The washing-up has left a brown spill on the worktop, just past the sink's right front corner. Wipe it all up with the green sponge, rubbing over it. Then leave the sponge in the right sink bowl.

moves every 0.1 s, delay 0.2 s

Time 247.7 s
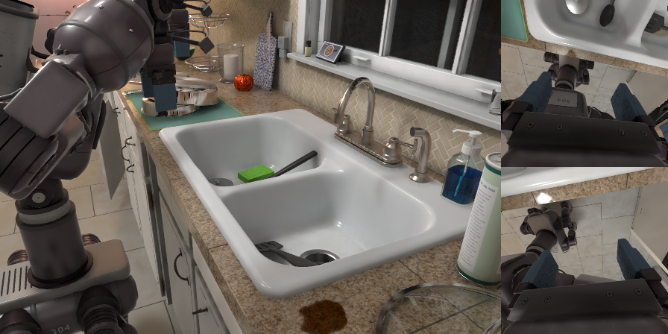C526 R456559437500600500543500410094e420554369 L449550525500600499543499410094e418519605

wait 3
R501501500
hold
R501502500501500500500
R502503501e503505500
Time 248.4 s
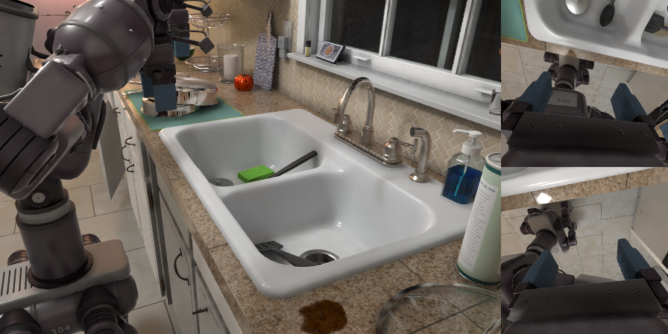C526 R456559437500600500543500409094e420554369 L449550525500600499543499410094e418519605

R502503501501500501500e505506500
R503503501502500501500e505506500
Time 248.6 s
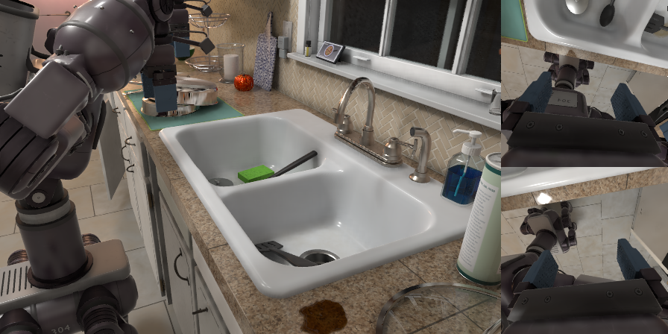C526 R456559437500600500543500410094e419554369 L449550525500600499543499410094e418519605

R503504501e503506499
R503505501502500501500e504506500
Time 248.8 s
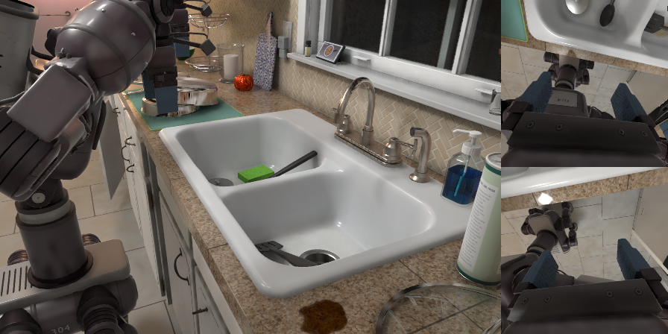C526 R457560437499600501543501410094e421555369 L449550525500600499543499410094e418520605

R504505502e505506500
R506505503502499501500e506507500
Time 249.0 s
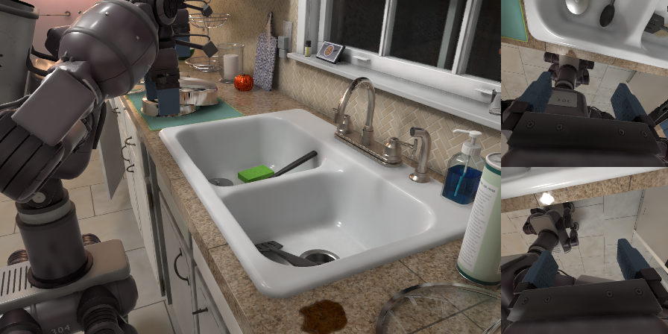C526 R457561437499600503542503409094e421557369 L449550525500600499543499410094e418519605

R505506503502499501500e506508500
R504506503503500501500e505508500
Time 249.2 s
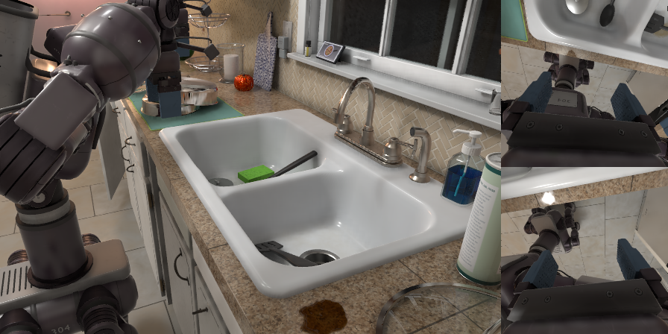C526 R458562438498600504542504410094e422558369 L449550525500600499543499410094e418519605

R506507504502500501500e507509500
R507507504502499501500e508509501
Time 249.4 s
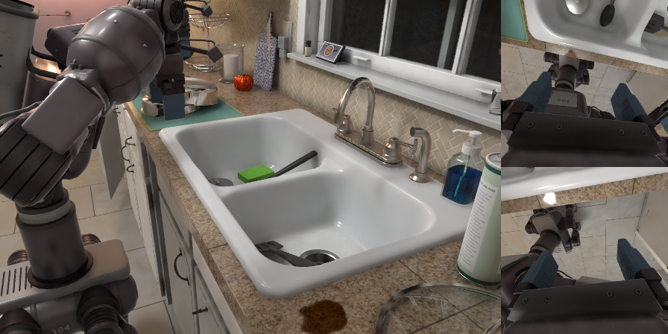C526 R459563438497600505543506410094e424559369 L449550525500600499543499410094e418519605

R506507504502499501500e509509502
R506507505503499501500e509510502
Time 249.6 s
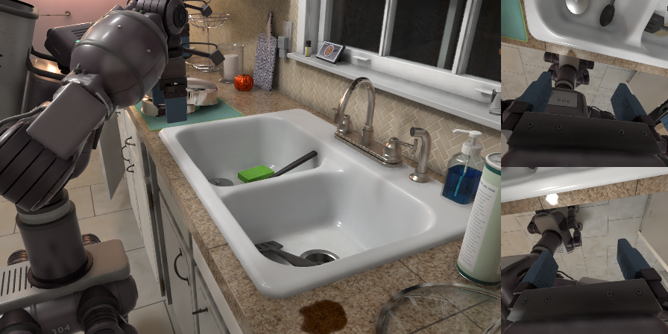C526 R460565439496600507543508410094e425561369 L449550525500600499543499410094e418519605

R507508506503499501500e509509502
R508508507502499501500e511508503
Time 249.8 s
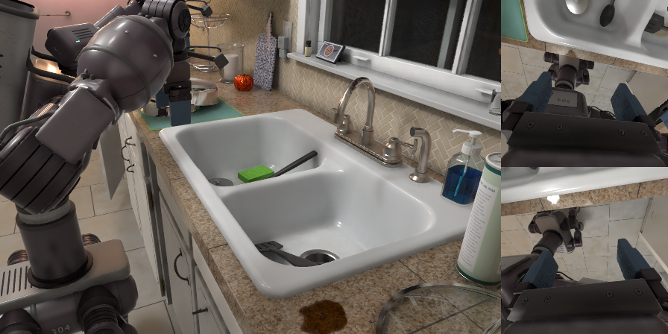C526 R462566440495600509543510410094e427563369 L449550525500600499543499410094e418520605

R508508507502499501500e511509503
R507508508503499501500e511509504
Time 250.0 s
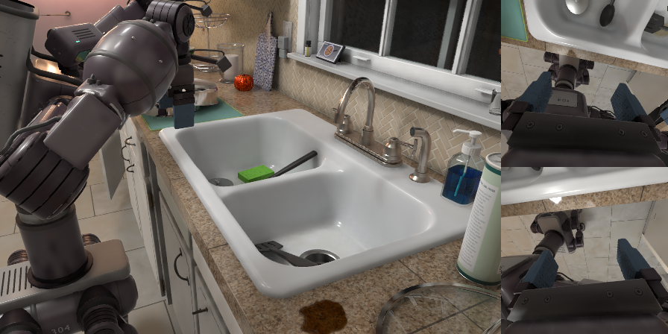C526 R463568441495599511544512411094e429565370 L449550525500600499543499410094e418519605

R508509509503499502500e511508504
R508508509502499502500e513508505
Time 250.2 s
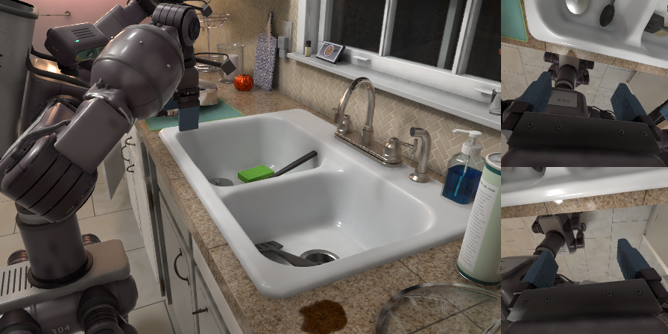C526 R464569442494599511544513411094e431567370 L449550525500600499543499410094e418519605

R508508509501499501500e514509505
R508508510502498501500e514508506
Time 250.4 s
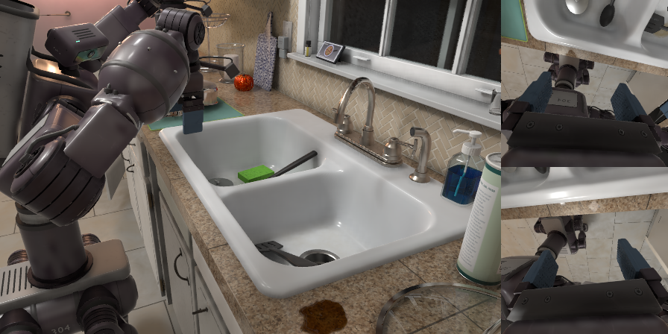C526 R466571444492599514545516412094e433569371 L449550525500600499543499410094e418520605

R509508512502498501500e514507506
R509507512501498501500e515505507
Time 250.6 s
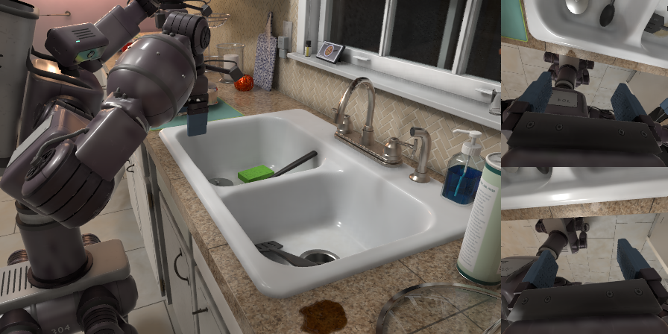C526 R467572446491599515545517412094e436570372 L449550525500600499543499410094e418519605

R509507513501498501500e515504507
R509507513e514505506
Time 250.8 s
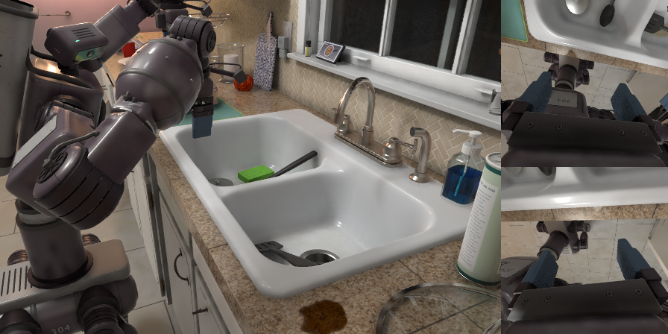C526 R470575448490598516547519414094e439572374 L449550525500600499543499410094e418519605

R507506513501499501500e514503507
R507506513501498501500e514503508 Le501502501
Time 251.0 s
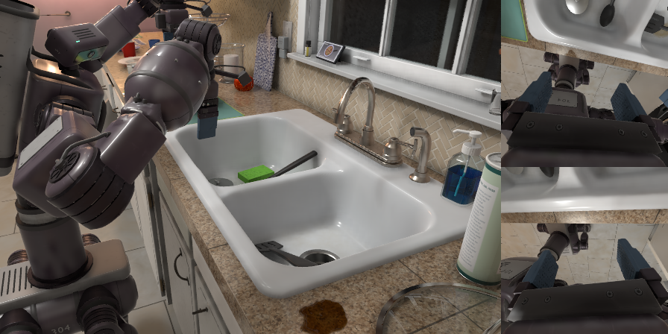C526 R472576451489598516548519414094e442573375 L449550525500600499543499410094e418519605

R509506514e515503509 Le501501499
R508505514500498500500e514501510
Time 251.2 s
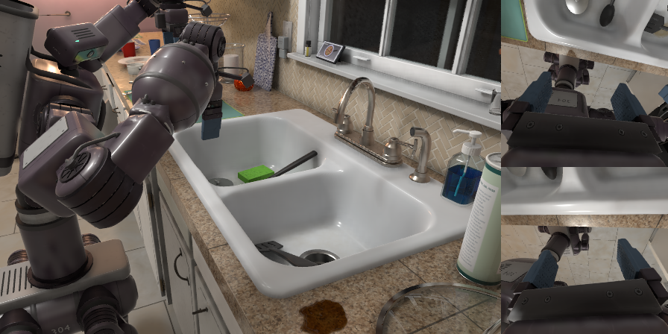C526 R473577454489598517548520415094e445573377 L449550525500600499543499410094e418519605

R507505514500498500500e514500510
R507505514500498500500e513499510
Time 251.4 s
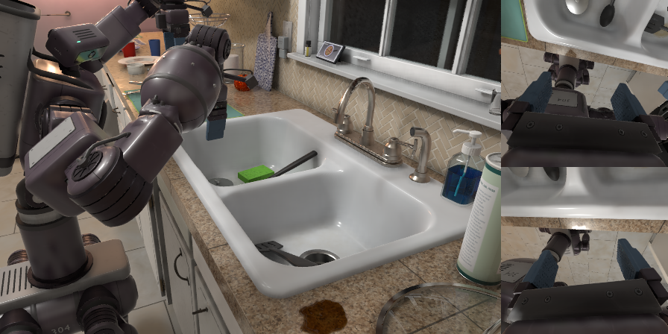C526 R475579457488598517549521415094e448574379 L449550525500600499543499410094e419520605

R508505514499498500500e513499509
R507503513e513497510
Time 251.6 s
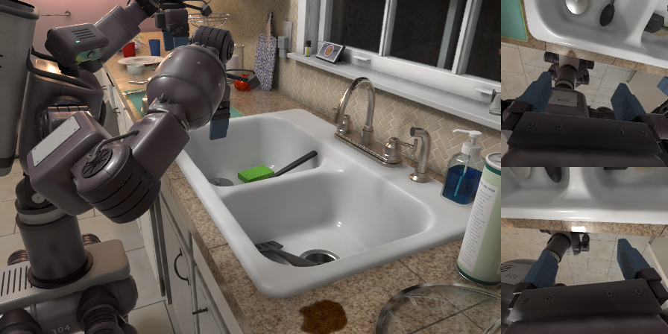C526 R476580459487598517550521416094e451573381 L449550525500600499543499410094e419520605

R506503513499499500500e513497510
R508503514499499500500e512496509
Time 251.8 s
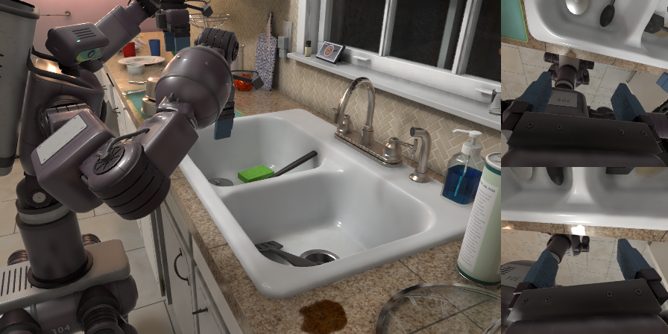C526 R478581462487598516552520417094e454573383 L449550525500600499543499410094e418519605

R507503513499499499500e511496509
R506502512499499499500e510495508
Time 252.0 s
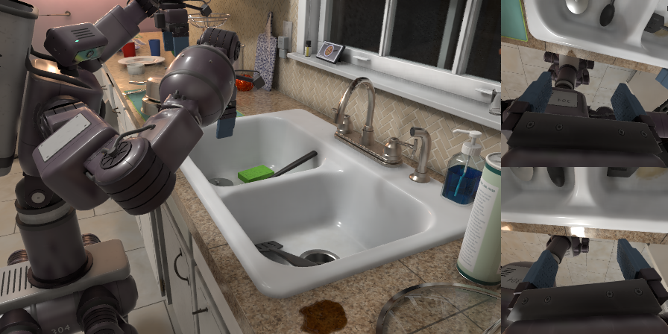C526 R479581465487598515552520417094e457572385 L449550525500600499543499410094e419520605

R506501511499499499500e509492509
R506502511498500499500e510493510
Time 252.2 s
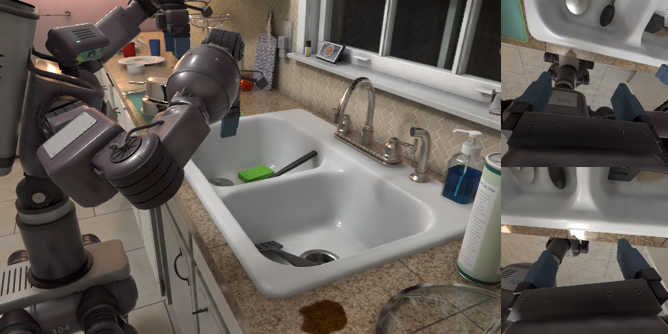C526 R481582468487598514553519417094e459571387 L449550525500600499543499410094e419520605

R506501511498500499500e509494508
R505501510499500499500e508494508
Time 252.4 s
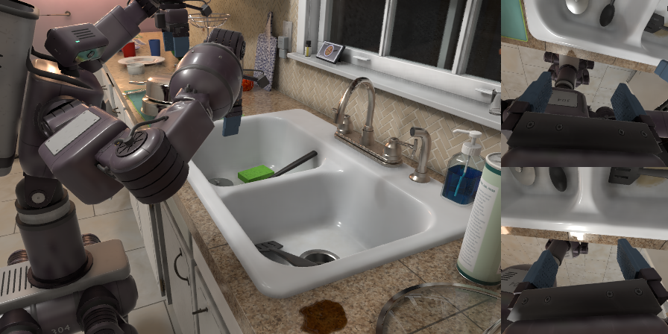C526 R482583470488598513553518417094e461570388 L449550525500600499543499410094e419520605

R506500509499500499500e506491507
R506500508498500498500e506491507
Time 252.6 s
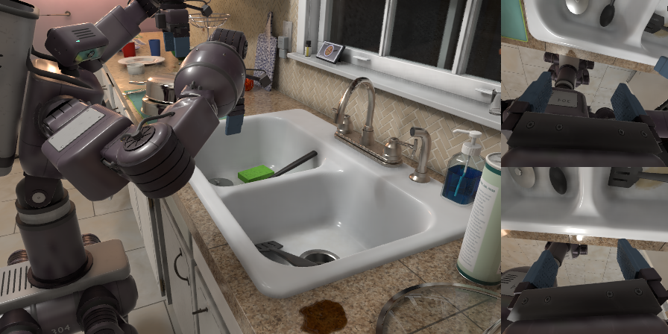C526 R483583472488599511553516417094e463568390 L449550525500600499543499410094e419520605

R505500507498500498500e505490507
R505501507498500499500e504489506
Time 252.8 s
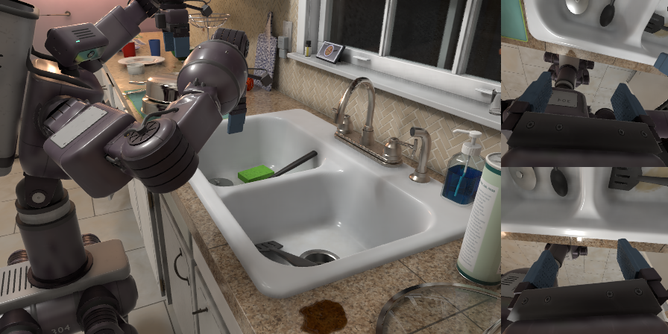C526 R484583474489599511553515417094e465567392 L449550525500600499543499410094e419520605

R506499506498501499500e504490506
R505499505498501498500e503492504
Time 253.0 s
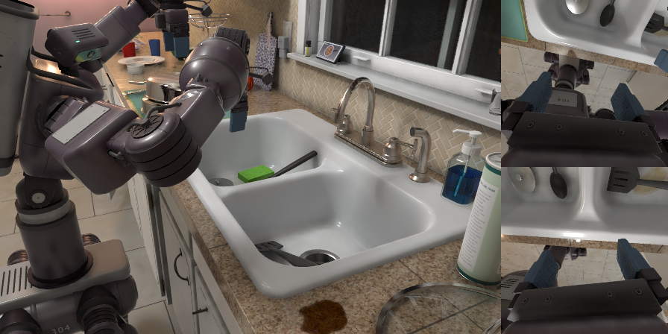C526 R486583476490599509554513417094e466565393 L449550525500600499543499410094e419520605

R505499505e503492505
R505500505499501498500e502490505
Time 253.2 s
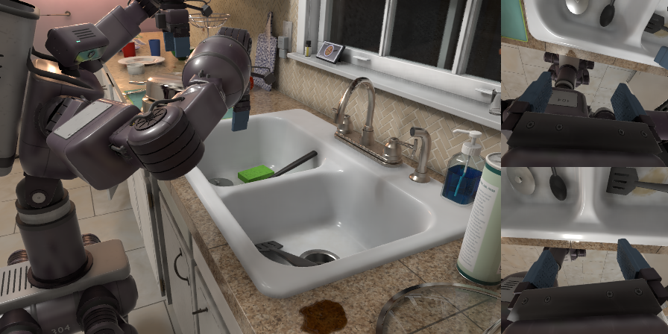C526 R487583477491599507553511416094e467563395 L449550525500600499543499410094e419520605

R505499504498501498500e502491504
R504498503498501498500e501491503
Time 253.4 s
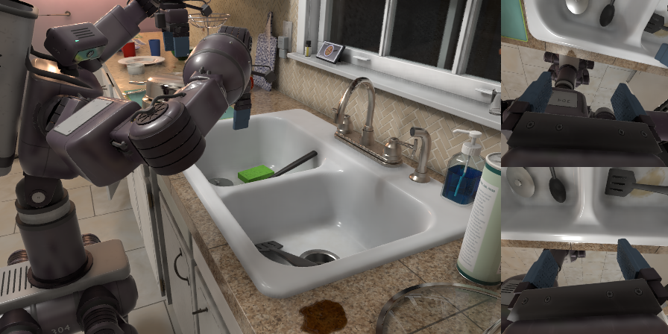C526 R488583478492600506553509416094e467561396 L449550525500600499543499410094e418520605

R503498502e500492502
R503499502499501499500e500490503
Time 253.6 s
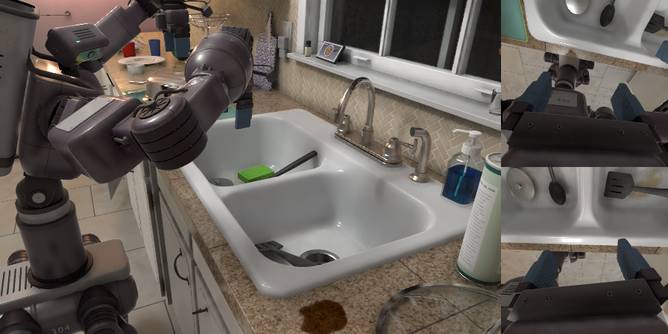C526 R489583479494600505553508415094e468559397 L449550525500600499543499410094e419520605

R504500502498501499500e501492503
R505499502499501498500e500493502
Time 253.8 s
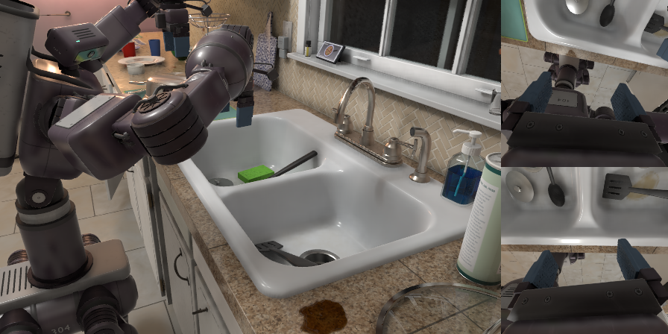C526 R490582479495600504552506415094e468557397 L449550525500600499543499410094e418520605

R504498501499501498500e500494501
R502498500e500494502
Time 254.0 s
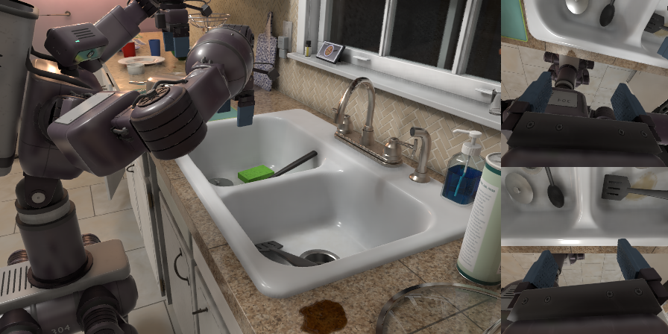C526 R491582480495600503551505414094e468555398 L449550525500600499543499410094e419520605

R502499501499501499500e501494502
R504500501499501499500e500495500
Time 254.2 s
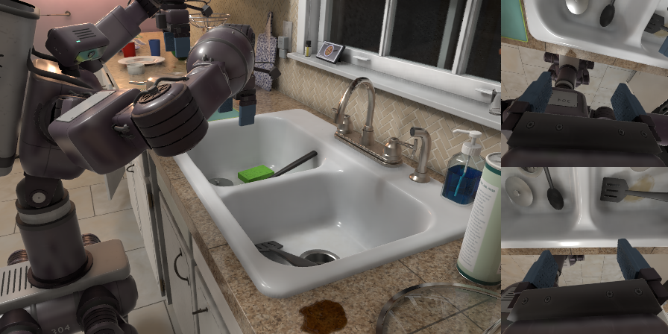C526 R492582480497600502551504414094e468554398 L449550525500600499543499410094e419520605

R503499500499501499500e500496501
R502499499499501499500e500496500
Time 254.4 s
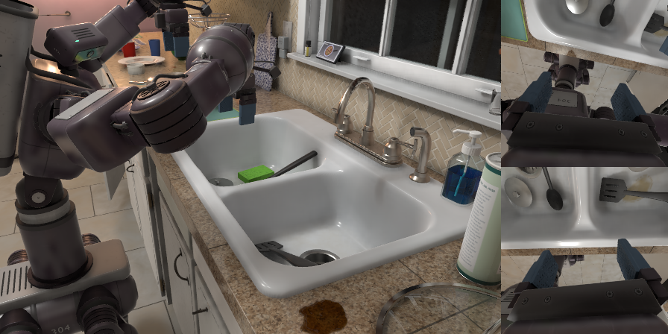C526 R492582480498600502550503414094e468553399 L449550525500600499543499410094e418520605

R501499500e499495500 Le499499501
R502500500500501499500e498496500
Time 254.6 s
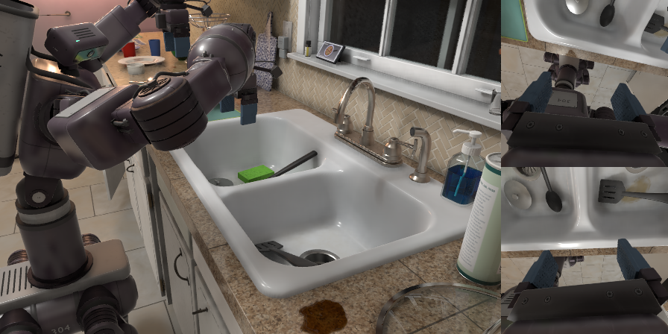C526 R493582480498600501550502413094e468552399 L449550525500600499543499410094e418520605

R502500500e499498500
R502498500e499498500
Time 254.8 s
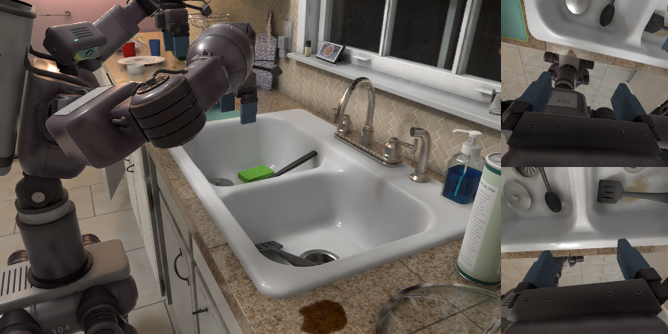C526 R493581480499600501549501413094e468551399 L449550525500600499543499410094e418519605

Re500498501
R500499500499501500500
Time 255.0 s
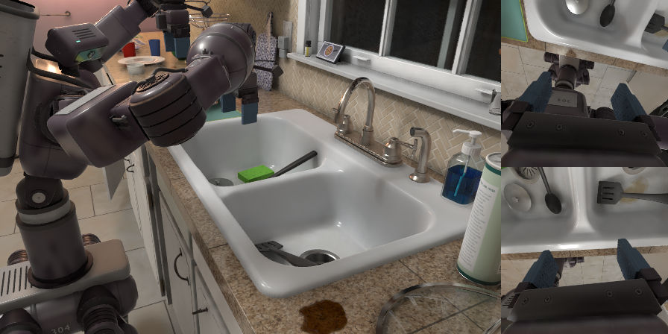C526 R494582480499600501549501413094e467551399 L449550525500600499543499410094e418520605

hold
R501501500
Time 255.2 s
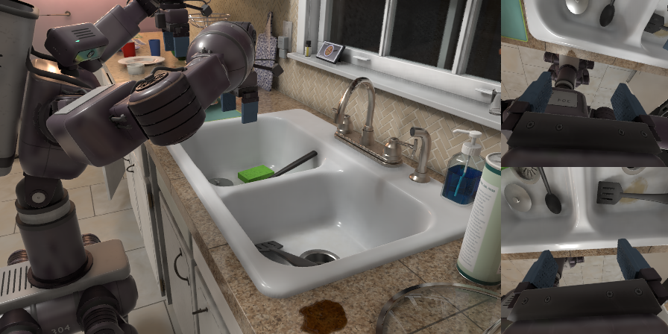C526 R493581480500600501549501413094e467550399 L449550525500600499543499410094e418519605

hold
hold
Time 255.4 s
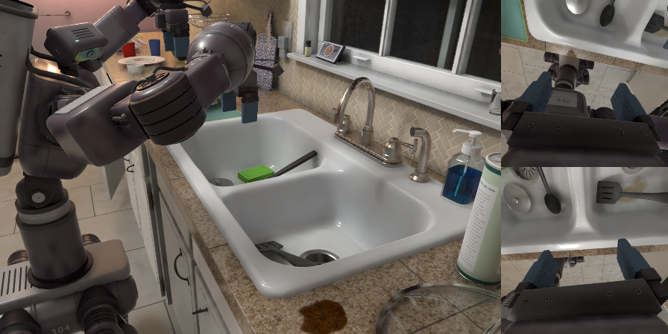C526 R494581480499600500548500412094e468550400 L449550525500600499543499410094e418519605

hold
hold
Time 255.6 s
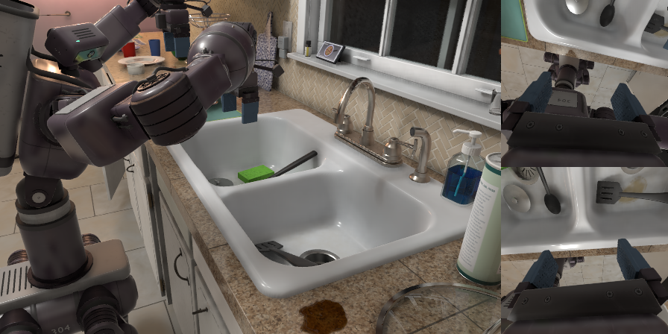C526 R494581480499600500548500412094e468550399 L449550525500600499543499410094e418519605

hold
R501503511
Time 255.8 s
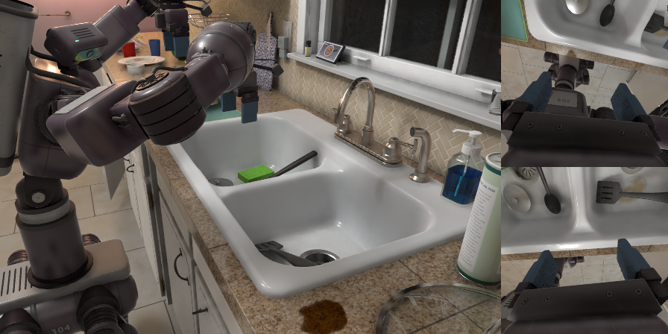C526 R494581480500600500548500412094e468550399 L449550525500600499543499410094e418519605

R502506524500499499500
R505512539e528506532
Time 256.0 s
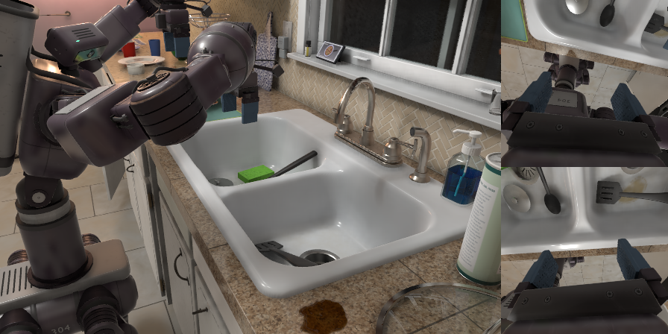C526 R494581480499600500548500412094e468550400 L449550525500600499543499410094e418519605

R506514549500499500500e532506540
R505515554500498500500e533508546
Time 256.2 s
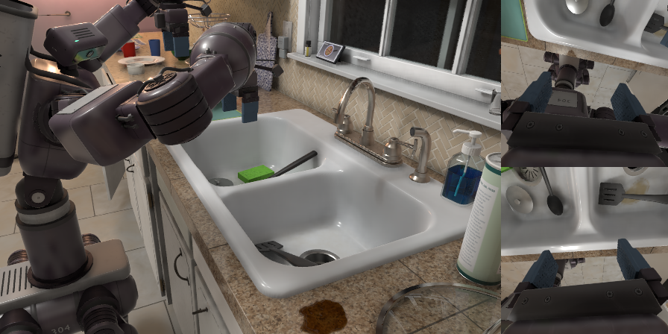C526 R494582484500600500548500412094e471551403 L449550525500600499543499410094e418519605

R505515555
R506515555501498500500
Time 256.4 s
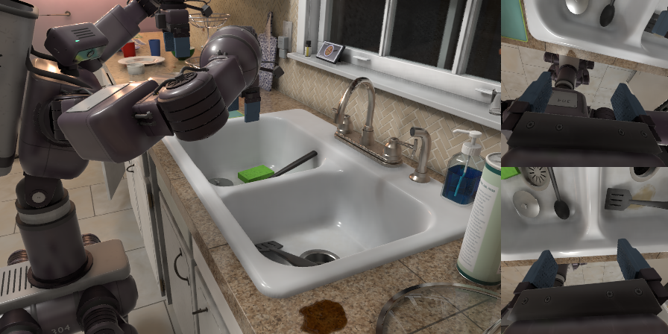C526 R496585494500600500549500413094e478553411 L449550525500600499543499410094e418519605

R506515554
R505515554501499499500
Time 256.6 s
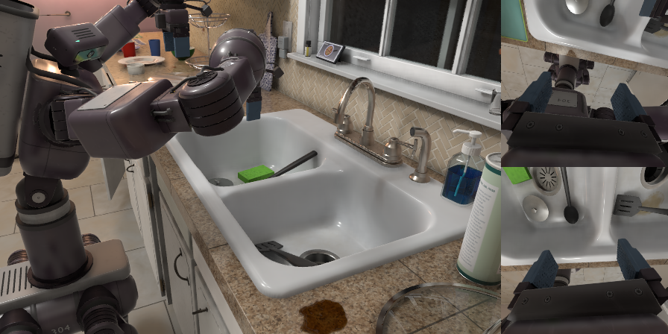C526 R496589506500600499550500413094e485555422 L449550525500600499543499410094e418519605

R506516554500498499500
R506519554
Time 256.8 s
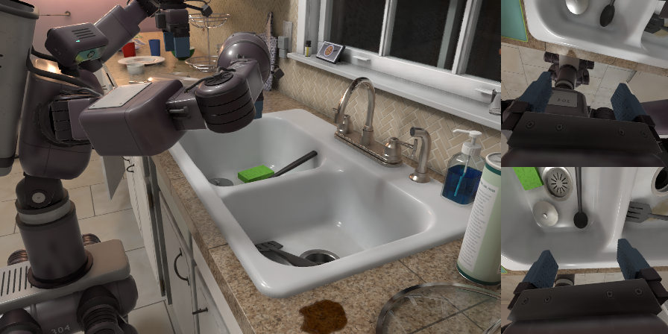C526 R497591514499600500551500414094e490558433 L449550525500600499543499410094e418519605

R506522552501498500500e509511550
R505526550e505512547
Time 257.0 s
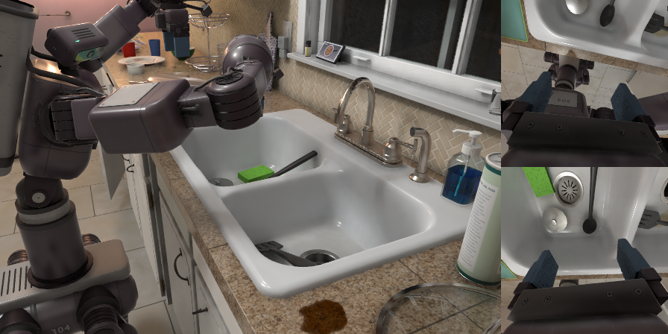C526 R499595529500600500552500415094e493560444 L449550525500600499543499410094e418519605

R505530547501498499500
R505536542
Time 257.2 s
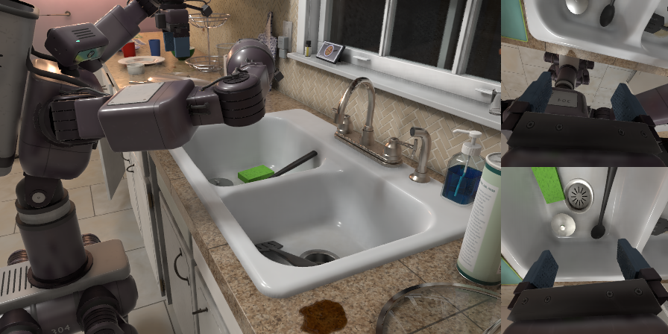C526 R500600540500600500553500415094e495563454 L449550525500600499543499410094e418519605

R505542538500499500500
R505548532500499500500
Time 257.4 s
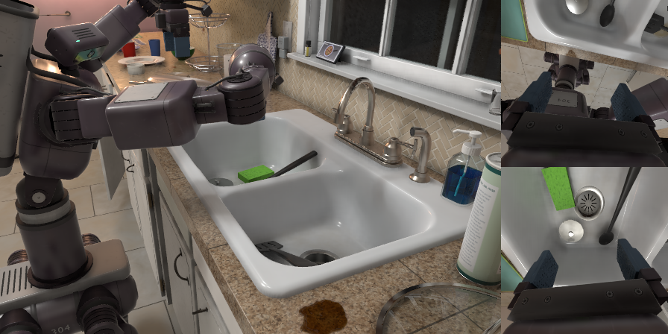C526 R501606550500600500554500416094e495565464 L449550525500600499543499410094e418519605

R504550526501499500500
R503552519501499500500
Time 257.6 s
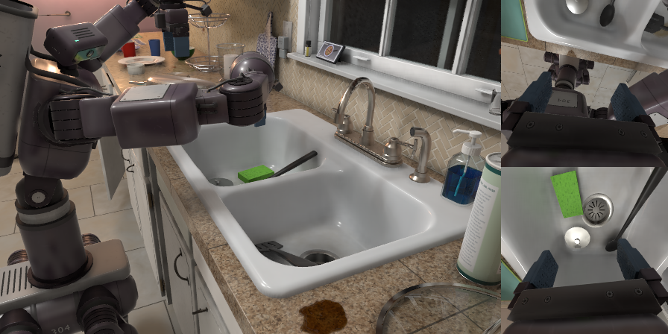C526 R502612556501600500554500416094e495570472 L449550525500600499543499410094e418519605

R503553514
R503551510
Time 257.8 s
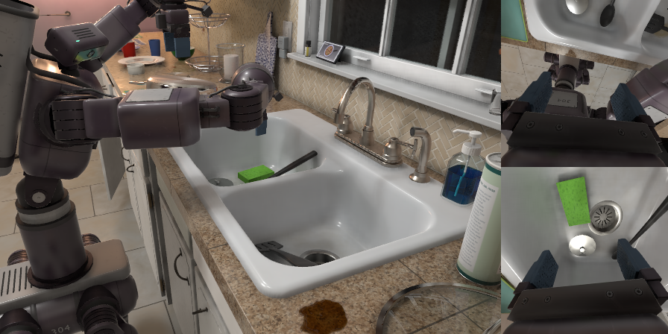C526 R502622563500600500555499417094e495576478 L449550525500600499543499410094e418519605

R502545507
R501533504
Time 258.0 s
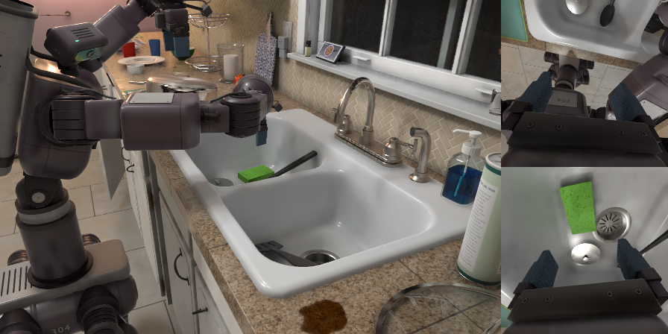C526 R503636567500600500556500417094e494582482 L449550525500600499543499410094e418519605

R500523503
R501511502
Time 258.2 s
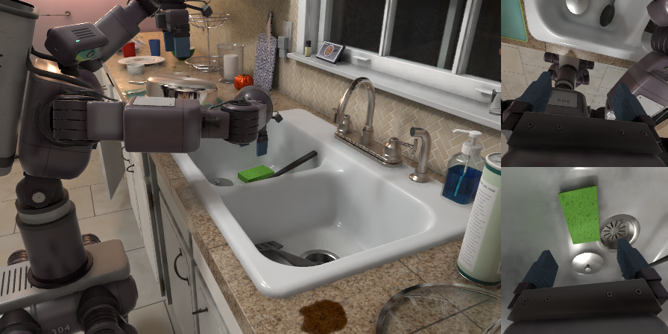C526 R504645569500600500556500417094e493587484 L449550525500600499543499410094e418519605

hold
hold
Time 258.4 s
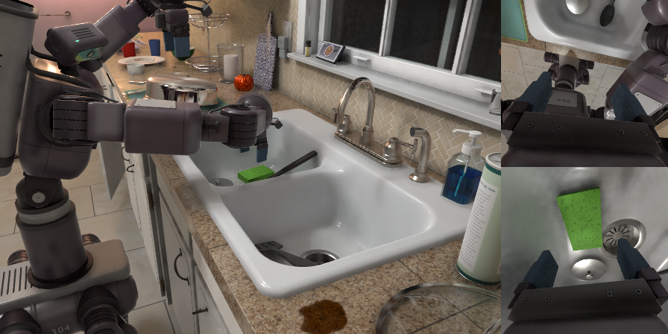C526 R504650569500600500556500417094e492590485 L449550525500600499543499410094e418519605

R500500499
hold
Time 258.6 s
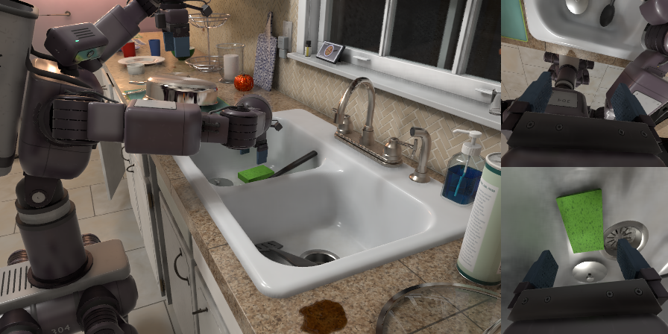C526 R504652570500600500556500417094e492590486 L449550525500600499543499410094e418519605

hold
R504509502500500500492
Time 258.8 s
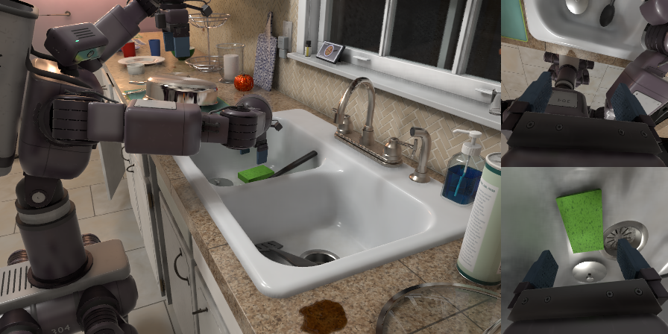C526 R504651569500600500556500417094e492590485 L449550525500600499543499410094e418519605

R508518504500501500500
R508526505
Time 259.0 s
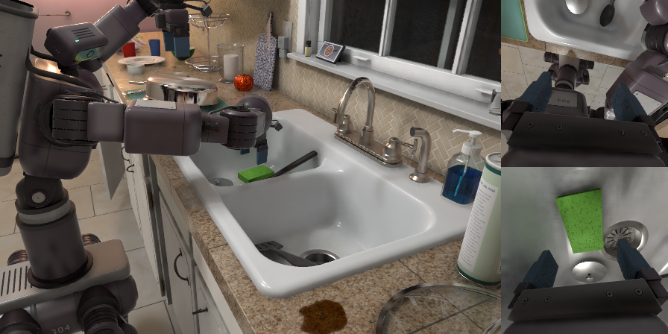C526 R504652569500600500556500417094e492590485 L449550525500600499543499410094e418519605

R507527504
R504528502
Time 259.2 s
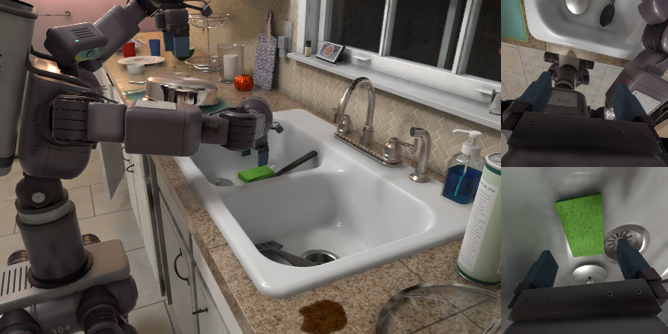C526 R505655570500600500555500417094e491592487 L449550525500600499543499410094e418519605

R502526501501501500490
R500521501
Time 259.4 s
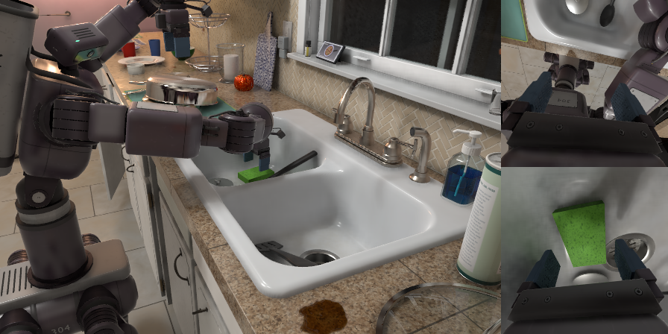C526 R507661571500600500555500417086e490595489 L449550525500600499543499410094e418519605

R500514500
R500506500
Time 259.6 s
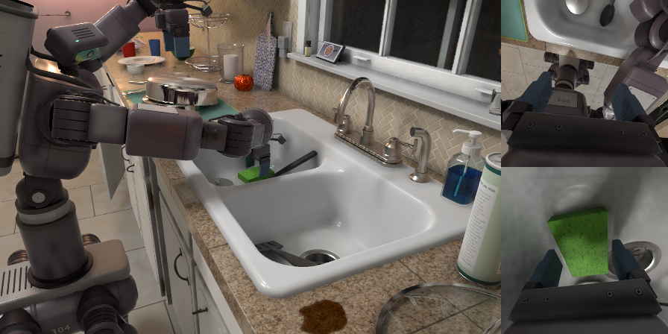C526 R507667571500600500555500416076e489598490 L449550525500600499543499410094e418519605

R500502500
R500501500499500500470
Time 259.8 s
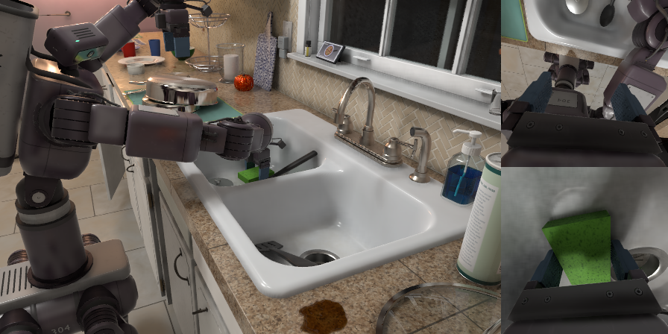C526 R507670571500600501554501416076e488600490 L449550525500600499543499410094e418519605

hold
hold
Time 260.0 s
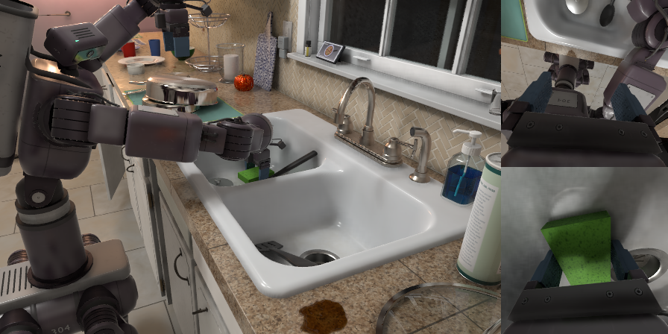C526 R507670571500600501554501416076e488600490 L449550525500600499543499410094e418519605

hold
R500501500
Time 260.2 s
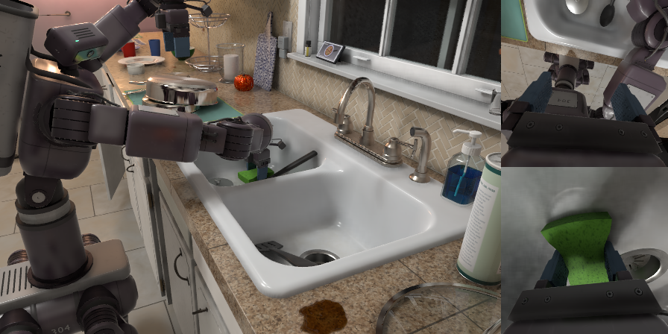C526 R507670571500600500554500416048e488600490 L449550525500600499543499410094e418519605

hold
hold
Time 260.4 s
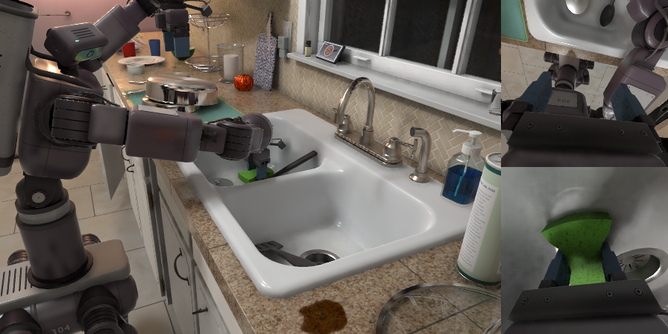C526 R507670571500600500554500416047e488600490 L449550525500600499543499410094e418519605

hold
R500486500
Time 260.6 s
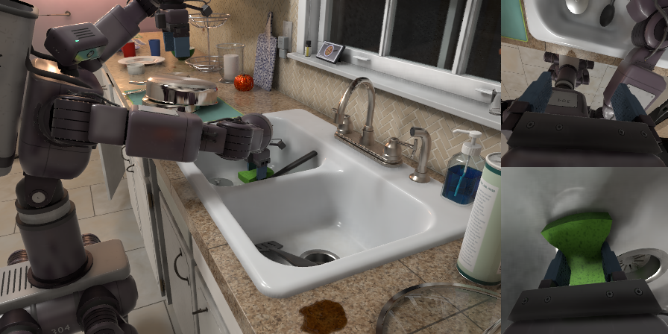C526 R507670571500600500554500416047e488600490 L449550525500600499543499410094e418519605

R500470499
R500455499
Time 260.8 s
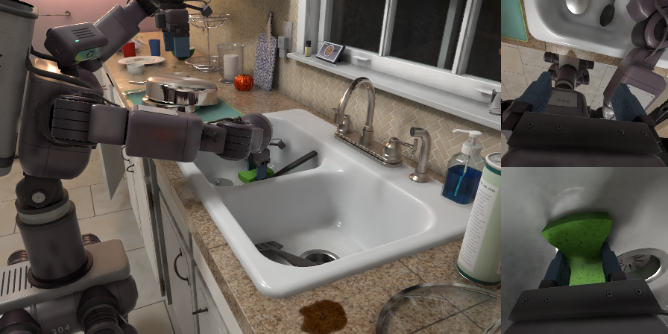C526 R507670571500600500554500416047e488600490 L449550525500600499543499410094e418519605

R498450497
R498448495
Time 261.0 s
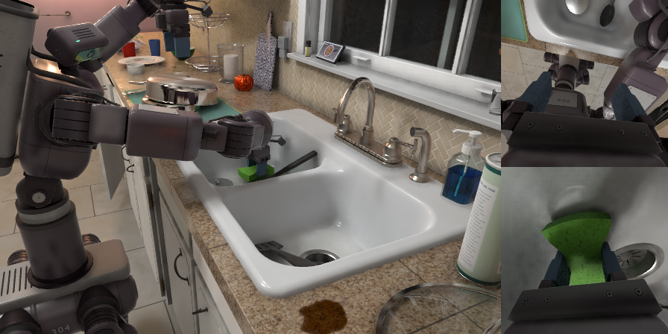C526 R507664571500600500555500416047e490597489 L449550525500600499543499410094e418519605

R498450491500500500500
R496450487
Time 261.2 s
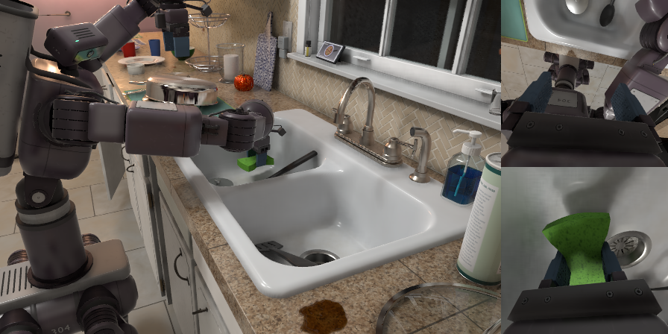C526 R507654571500600500554500416047e491592487 L449550525500600499543499410094e418519605

R494450485
R493452481
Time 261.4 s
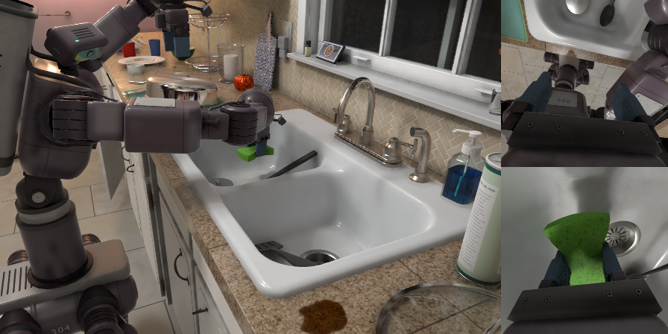C526 R506644569500600500554500416047e493586484 L449550525500600499543499410094e418519605

R493455479
R494463481
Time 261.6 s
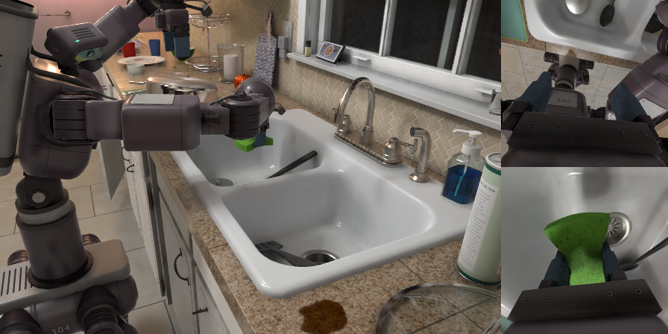C526 R505633566501600501554500416047e494580480 L449550525500600499543499410094e418519605

R495472485
R497485492
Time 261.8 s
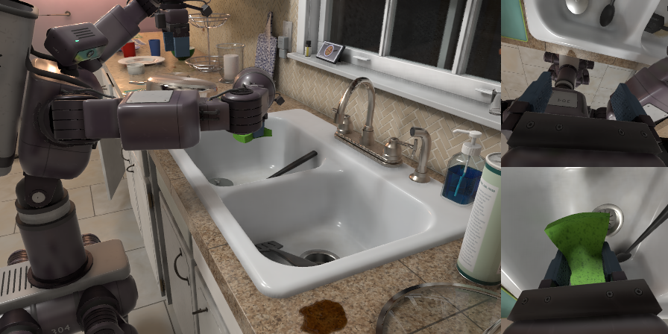C526 R504623562501600501554500416047e495575476 L449550525500600499543499410094e418519605

R499495497
hold
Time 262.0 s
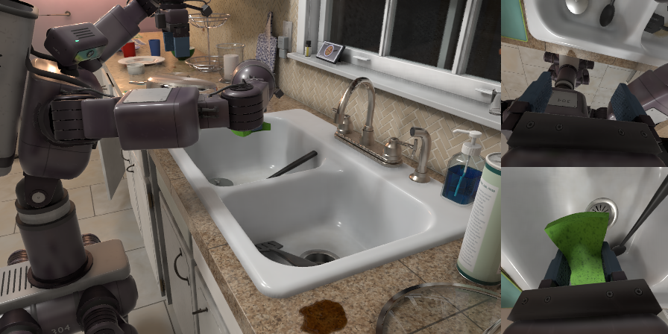C526 R502617558500600501554500416047e495572472 L449550525500600499543499410094e418519605

hold
hold
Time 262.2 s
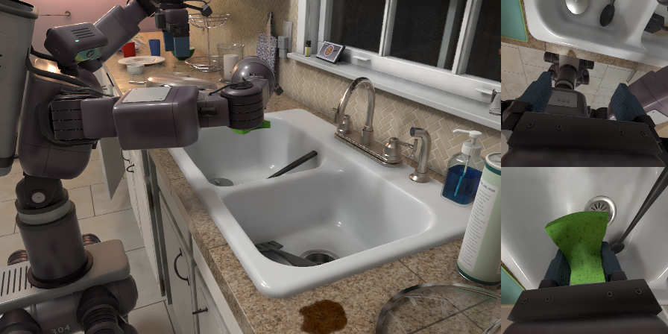C526 R502615558500600501554501416047e495572472 L449550525500600499543499410094e418519605

R502499488500503500500
R504499474500506500500
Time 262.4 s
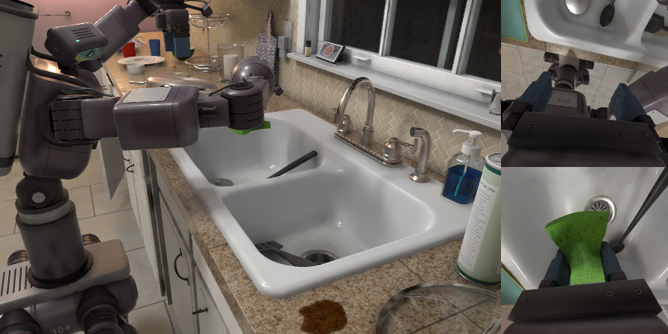C526 R502616558500600501554500416047e495572472 L449550525500600499543499410094e418519605

R507499458500510500500e501494460
R508499450500512500500
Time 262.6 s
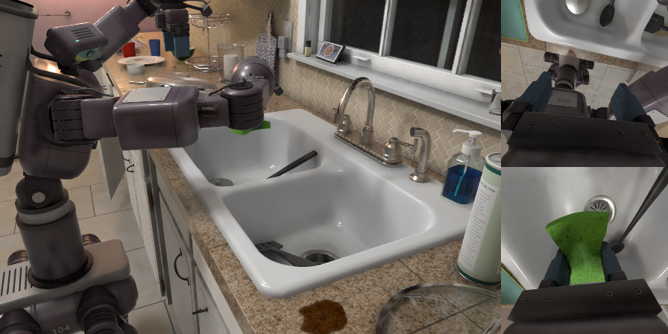C526 R502616557500600501554500416047e496571470 L449550525500600499543499410094e418519605

R509498446500514500500
R508498445500514500500
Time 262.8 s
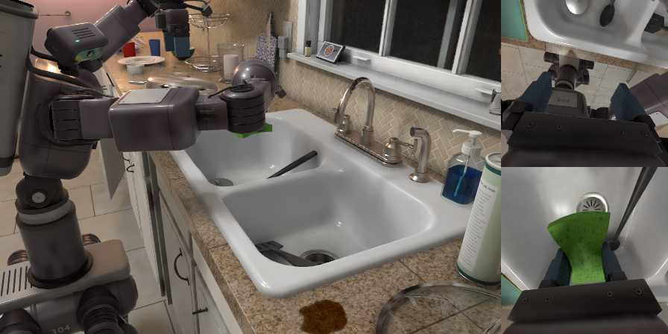C526 R504615548500600501547500412047e496571462 L449550525500600499543499410094e418519605

R509498445500514500500
R509499445499515501500
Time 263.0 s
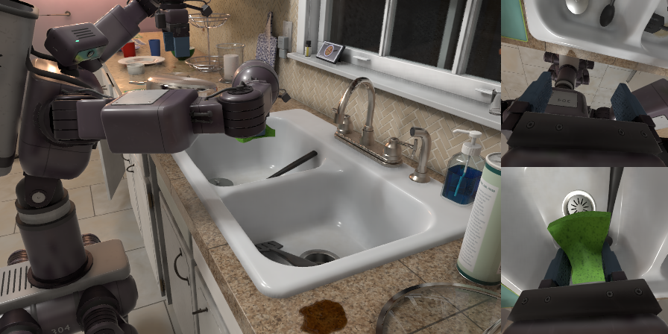C526 R505615537501600501538500408047e495569451 L449550525500600499543499410094e418519605

R509498445499515501500
R508499445500515500500e480489452
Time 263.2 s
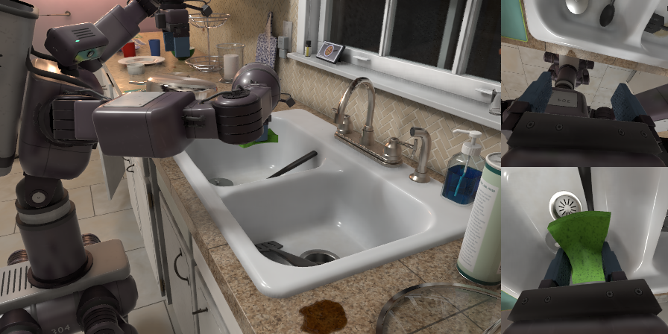C526 R507614525501600501529501404047e493568440 L449550525500600499543499410094e418519605

R508498445500516500500e477487453
R508498446500516500500e475488456
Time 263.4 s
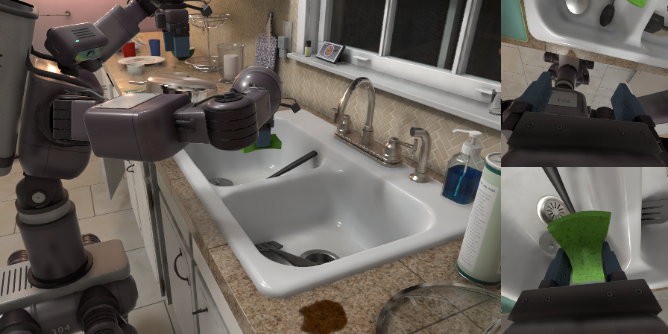C526 R509614513500600500518500402047e490567429 L449550525500600499543499410094e418519605

R508499446500516501500e474489460
R509499446500516501500
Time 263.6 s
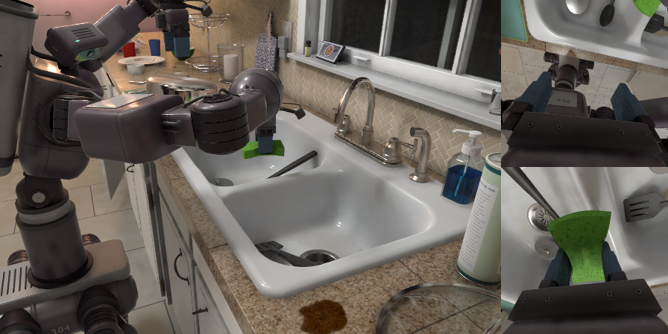C526 R511614502501600501507501400047e485564419 L449550525500600499543499410094e418519605

R509498445500516500500
R509498445500516500500
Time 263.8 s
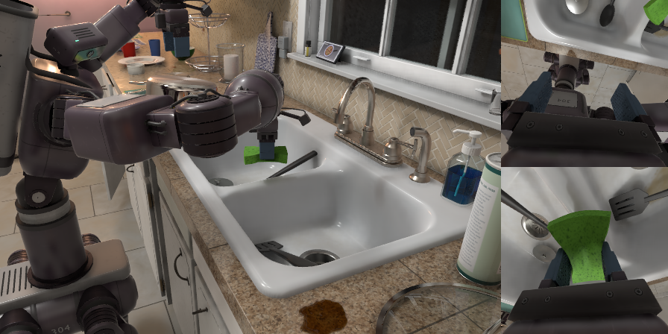C526 R512613493501600501498501400047e480562411 L449550525500600499543499410094e418519605

R508498445499516500500
R509498446499516500500
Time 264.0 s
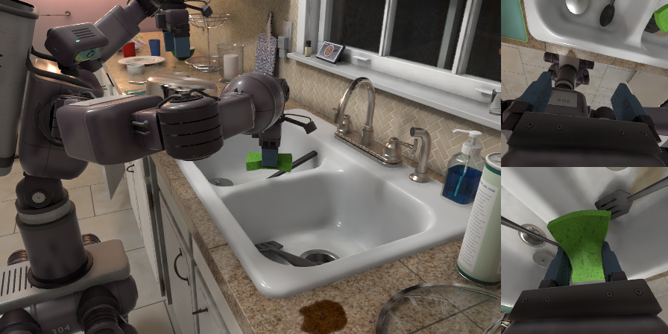C526 R514613479500600501483501401047e473560403 L449550525500600499543499410094e418519605

R509499446500516500500
R509499445500516500500
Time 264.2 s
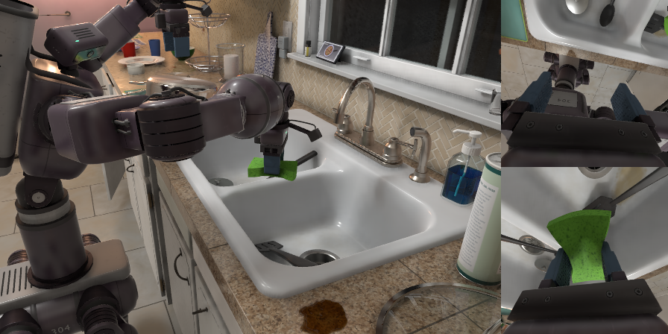C526 R516612467500600500472501404047e467557397 L449550525500600499543499410094e418519605

R508498445500516500500
R508498446500516500500
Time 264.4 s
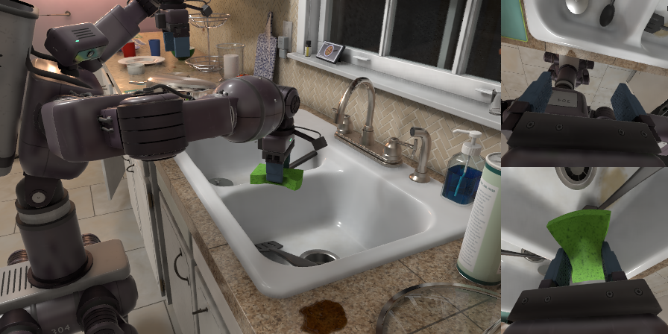C526 R518612456501600500461500408047e461554392 L449550525500600499543499410094e418519605

R509499446500516500500
R509499445500516500500
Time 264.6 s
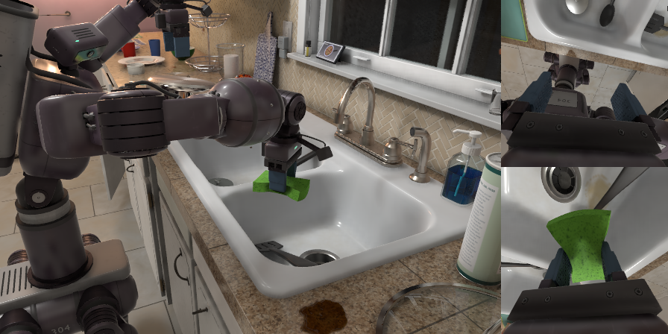C526 R519612444501600500451501413047e455552388 L449550525500600499543499410094e418519605

R509498445500516500500
R509498445500515501500
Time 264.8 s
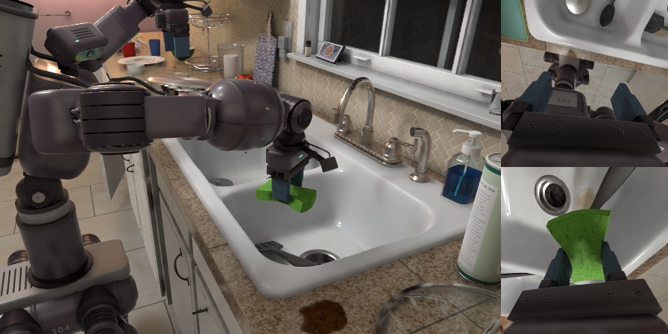C526 R521611433501600500441501419047e450549386 L449550525500600499543499410094e418519605

R509498446500515500500
R509499446500515500500e492500496
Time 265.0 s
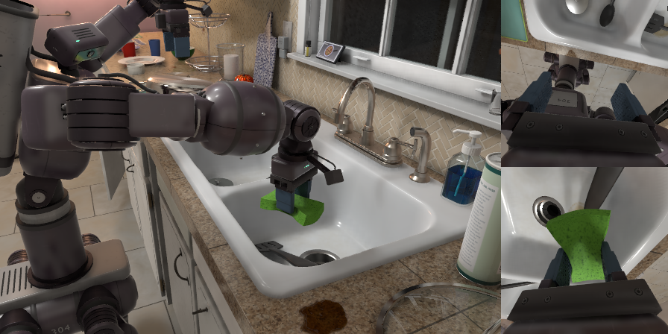C526 R523611421501600501432501427047e446548384 L449550525500600499543499410094e418519605

R509498445499515500500
R509499446500514500500
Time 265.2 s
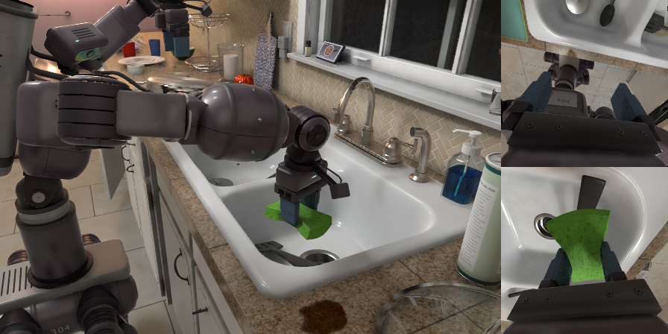C526 R525610410500600501424501435047e444546383 L449550525500600499543499410094e418519605

R509500445500513500500
R508501446500513500500
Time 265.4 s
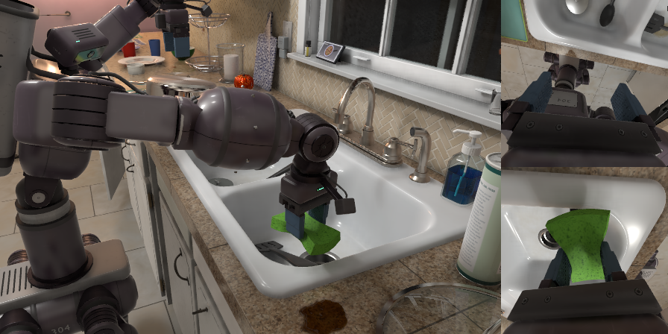C526 R526610398500600501417501444047e443547383 L449550525500600499543499410094e418520605

R509509448499509500500
R508519452499504500500
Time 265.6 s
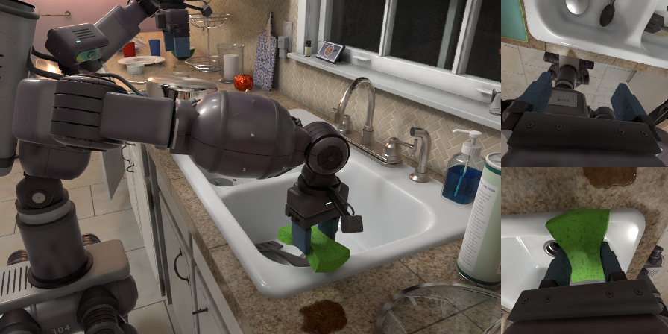C526 R528610389500600501413501450047e443547383 L449550525500600499543499410094e418519605

R507527463500501500500
R504530476
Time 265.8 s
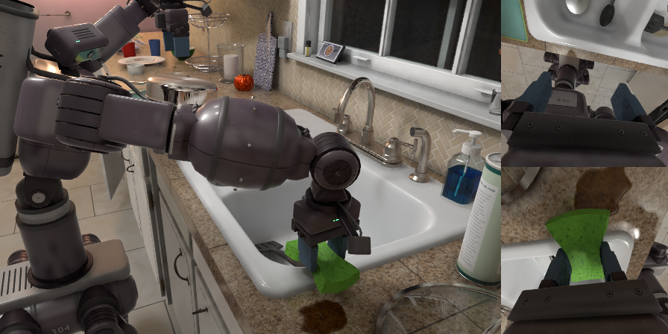C526 R529610378500600501409501458047e445548383 L449550525500600499543499410094e418519605

R502525488
R501516495
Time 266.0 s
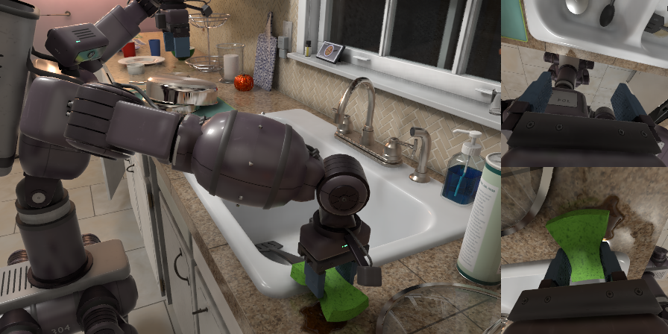C526 R531615368500600500409500459047e449551384 L449550525500600499543499410094e418519605

R500509498
R500506499
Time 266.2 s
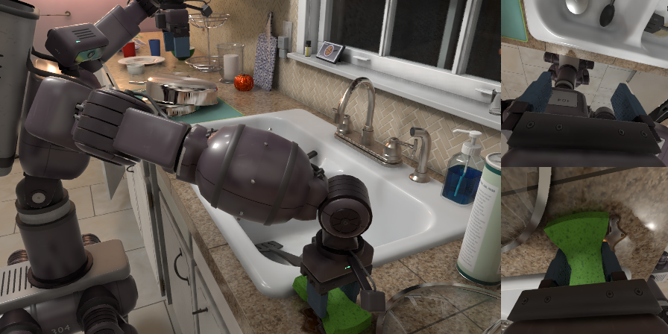C526 R532621364500600501409501459047e451553385 L449550525500600499543499410094e418519605

hold
hold
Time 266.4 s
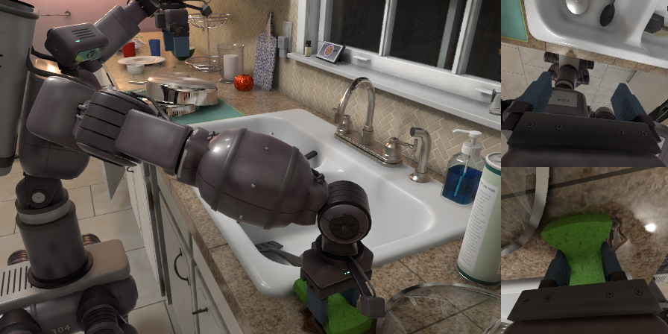C526 R532623363501600501409501459047e451554385 L449550525500600499543499410094e418519605

R496503496500501500500
R491503491500502500500
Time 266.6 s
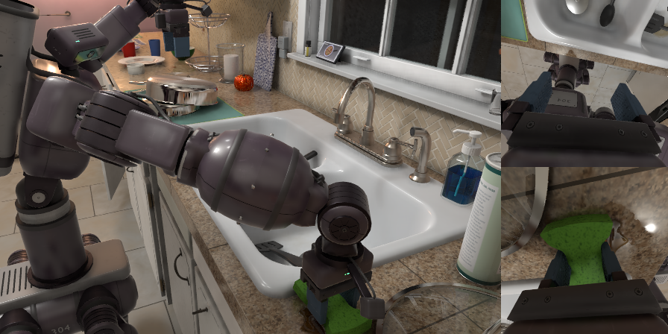C526 R532623363501600500409501459047e451554385 L449550525500600499543499410094e418519605

R483503487
R478503487
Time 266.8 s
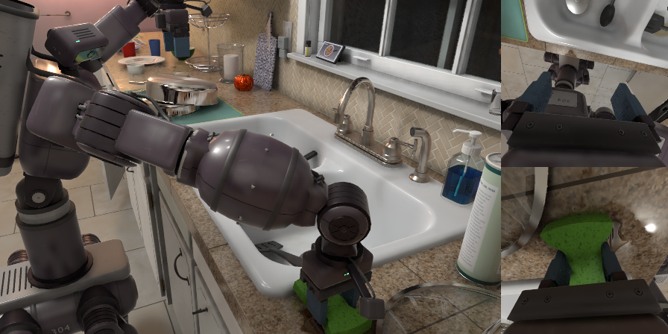C526 R531623363501600501408501460047e451553385 L449550525500600499543499410094e418519605

R478502489
R484503493
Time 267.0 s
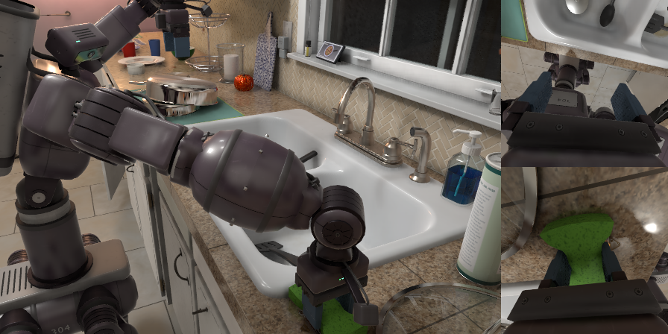C526 R528623360501600500408501461047e449552384 L449550525500600499543499410094e418519605

R496503499
R507502504
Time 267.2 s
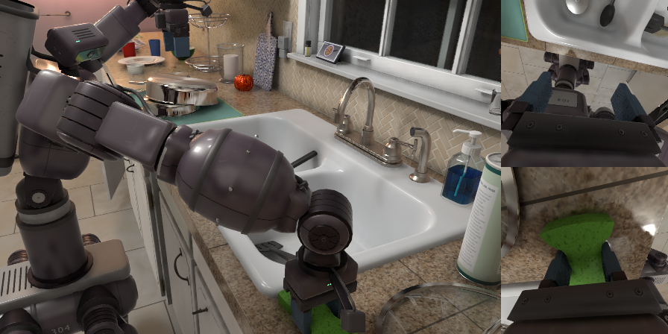C526 R524623358501600500408501461047e446550383 L449550525500600499543499410094e418519605

R518502508
R524502511
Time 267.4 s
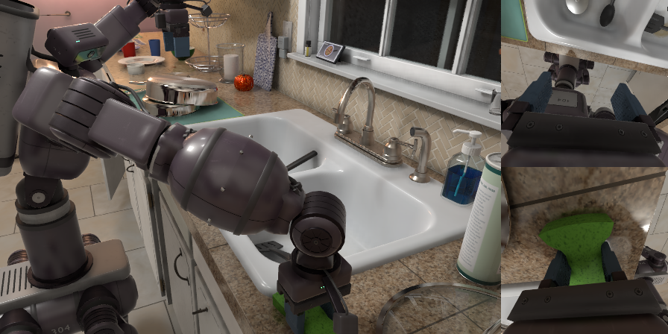C526 R522623357501600500408501461047e445549383 L449550525500600499543499410094e418519605

R523502512
R516502509
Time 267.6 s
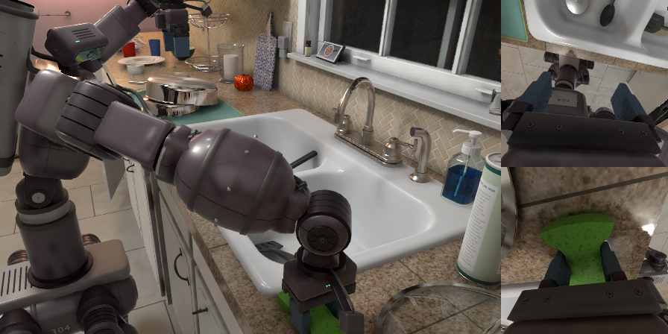C526 R525623358501600500408501461047e447551383 L449550525500600499543499410094e418519605

R504502503500500500500
R493502498
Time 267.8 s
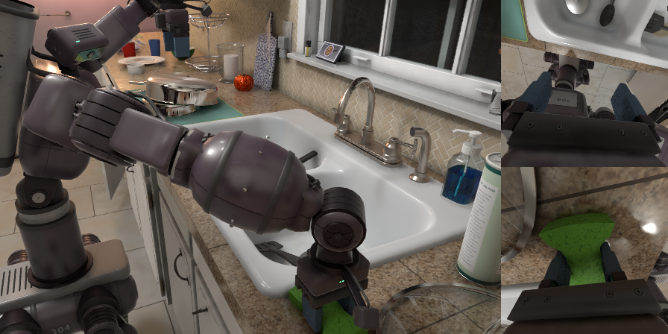C526 R530623360501600500408501461047e451553385 L449550525500600499543499410094e418519605

R482502494
R476502491
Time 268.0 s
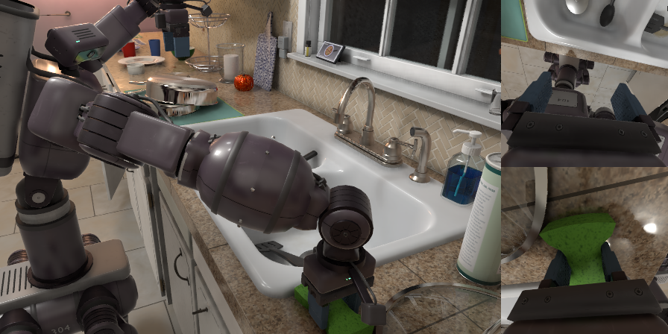C526 R532623361501600500408501461047e452554385 L449550525500600499543499410094e418519605

R477502491
R484502494
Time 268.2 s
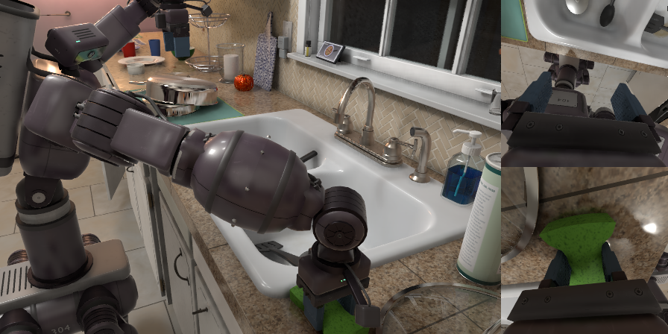C526 R529623360501600500408501461047e449552384 L449550525500600499543499410094e418519605

R496502499
R508502504
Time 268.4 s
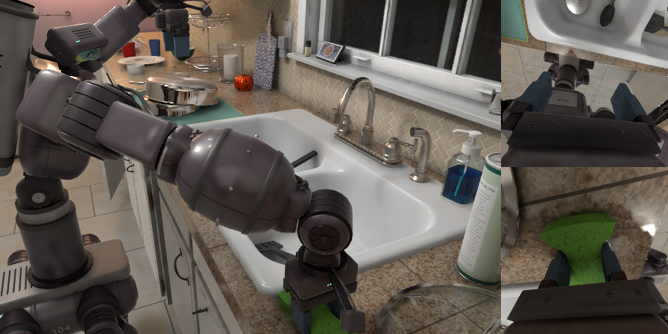C526 R524623358501600500408501461047e446549383 L449550525500600499543499410094e418519605

R520502509
R527502513
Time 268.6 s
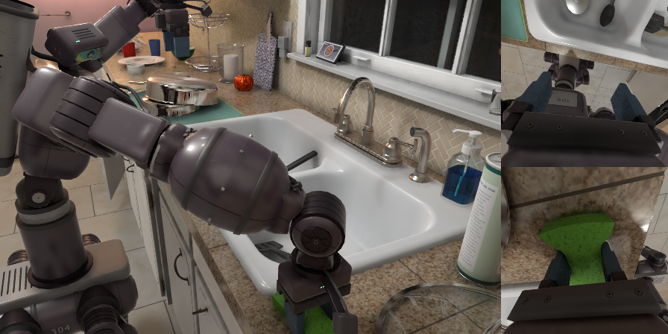C526 R523623357501600500408501461047e445549383 L449550525500600499543499410094e418519605

R526502515
R519500513
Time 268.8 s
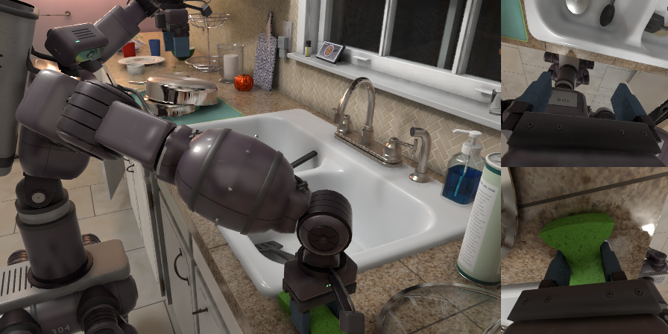C526 R524623358501600500408501461047e447551384 L449550525500600499543499410094e418519605

R511490510500499500500
R506480508500497500500
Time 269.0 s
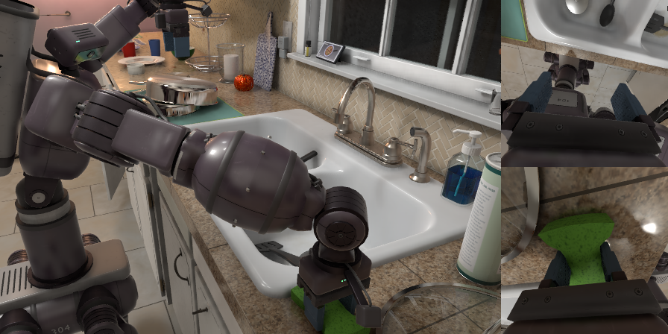C526 R531623361500600500408500461047e451554385 L449550525500600499543499410094e418519605

R508471513500493500500
R512471521500489500500
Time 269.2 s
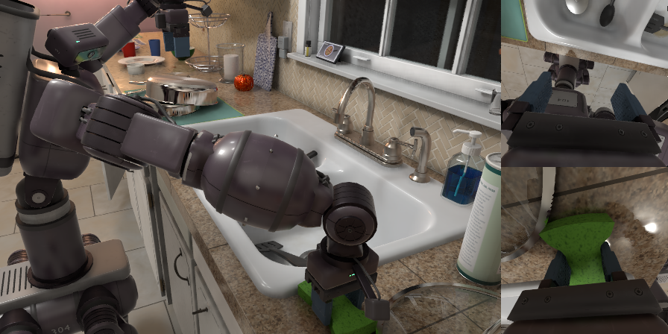C526 R534622363500600500408500461047e453555386 L449550525500600499543499410094e418519605

R519480530500487500500
R522491536500486500500
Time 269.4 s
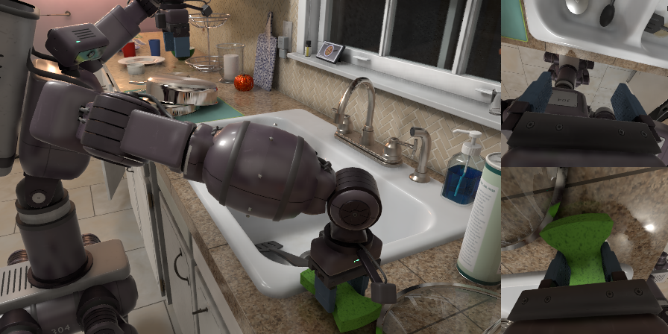C526 R535616365500600500410500457047e453554386 L449550525500600499543499410094e418519605

R524496539500486500500e518506512
R523496538500486499500
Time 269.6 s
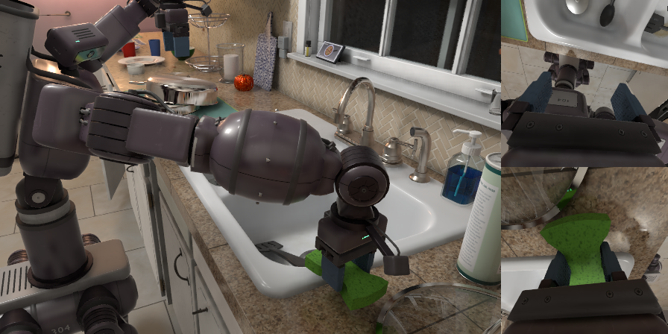C526 R539611371500600500414500449047e454554387 L449550525500600499543499410094e418519605

R519496532500489499500
R513500523500492500500
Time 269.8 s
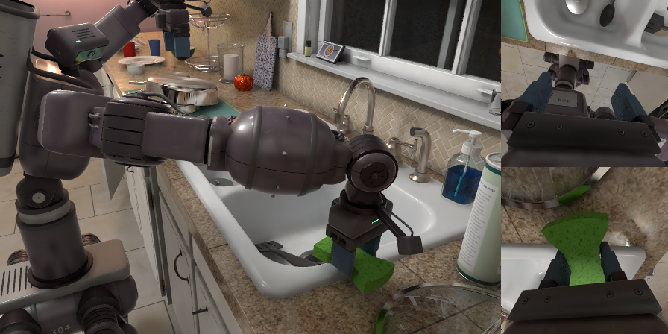C526 R544611379500600500420500440047e458556389 L449550525500600499543499410094e418519605

R509501513
hold
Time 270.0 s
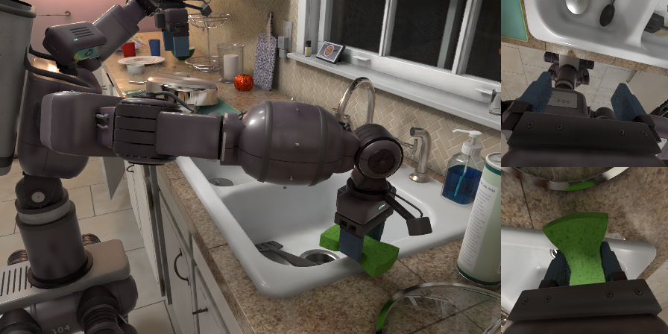C526 R547609386501600500425501434047e462557392 L448550525500600499543499410094e418519605

R499498500
hold
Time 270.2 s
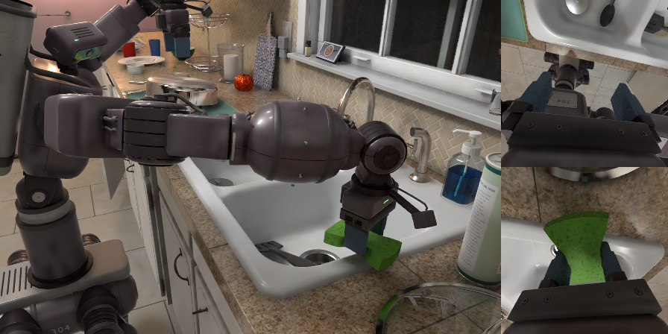C526 R550610389500600500428500431047e464558393 L449550525500600499543499410094e418519605

hold
R505503513
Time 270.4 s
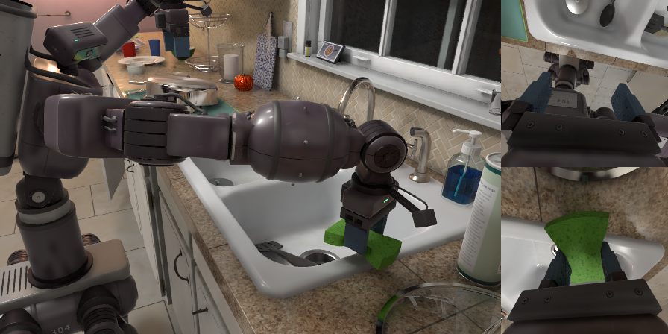C526 R550610389501600500427501431047e463558393 L449550525500600499543499410094e418519605

R509502526
R513503540500499500500
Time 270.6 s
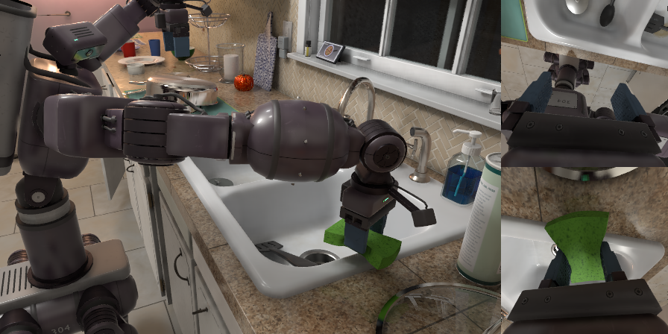C526 R550610389501600500427501431047e464558393 L449550525500600499543499410094e418519605

R516504547
R518506553
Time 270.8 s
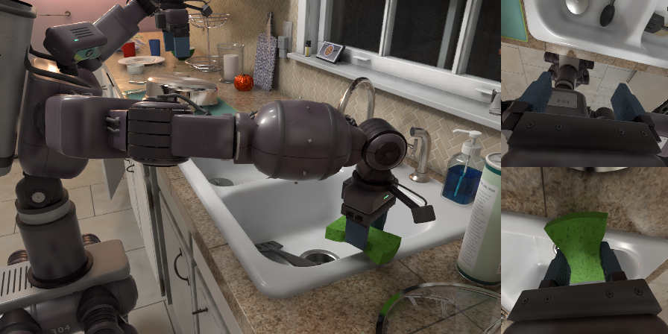C526 R552610395501600501427501431047e465559394 L449550525500600499543499410094e418519605

R518505552e521506522
R517508551e522507524
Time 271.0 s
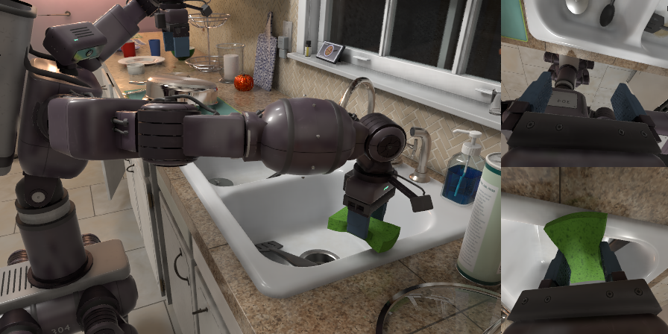C526 R555611404500600501428501431047e469560398 L449550525500600499543499410094e418519605

R517513549e523509526
R515524545
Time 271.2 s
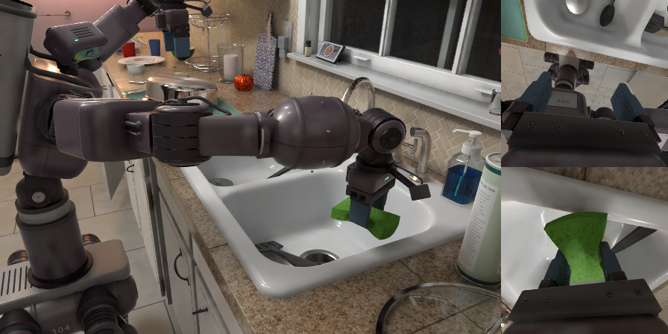C526 R559612415500600501428501431047e473562402 L449550525500600499543499410094e418519605

R512534538
R509545527
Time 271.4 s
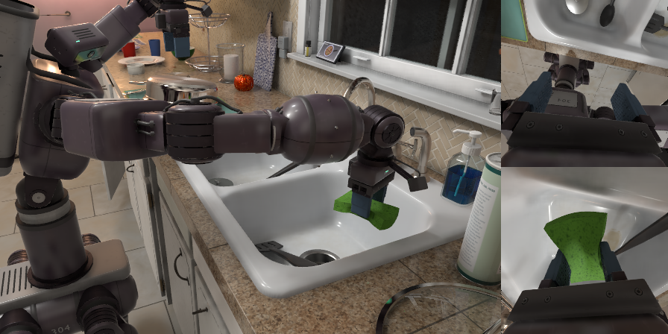C526 R562615426500600501428501431047e478564408 L449550525500600499543499410094e418519605

R507551517
R503554509
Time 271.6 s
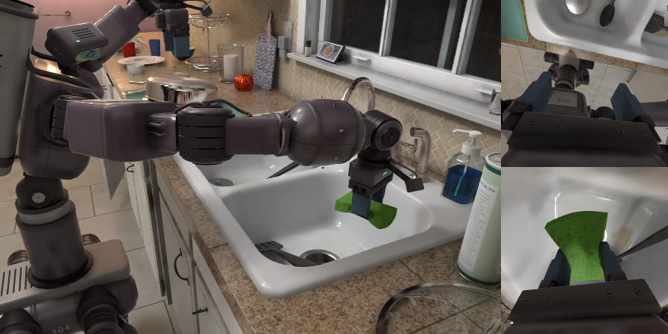C526 R565622434500600501428501431047e482567412 L449550525500600499543499410094e418519605

R501554505
R501555503
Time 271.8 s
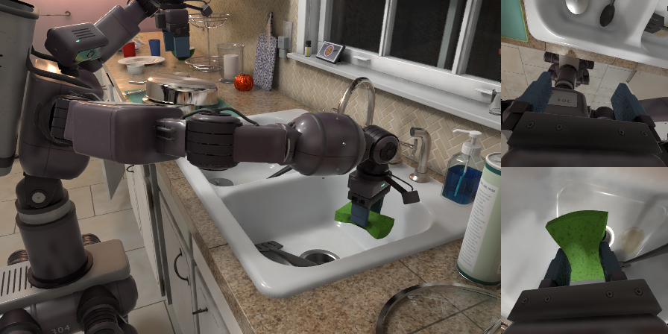C526 R567632438500600500428500431047e484572416 L449550525500600499543499410094e418519605

R502554502
R501549502
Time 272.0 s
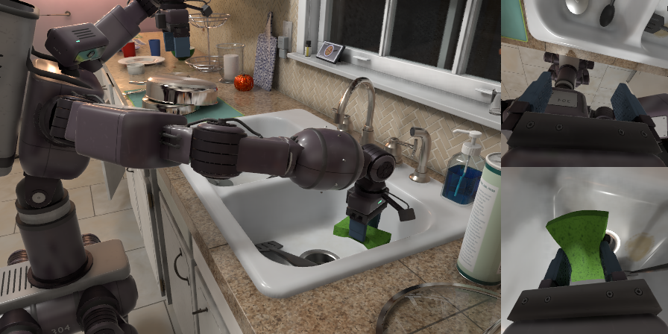C526 R567644439500600501428501431047e485577418 L449550525500600499543499410094e418519605

R501540502
R500528502
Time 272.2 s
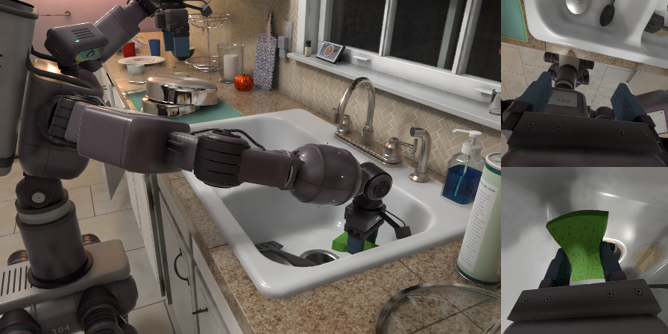C526 R567655439500600500428501430047e487584421 L449550525500600499543499410094e418519605

R500518501
R500508500
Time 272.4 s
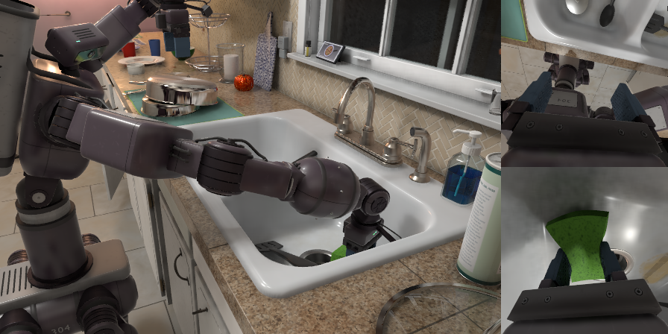C526 R567664440500600501428501430047e487589423 L449550525500600499543499410094e418519605

R500504500
hold
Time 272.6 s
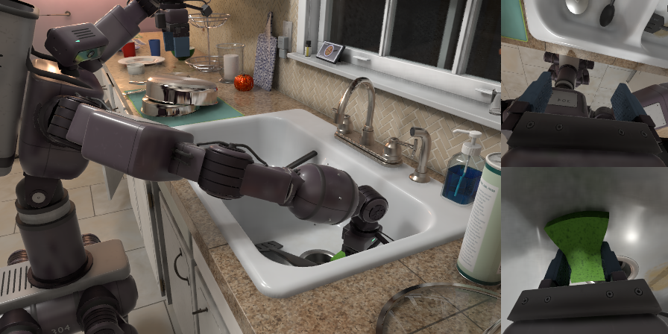C526 R567668440501600501428501430047e488591425 L449550525500600499543499410094e418519605

hold
R500500500500501500536
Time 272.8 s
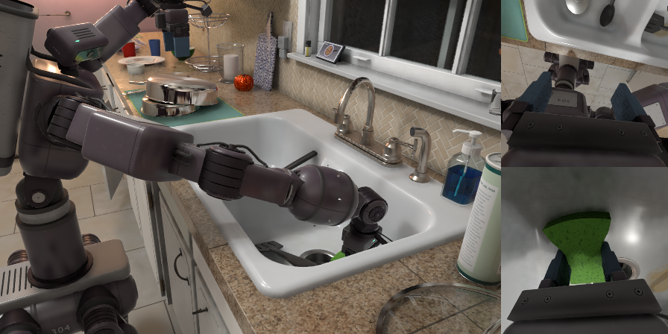C526 R567668440501600500428501430047e488592425 L449550525500600499543499410094e418519605

hold
hold
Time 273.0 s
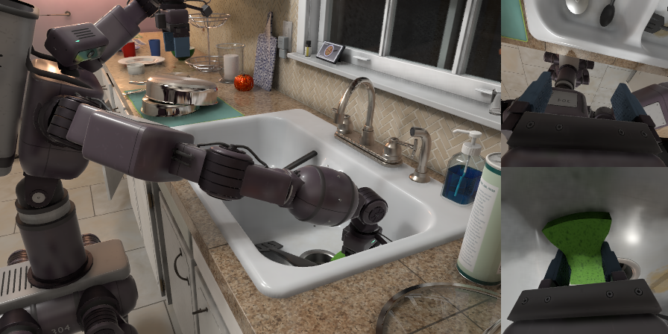C526 R567669440501600500428501430047e488592425 L449550525500600499543499410094e418519605

hold
hold
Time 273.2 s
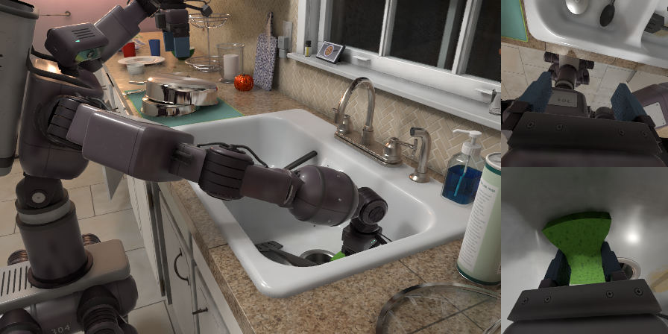C526 R567669440501600500428501431047e488592425 L449550525500600499543499410094e418519605

hold
hold
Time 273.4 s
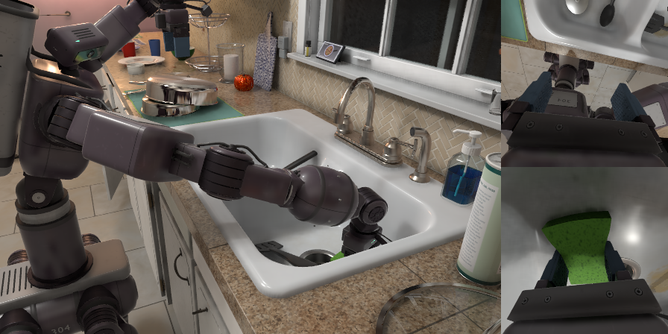C526 R567669440501600500428501431062e488592425 L449550525500600499543499410094e418519605

hold
R500498500500500500511
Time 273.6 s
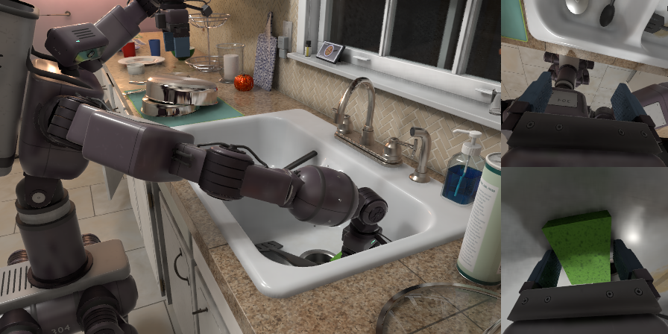C526 R567669440501600500428501431083e488592425 L449550525500600499543499410094e418519605

R499486500
R498470500
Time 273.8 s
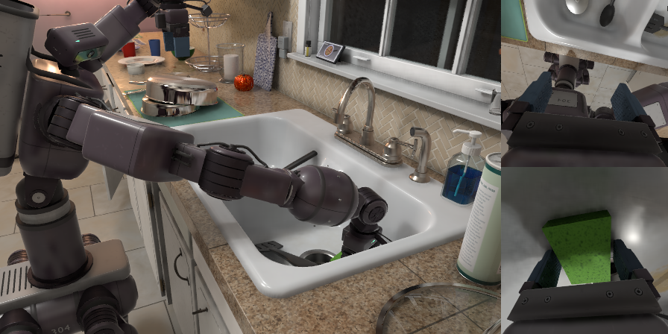C526 R567669440501600500428501431083e488592425 L449550525500600499543499410094e418519605

R497454500e497469485
R496447501
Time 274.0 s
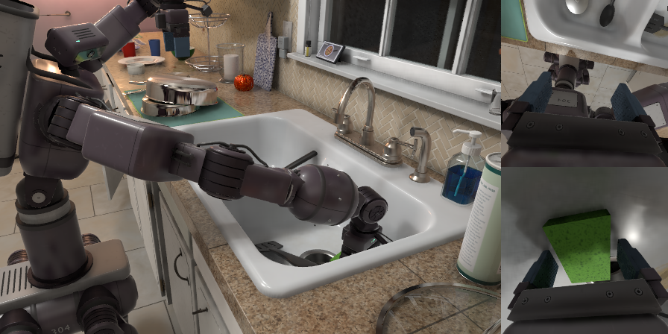C526 R567667440501600500428501431094e487591424 L449550525500600499543499410094e418519605

R493444502
R489445503
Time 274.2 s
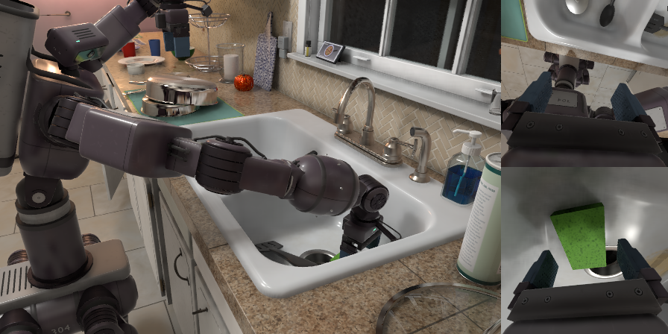C526 R567660440501600500428501431094e487584421 L449550525500600499543499410094e418519605

R484446504
R480447506
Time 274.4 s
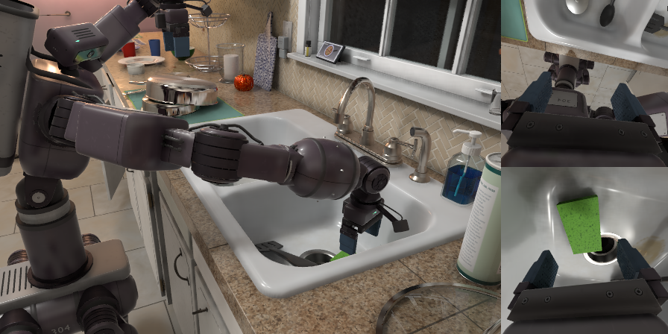C526 R565646441501600501427501431094e485577417 L449550525500600499543499410094e418519605

R475450508499499501500
R472454509
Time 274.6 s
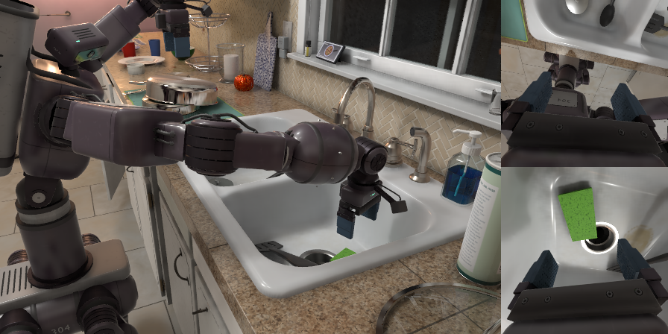C526 R562635441501600501427501431094e482571413 L449550525500600499543499410094e418519605

R474462509
R480470507
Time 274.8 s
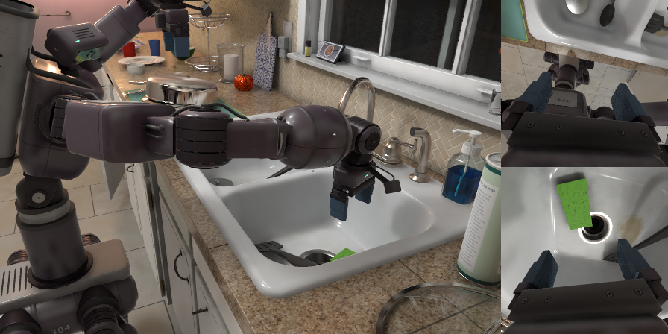C526 R557624443501600500428501431094e479566409 L449550525500600499543499410094e418519605

R488484504
hold
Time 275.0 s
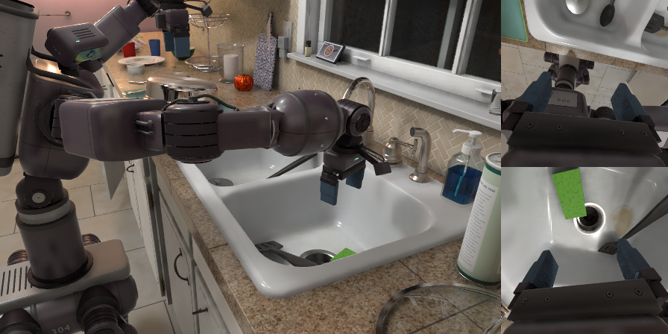C526 R553617445501600500428500431094e476562405 L449550525500600499543499410094e418519605

hold
hold
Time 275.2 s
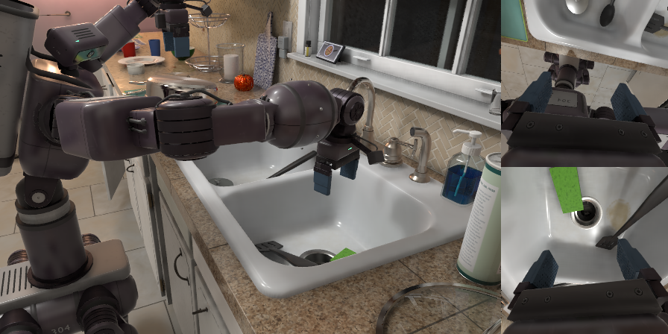C526 R549611446501600500428500431094e474560403 L449550525500600499543499410094e418519605

hold
hold
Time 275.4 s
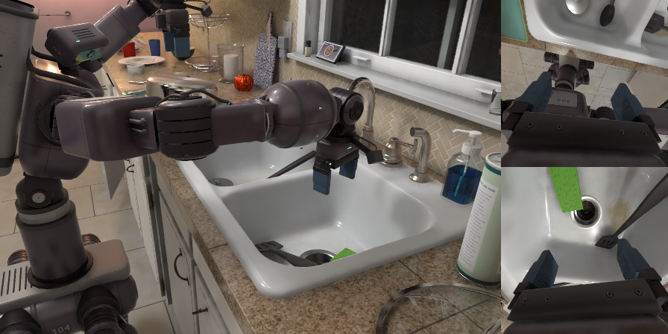C526 R549611446500600500428500431094e474560403 L449550525500600499543499410094e418520605

hold
hold
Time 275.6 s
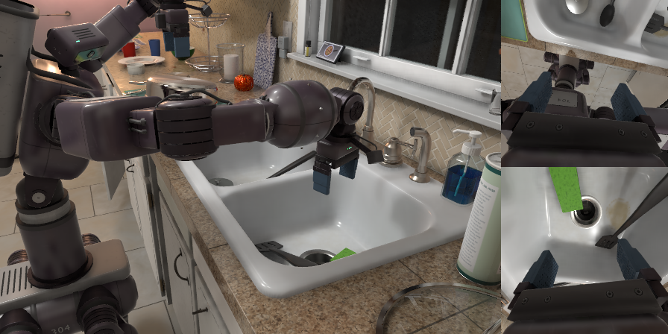C526 R549611446500600500428500431094e474560403 L449550525500600499543499410094e418519605

hold
hold
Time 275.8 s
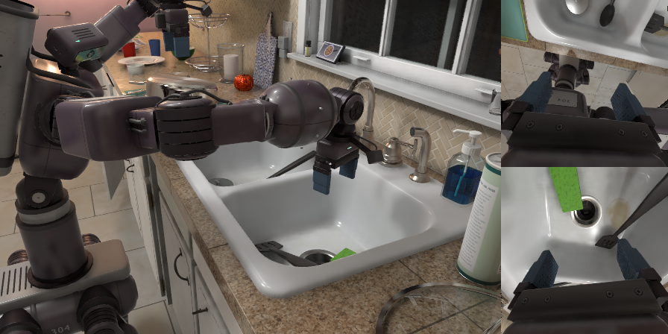C526 R549611446500600500428500431094e474560403 L449550525500600499543499410094e418519605

hold
hold
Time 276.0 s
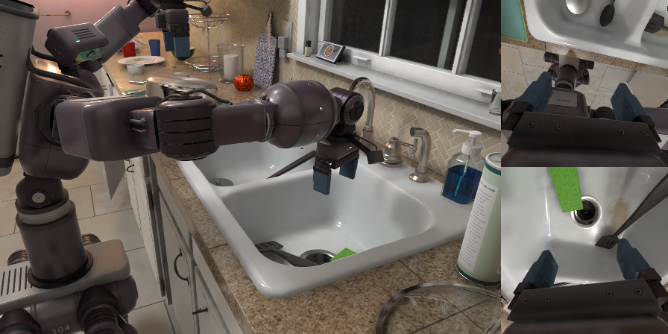C526 R549611446500600500428500431094e474560403 L449550525500600499543499410094e418519605

hold
hold
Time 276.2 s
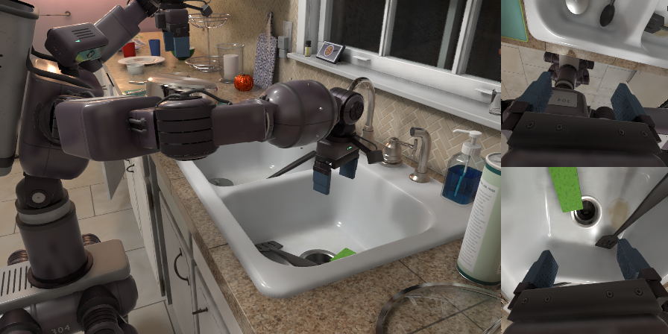C526 R549611446500600500428500431094e474560403 L449550525500600499543499410094e418519605

hold
hold
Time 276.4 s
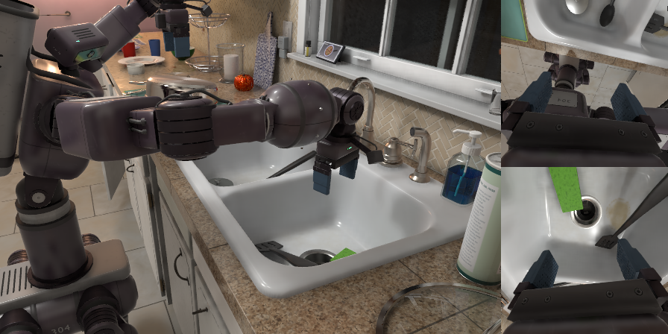C526 R549611446500600500428500431094e474560403 L449550525500600499543499410094e418519605

hold
hold
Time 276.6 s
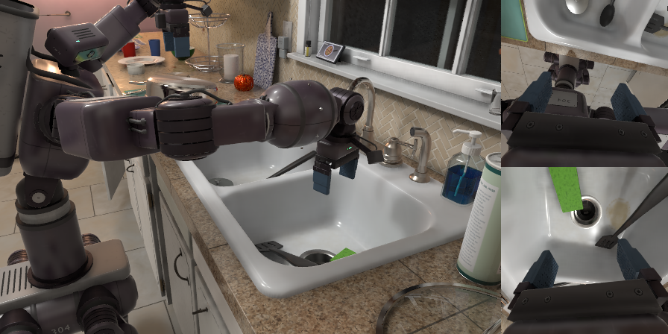C526 R549611446500600500428500431094e474560403 L449550525500600499543499410094e418519605

done
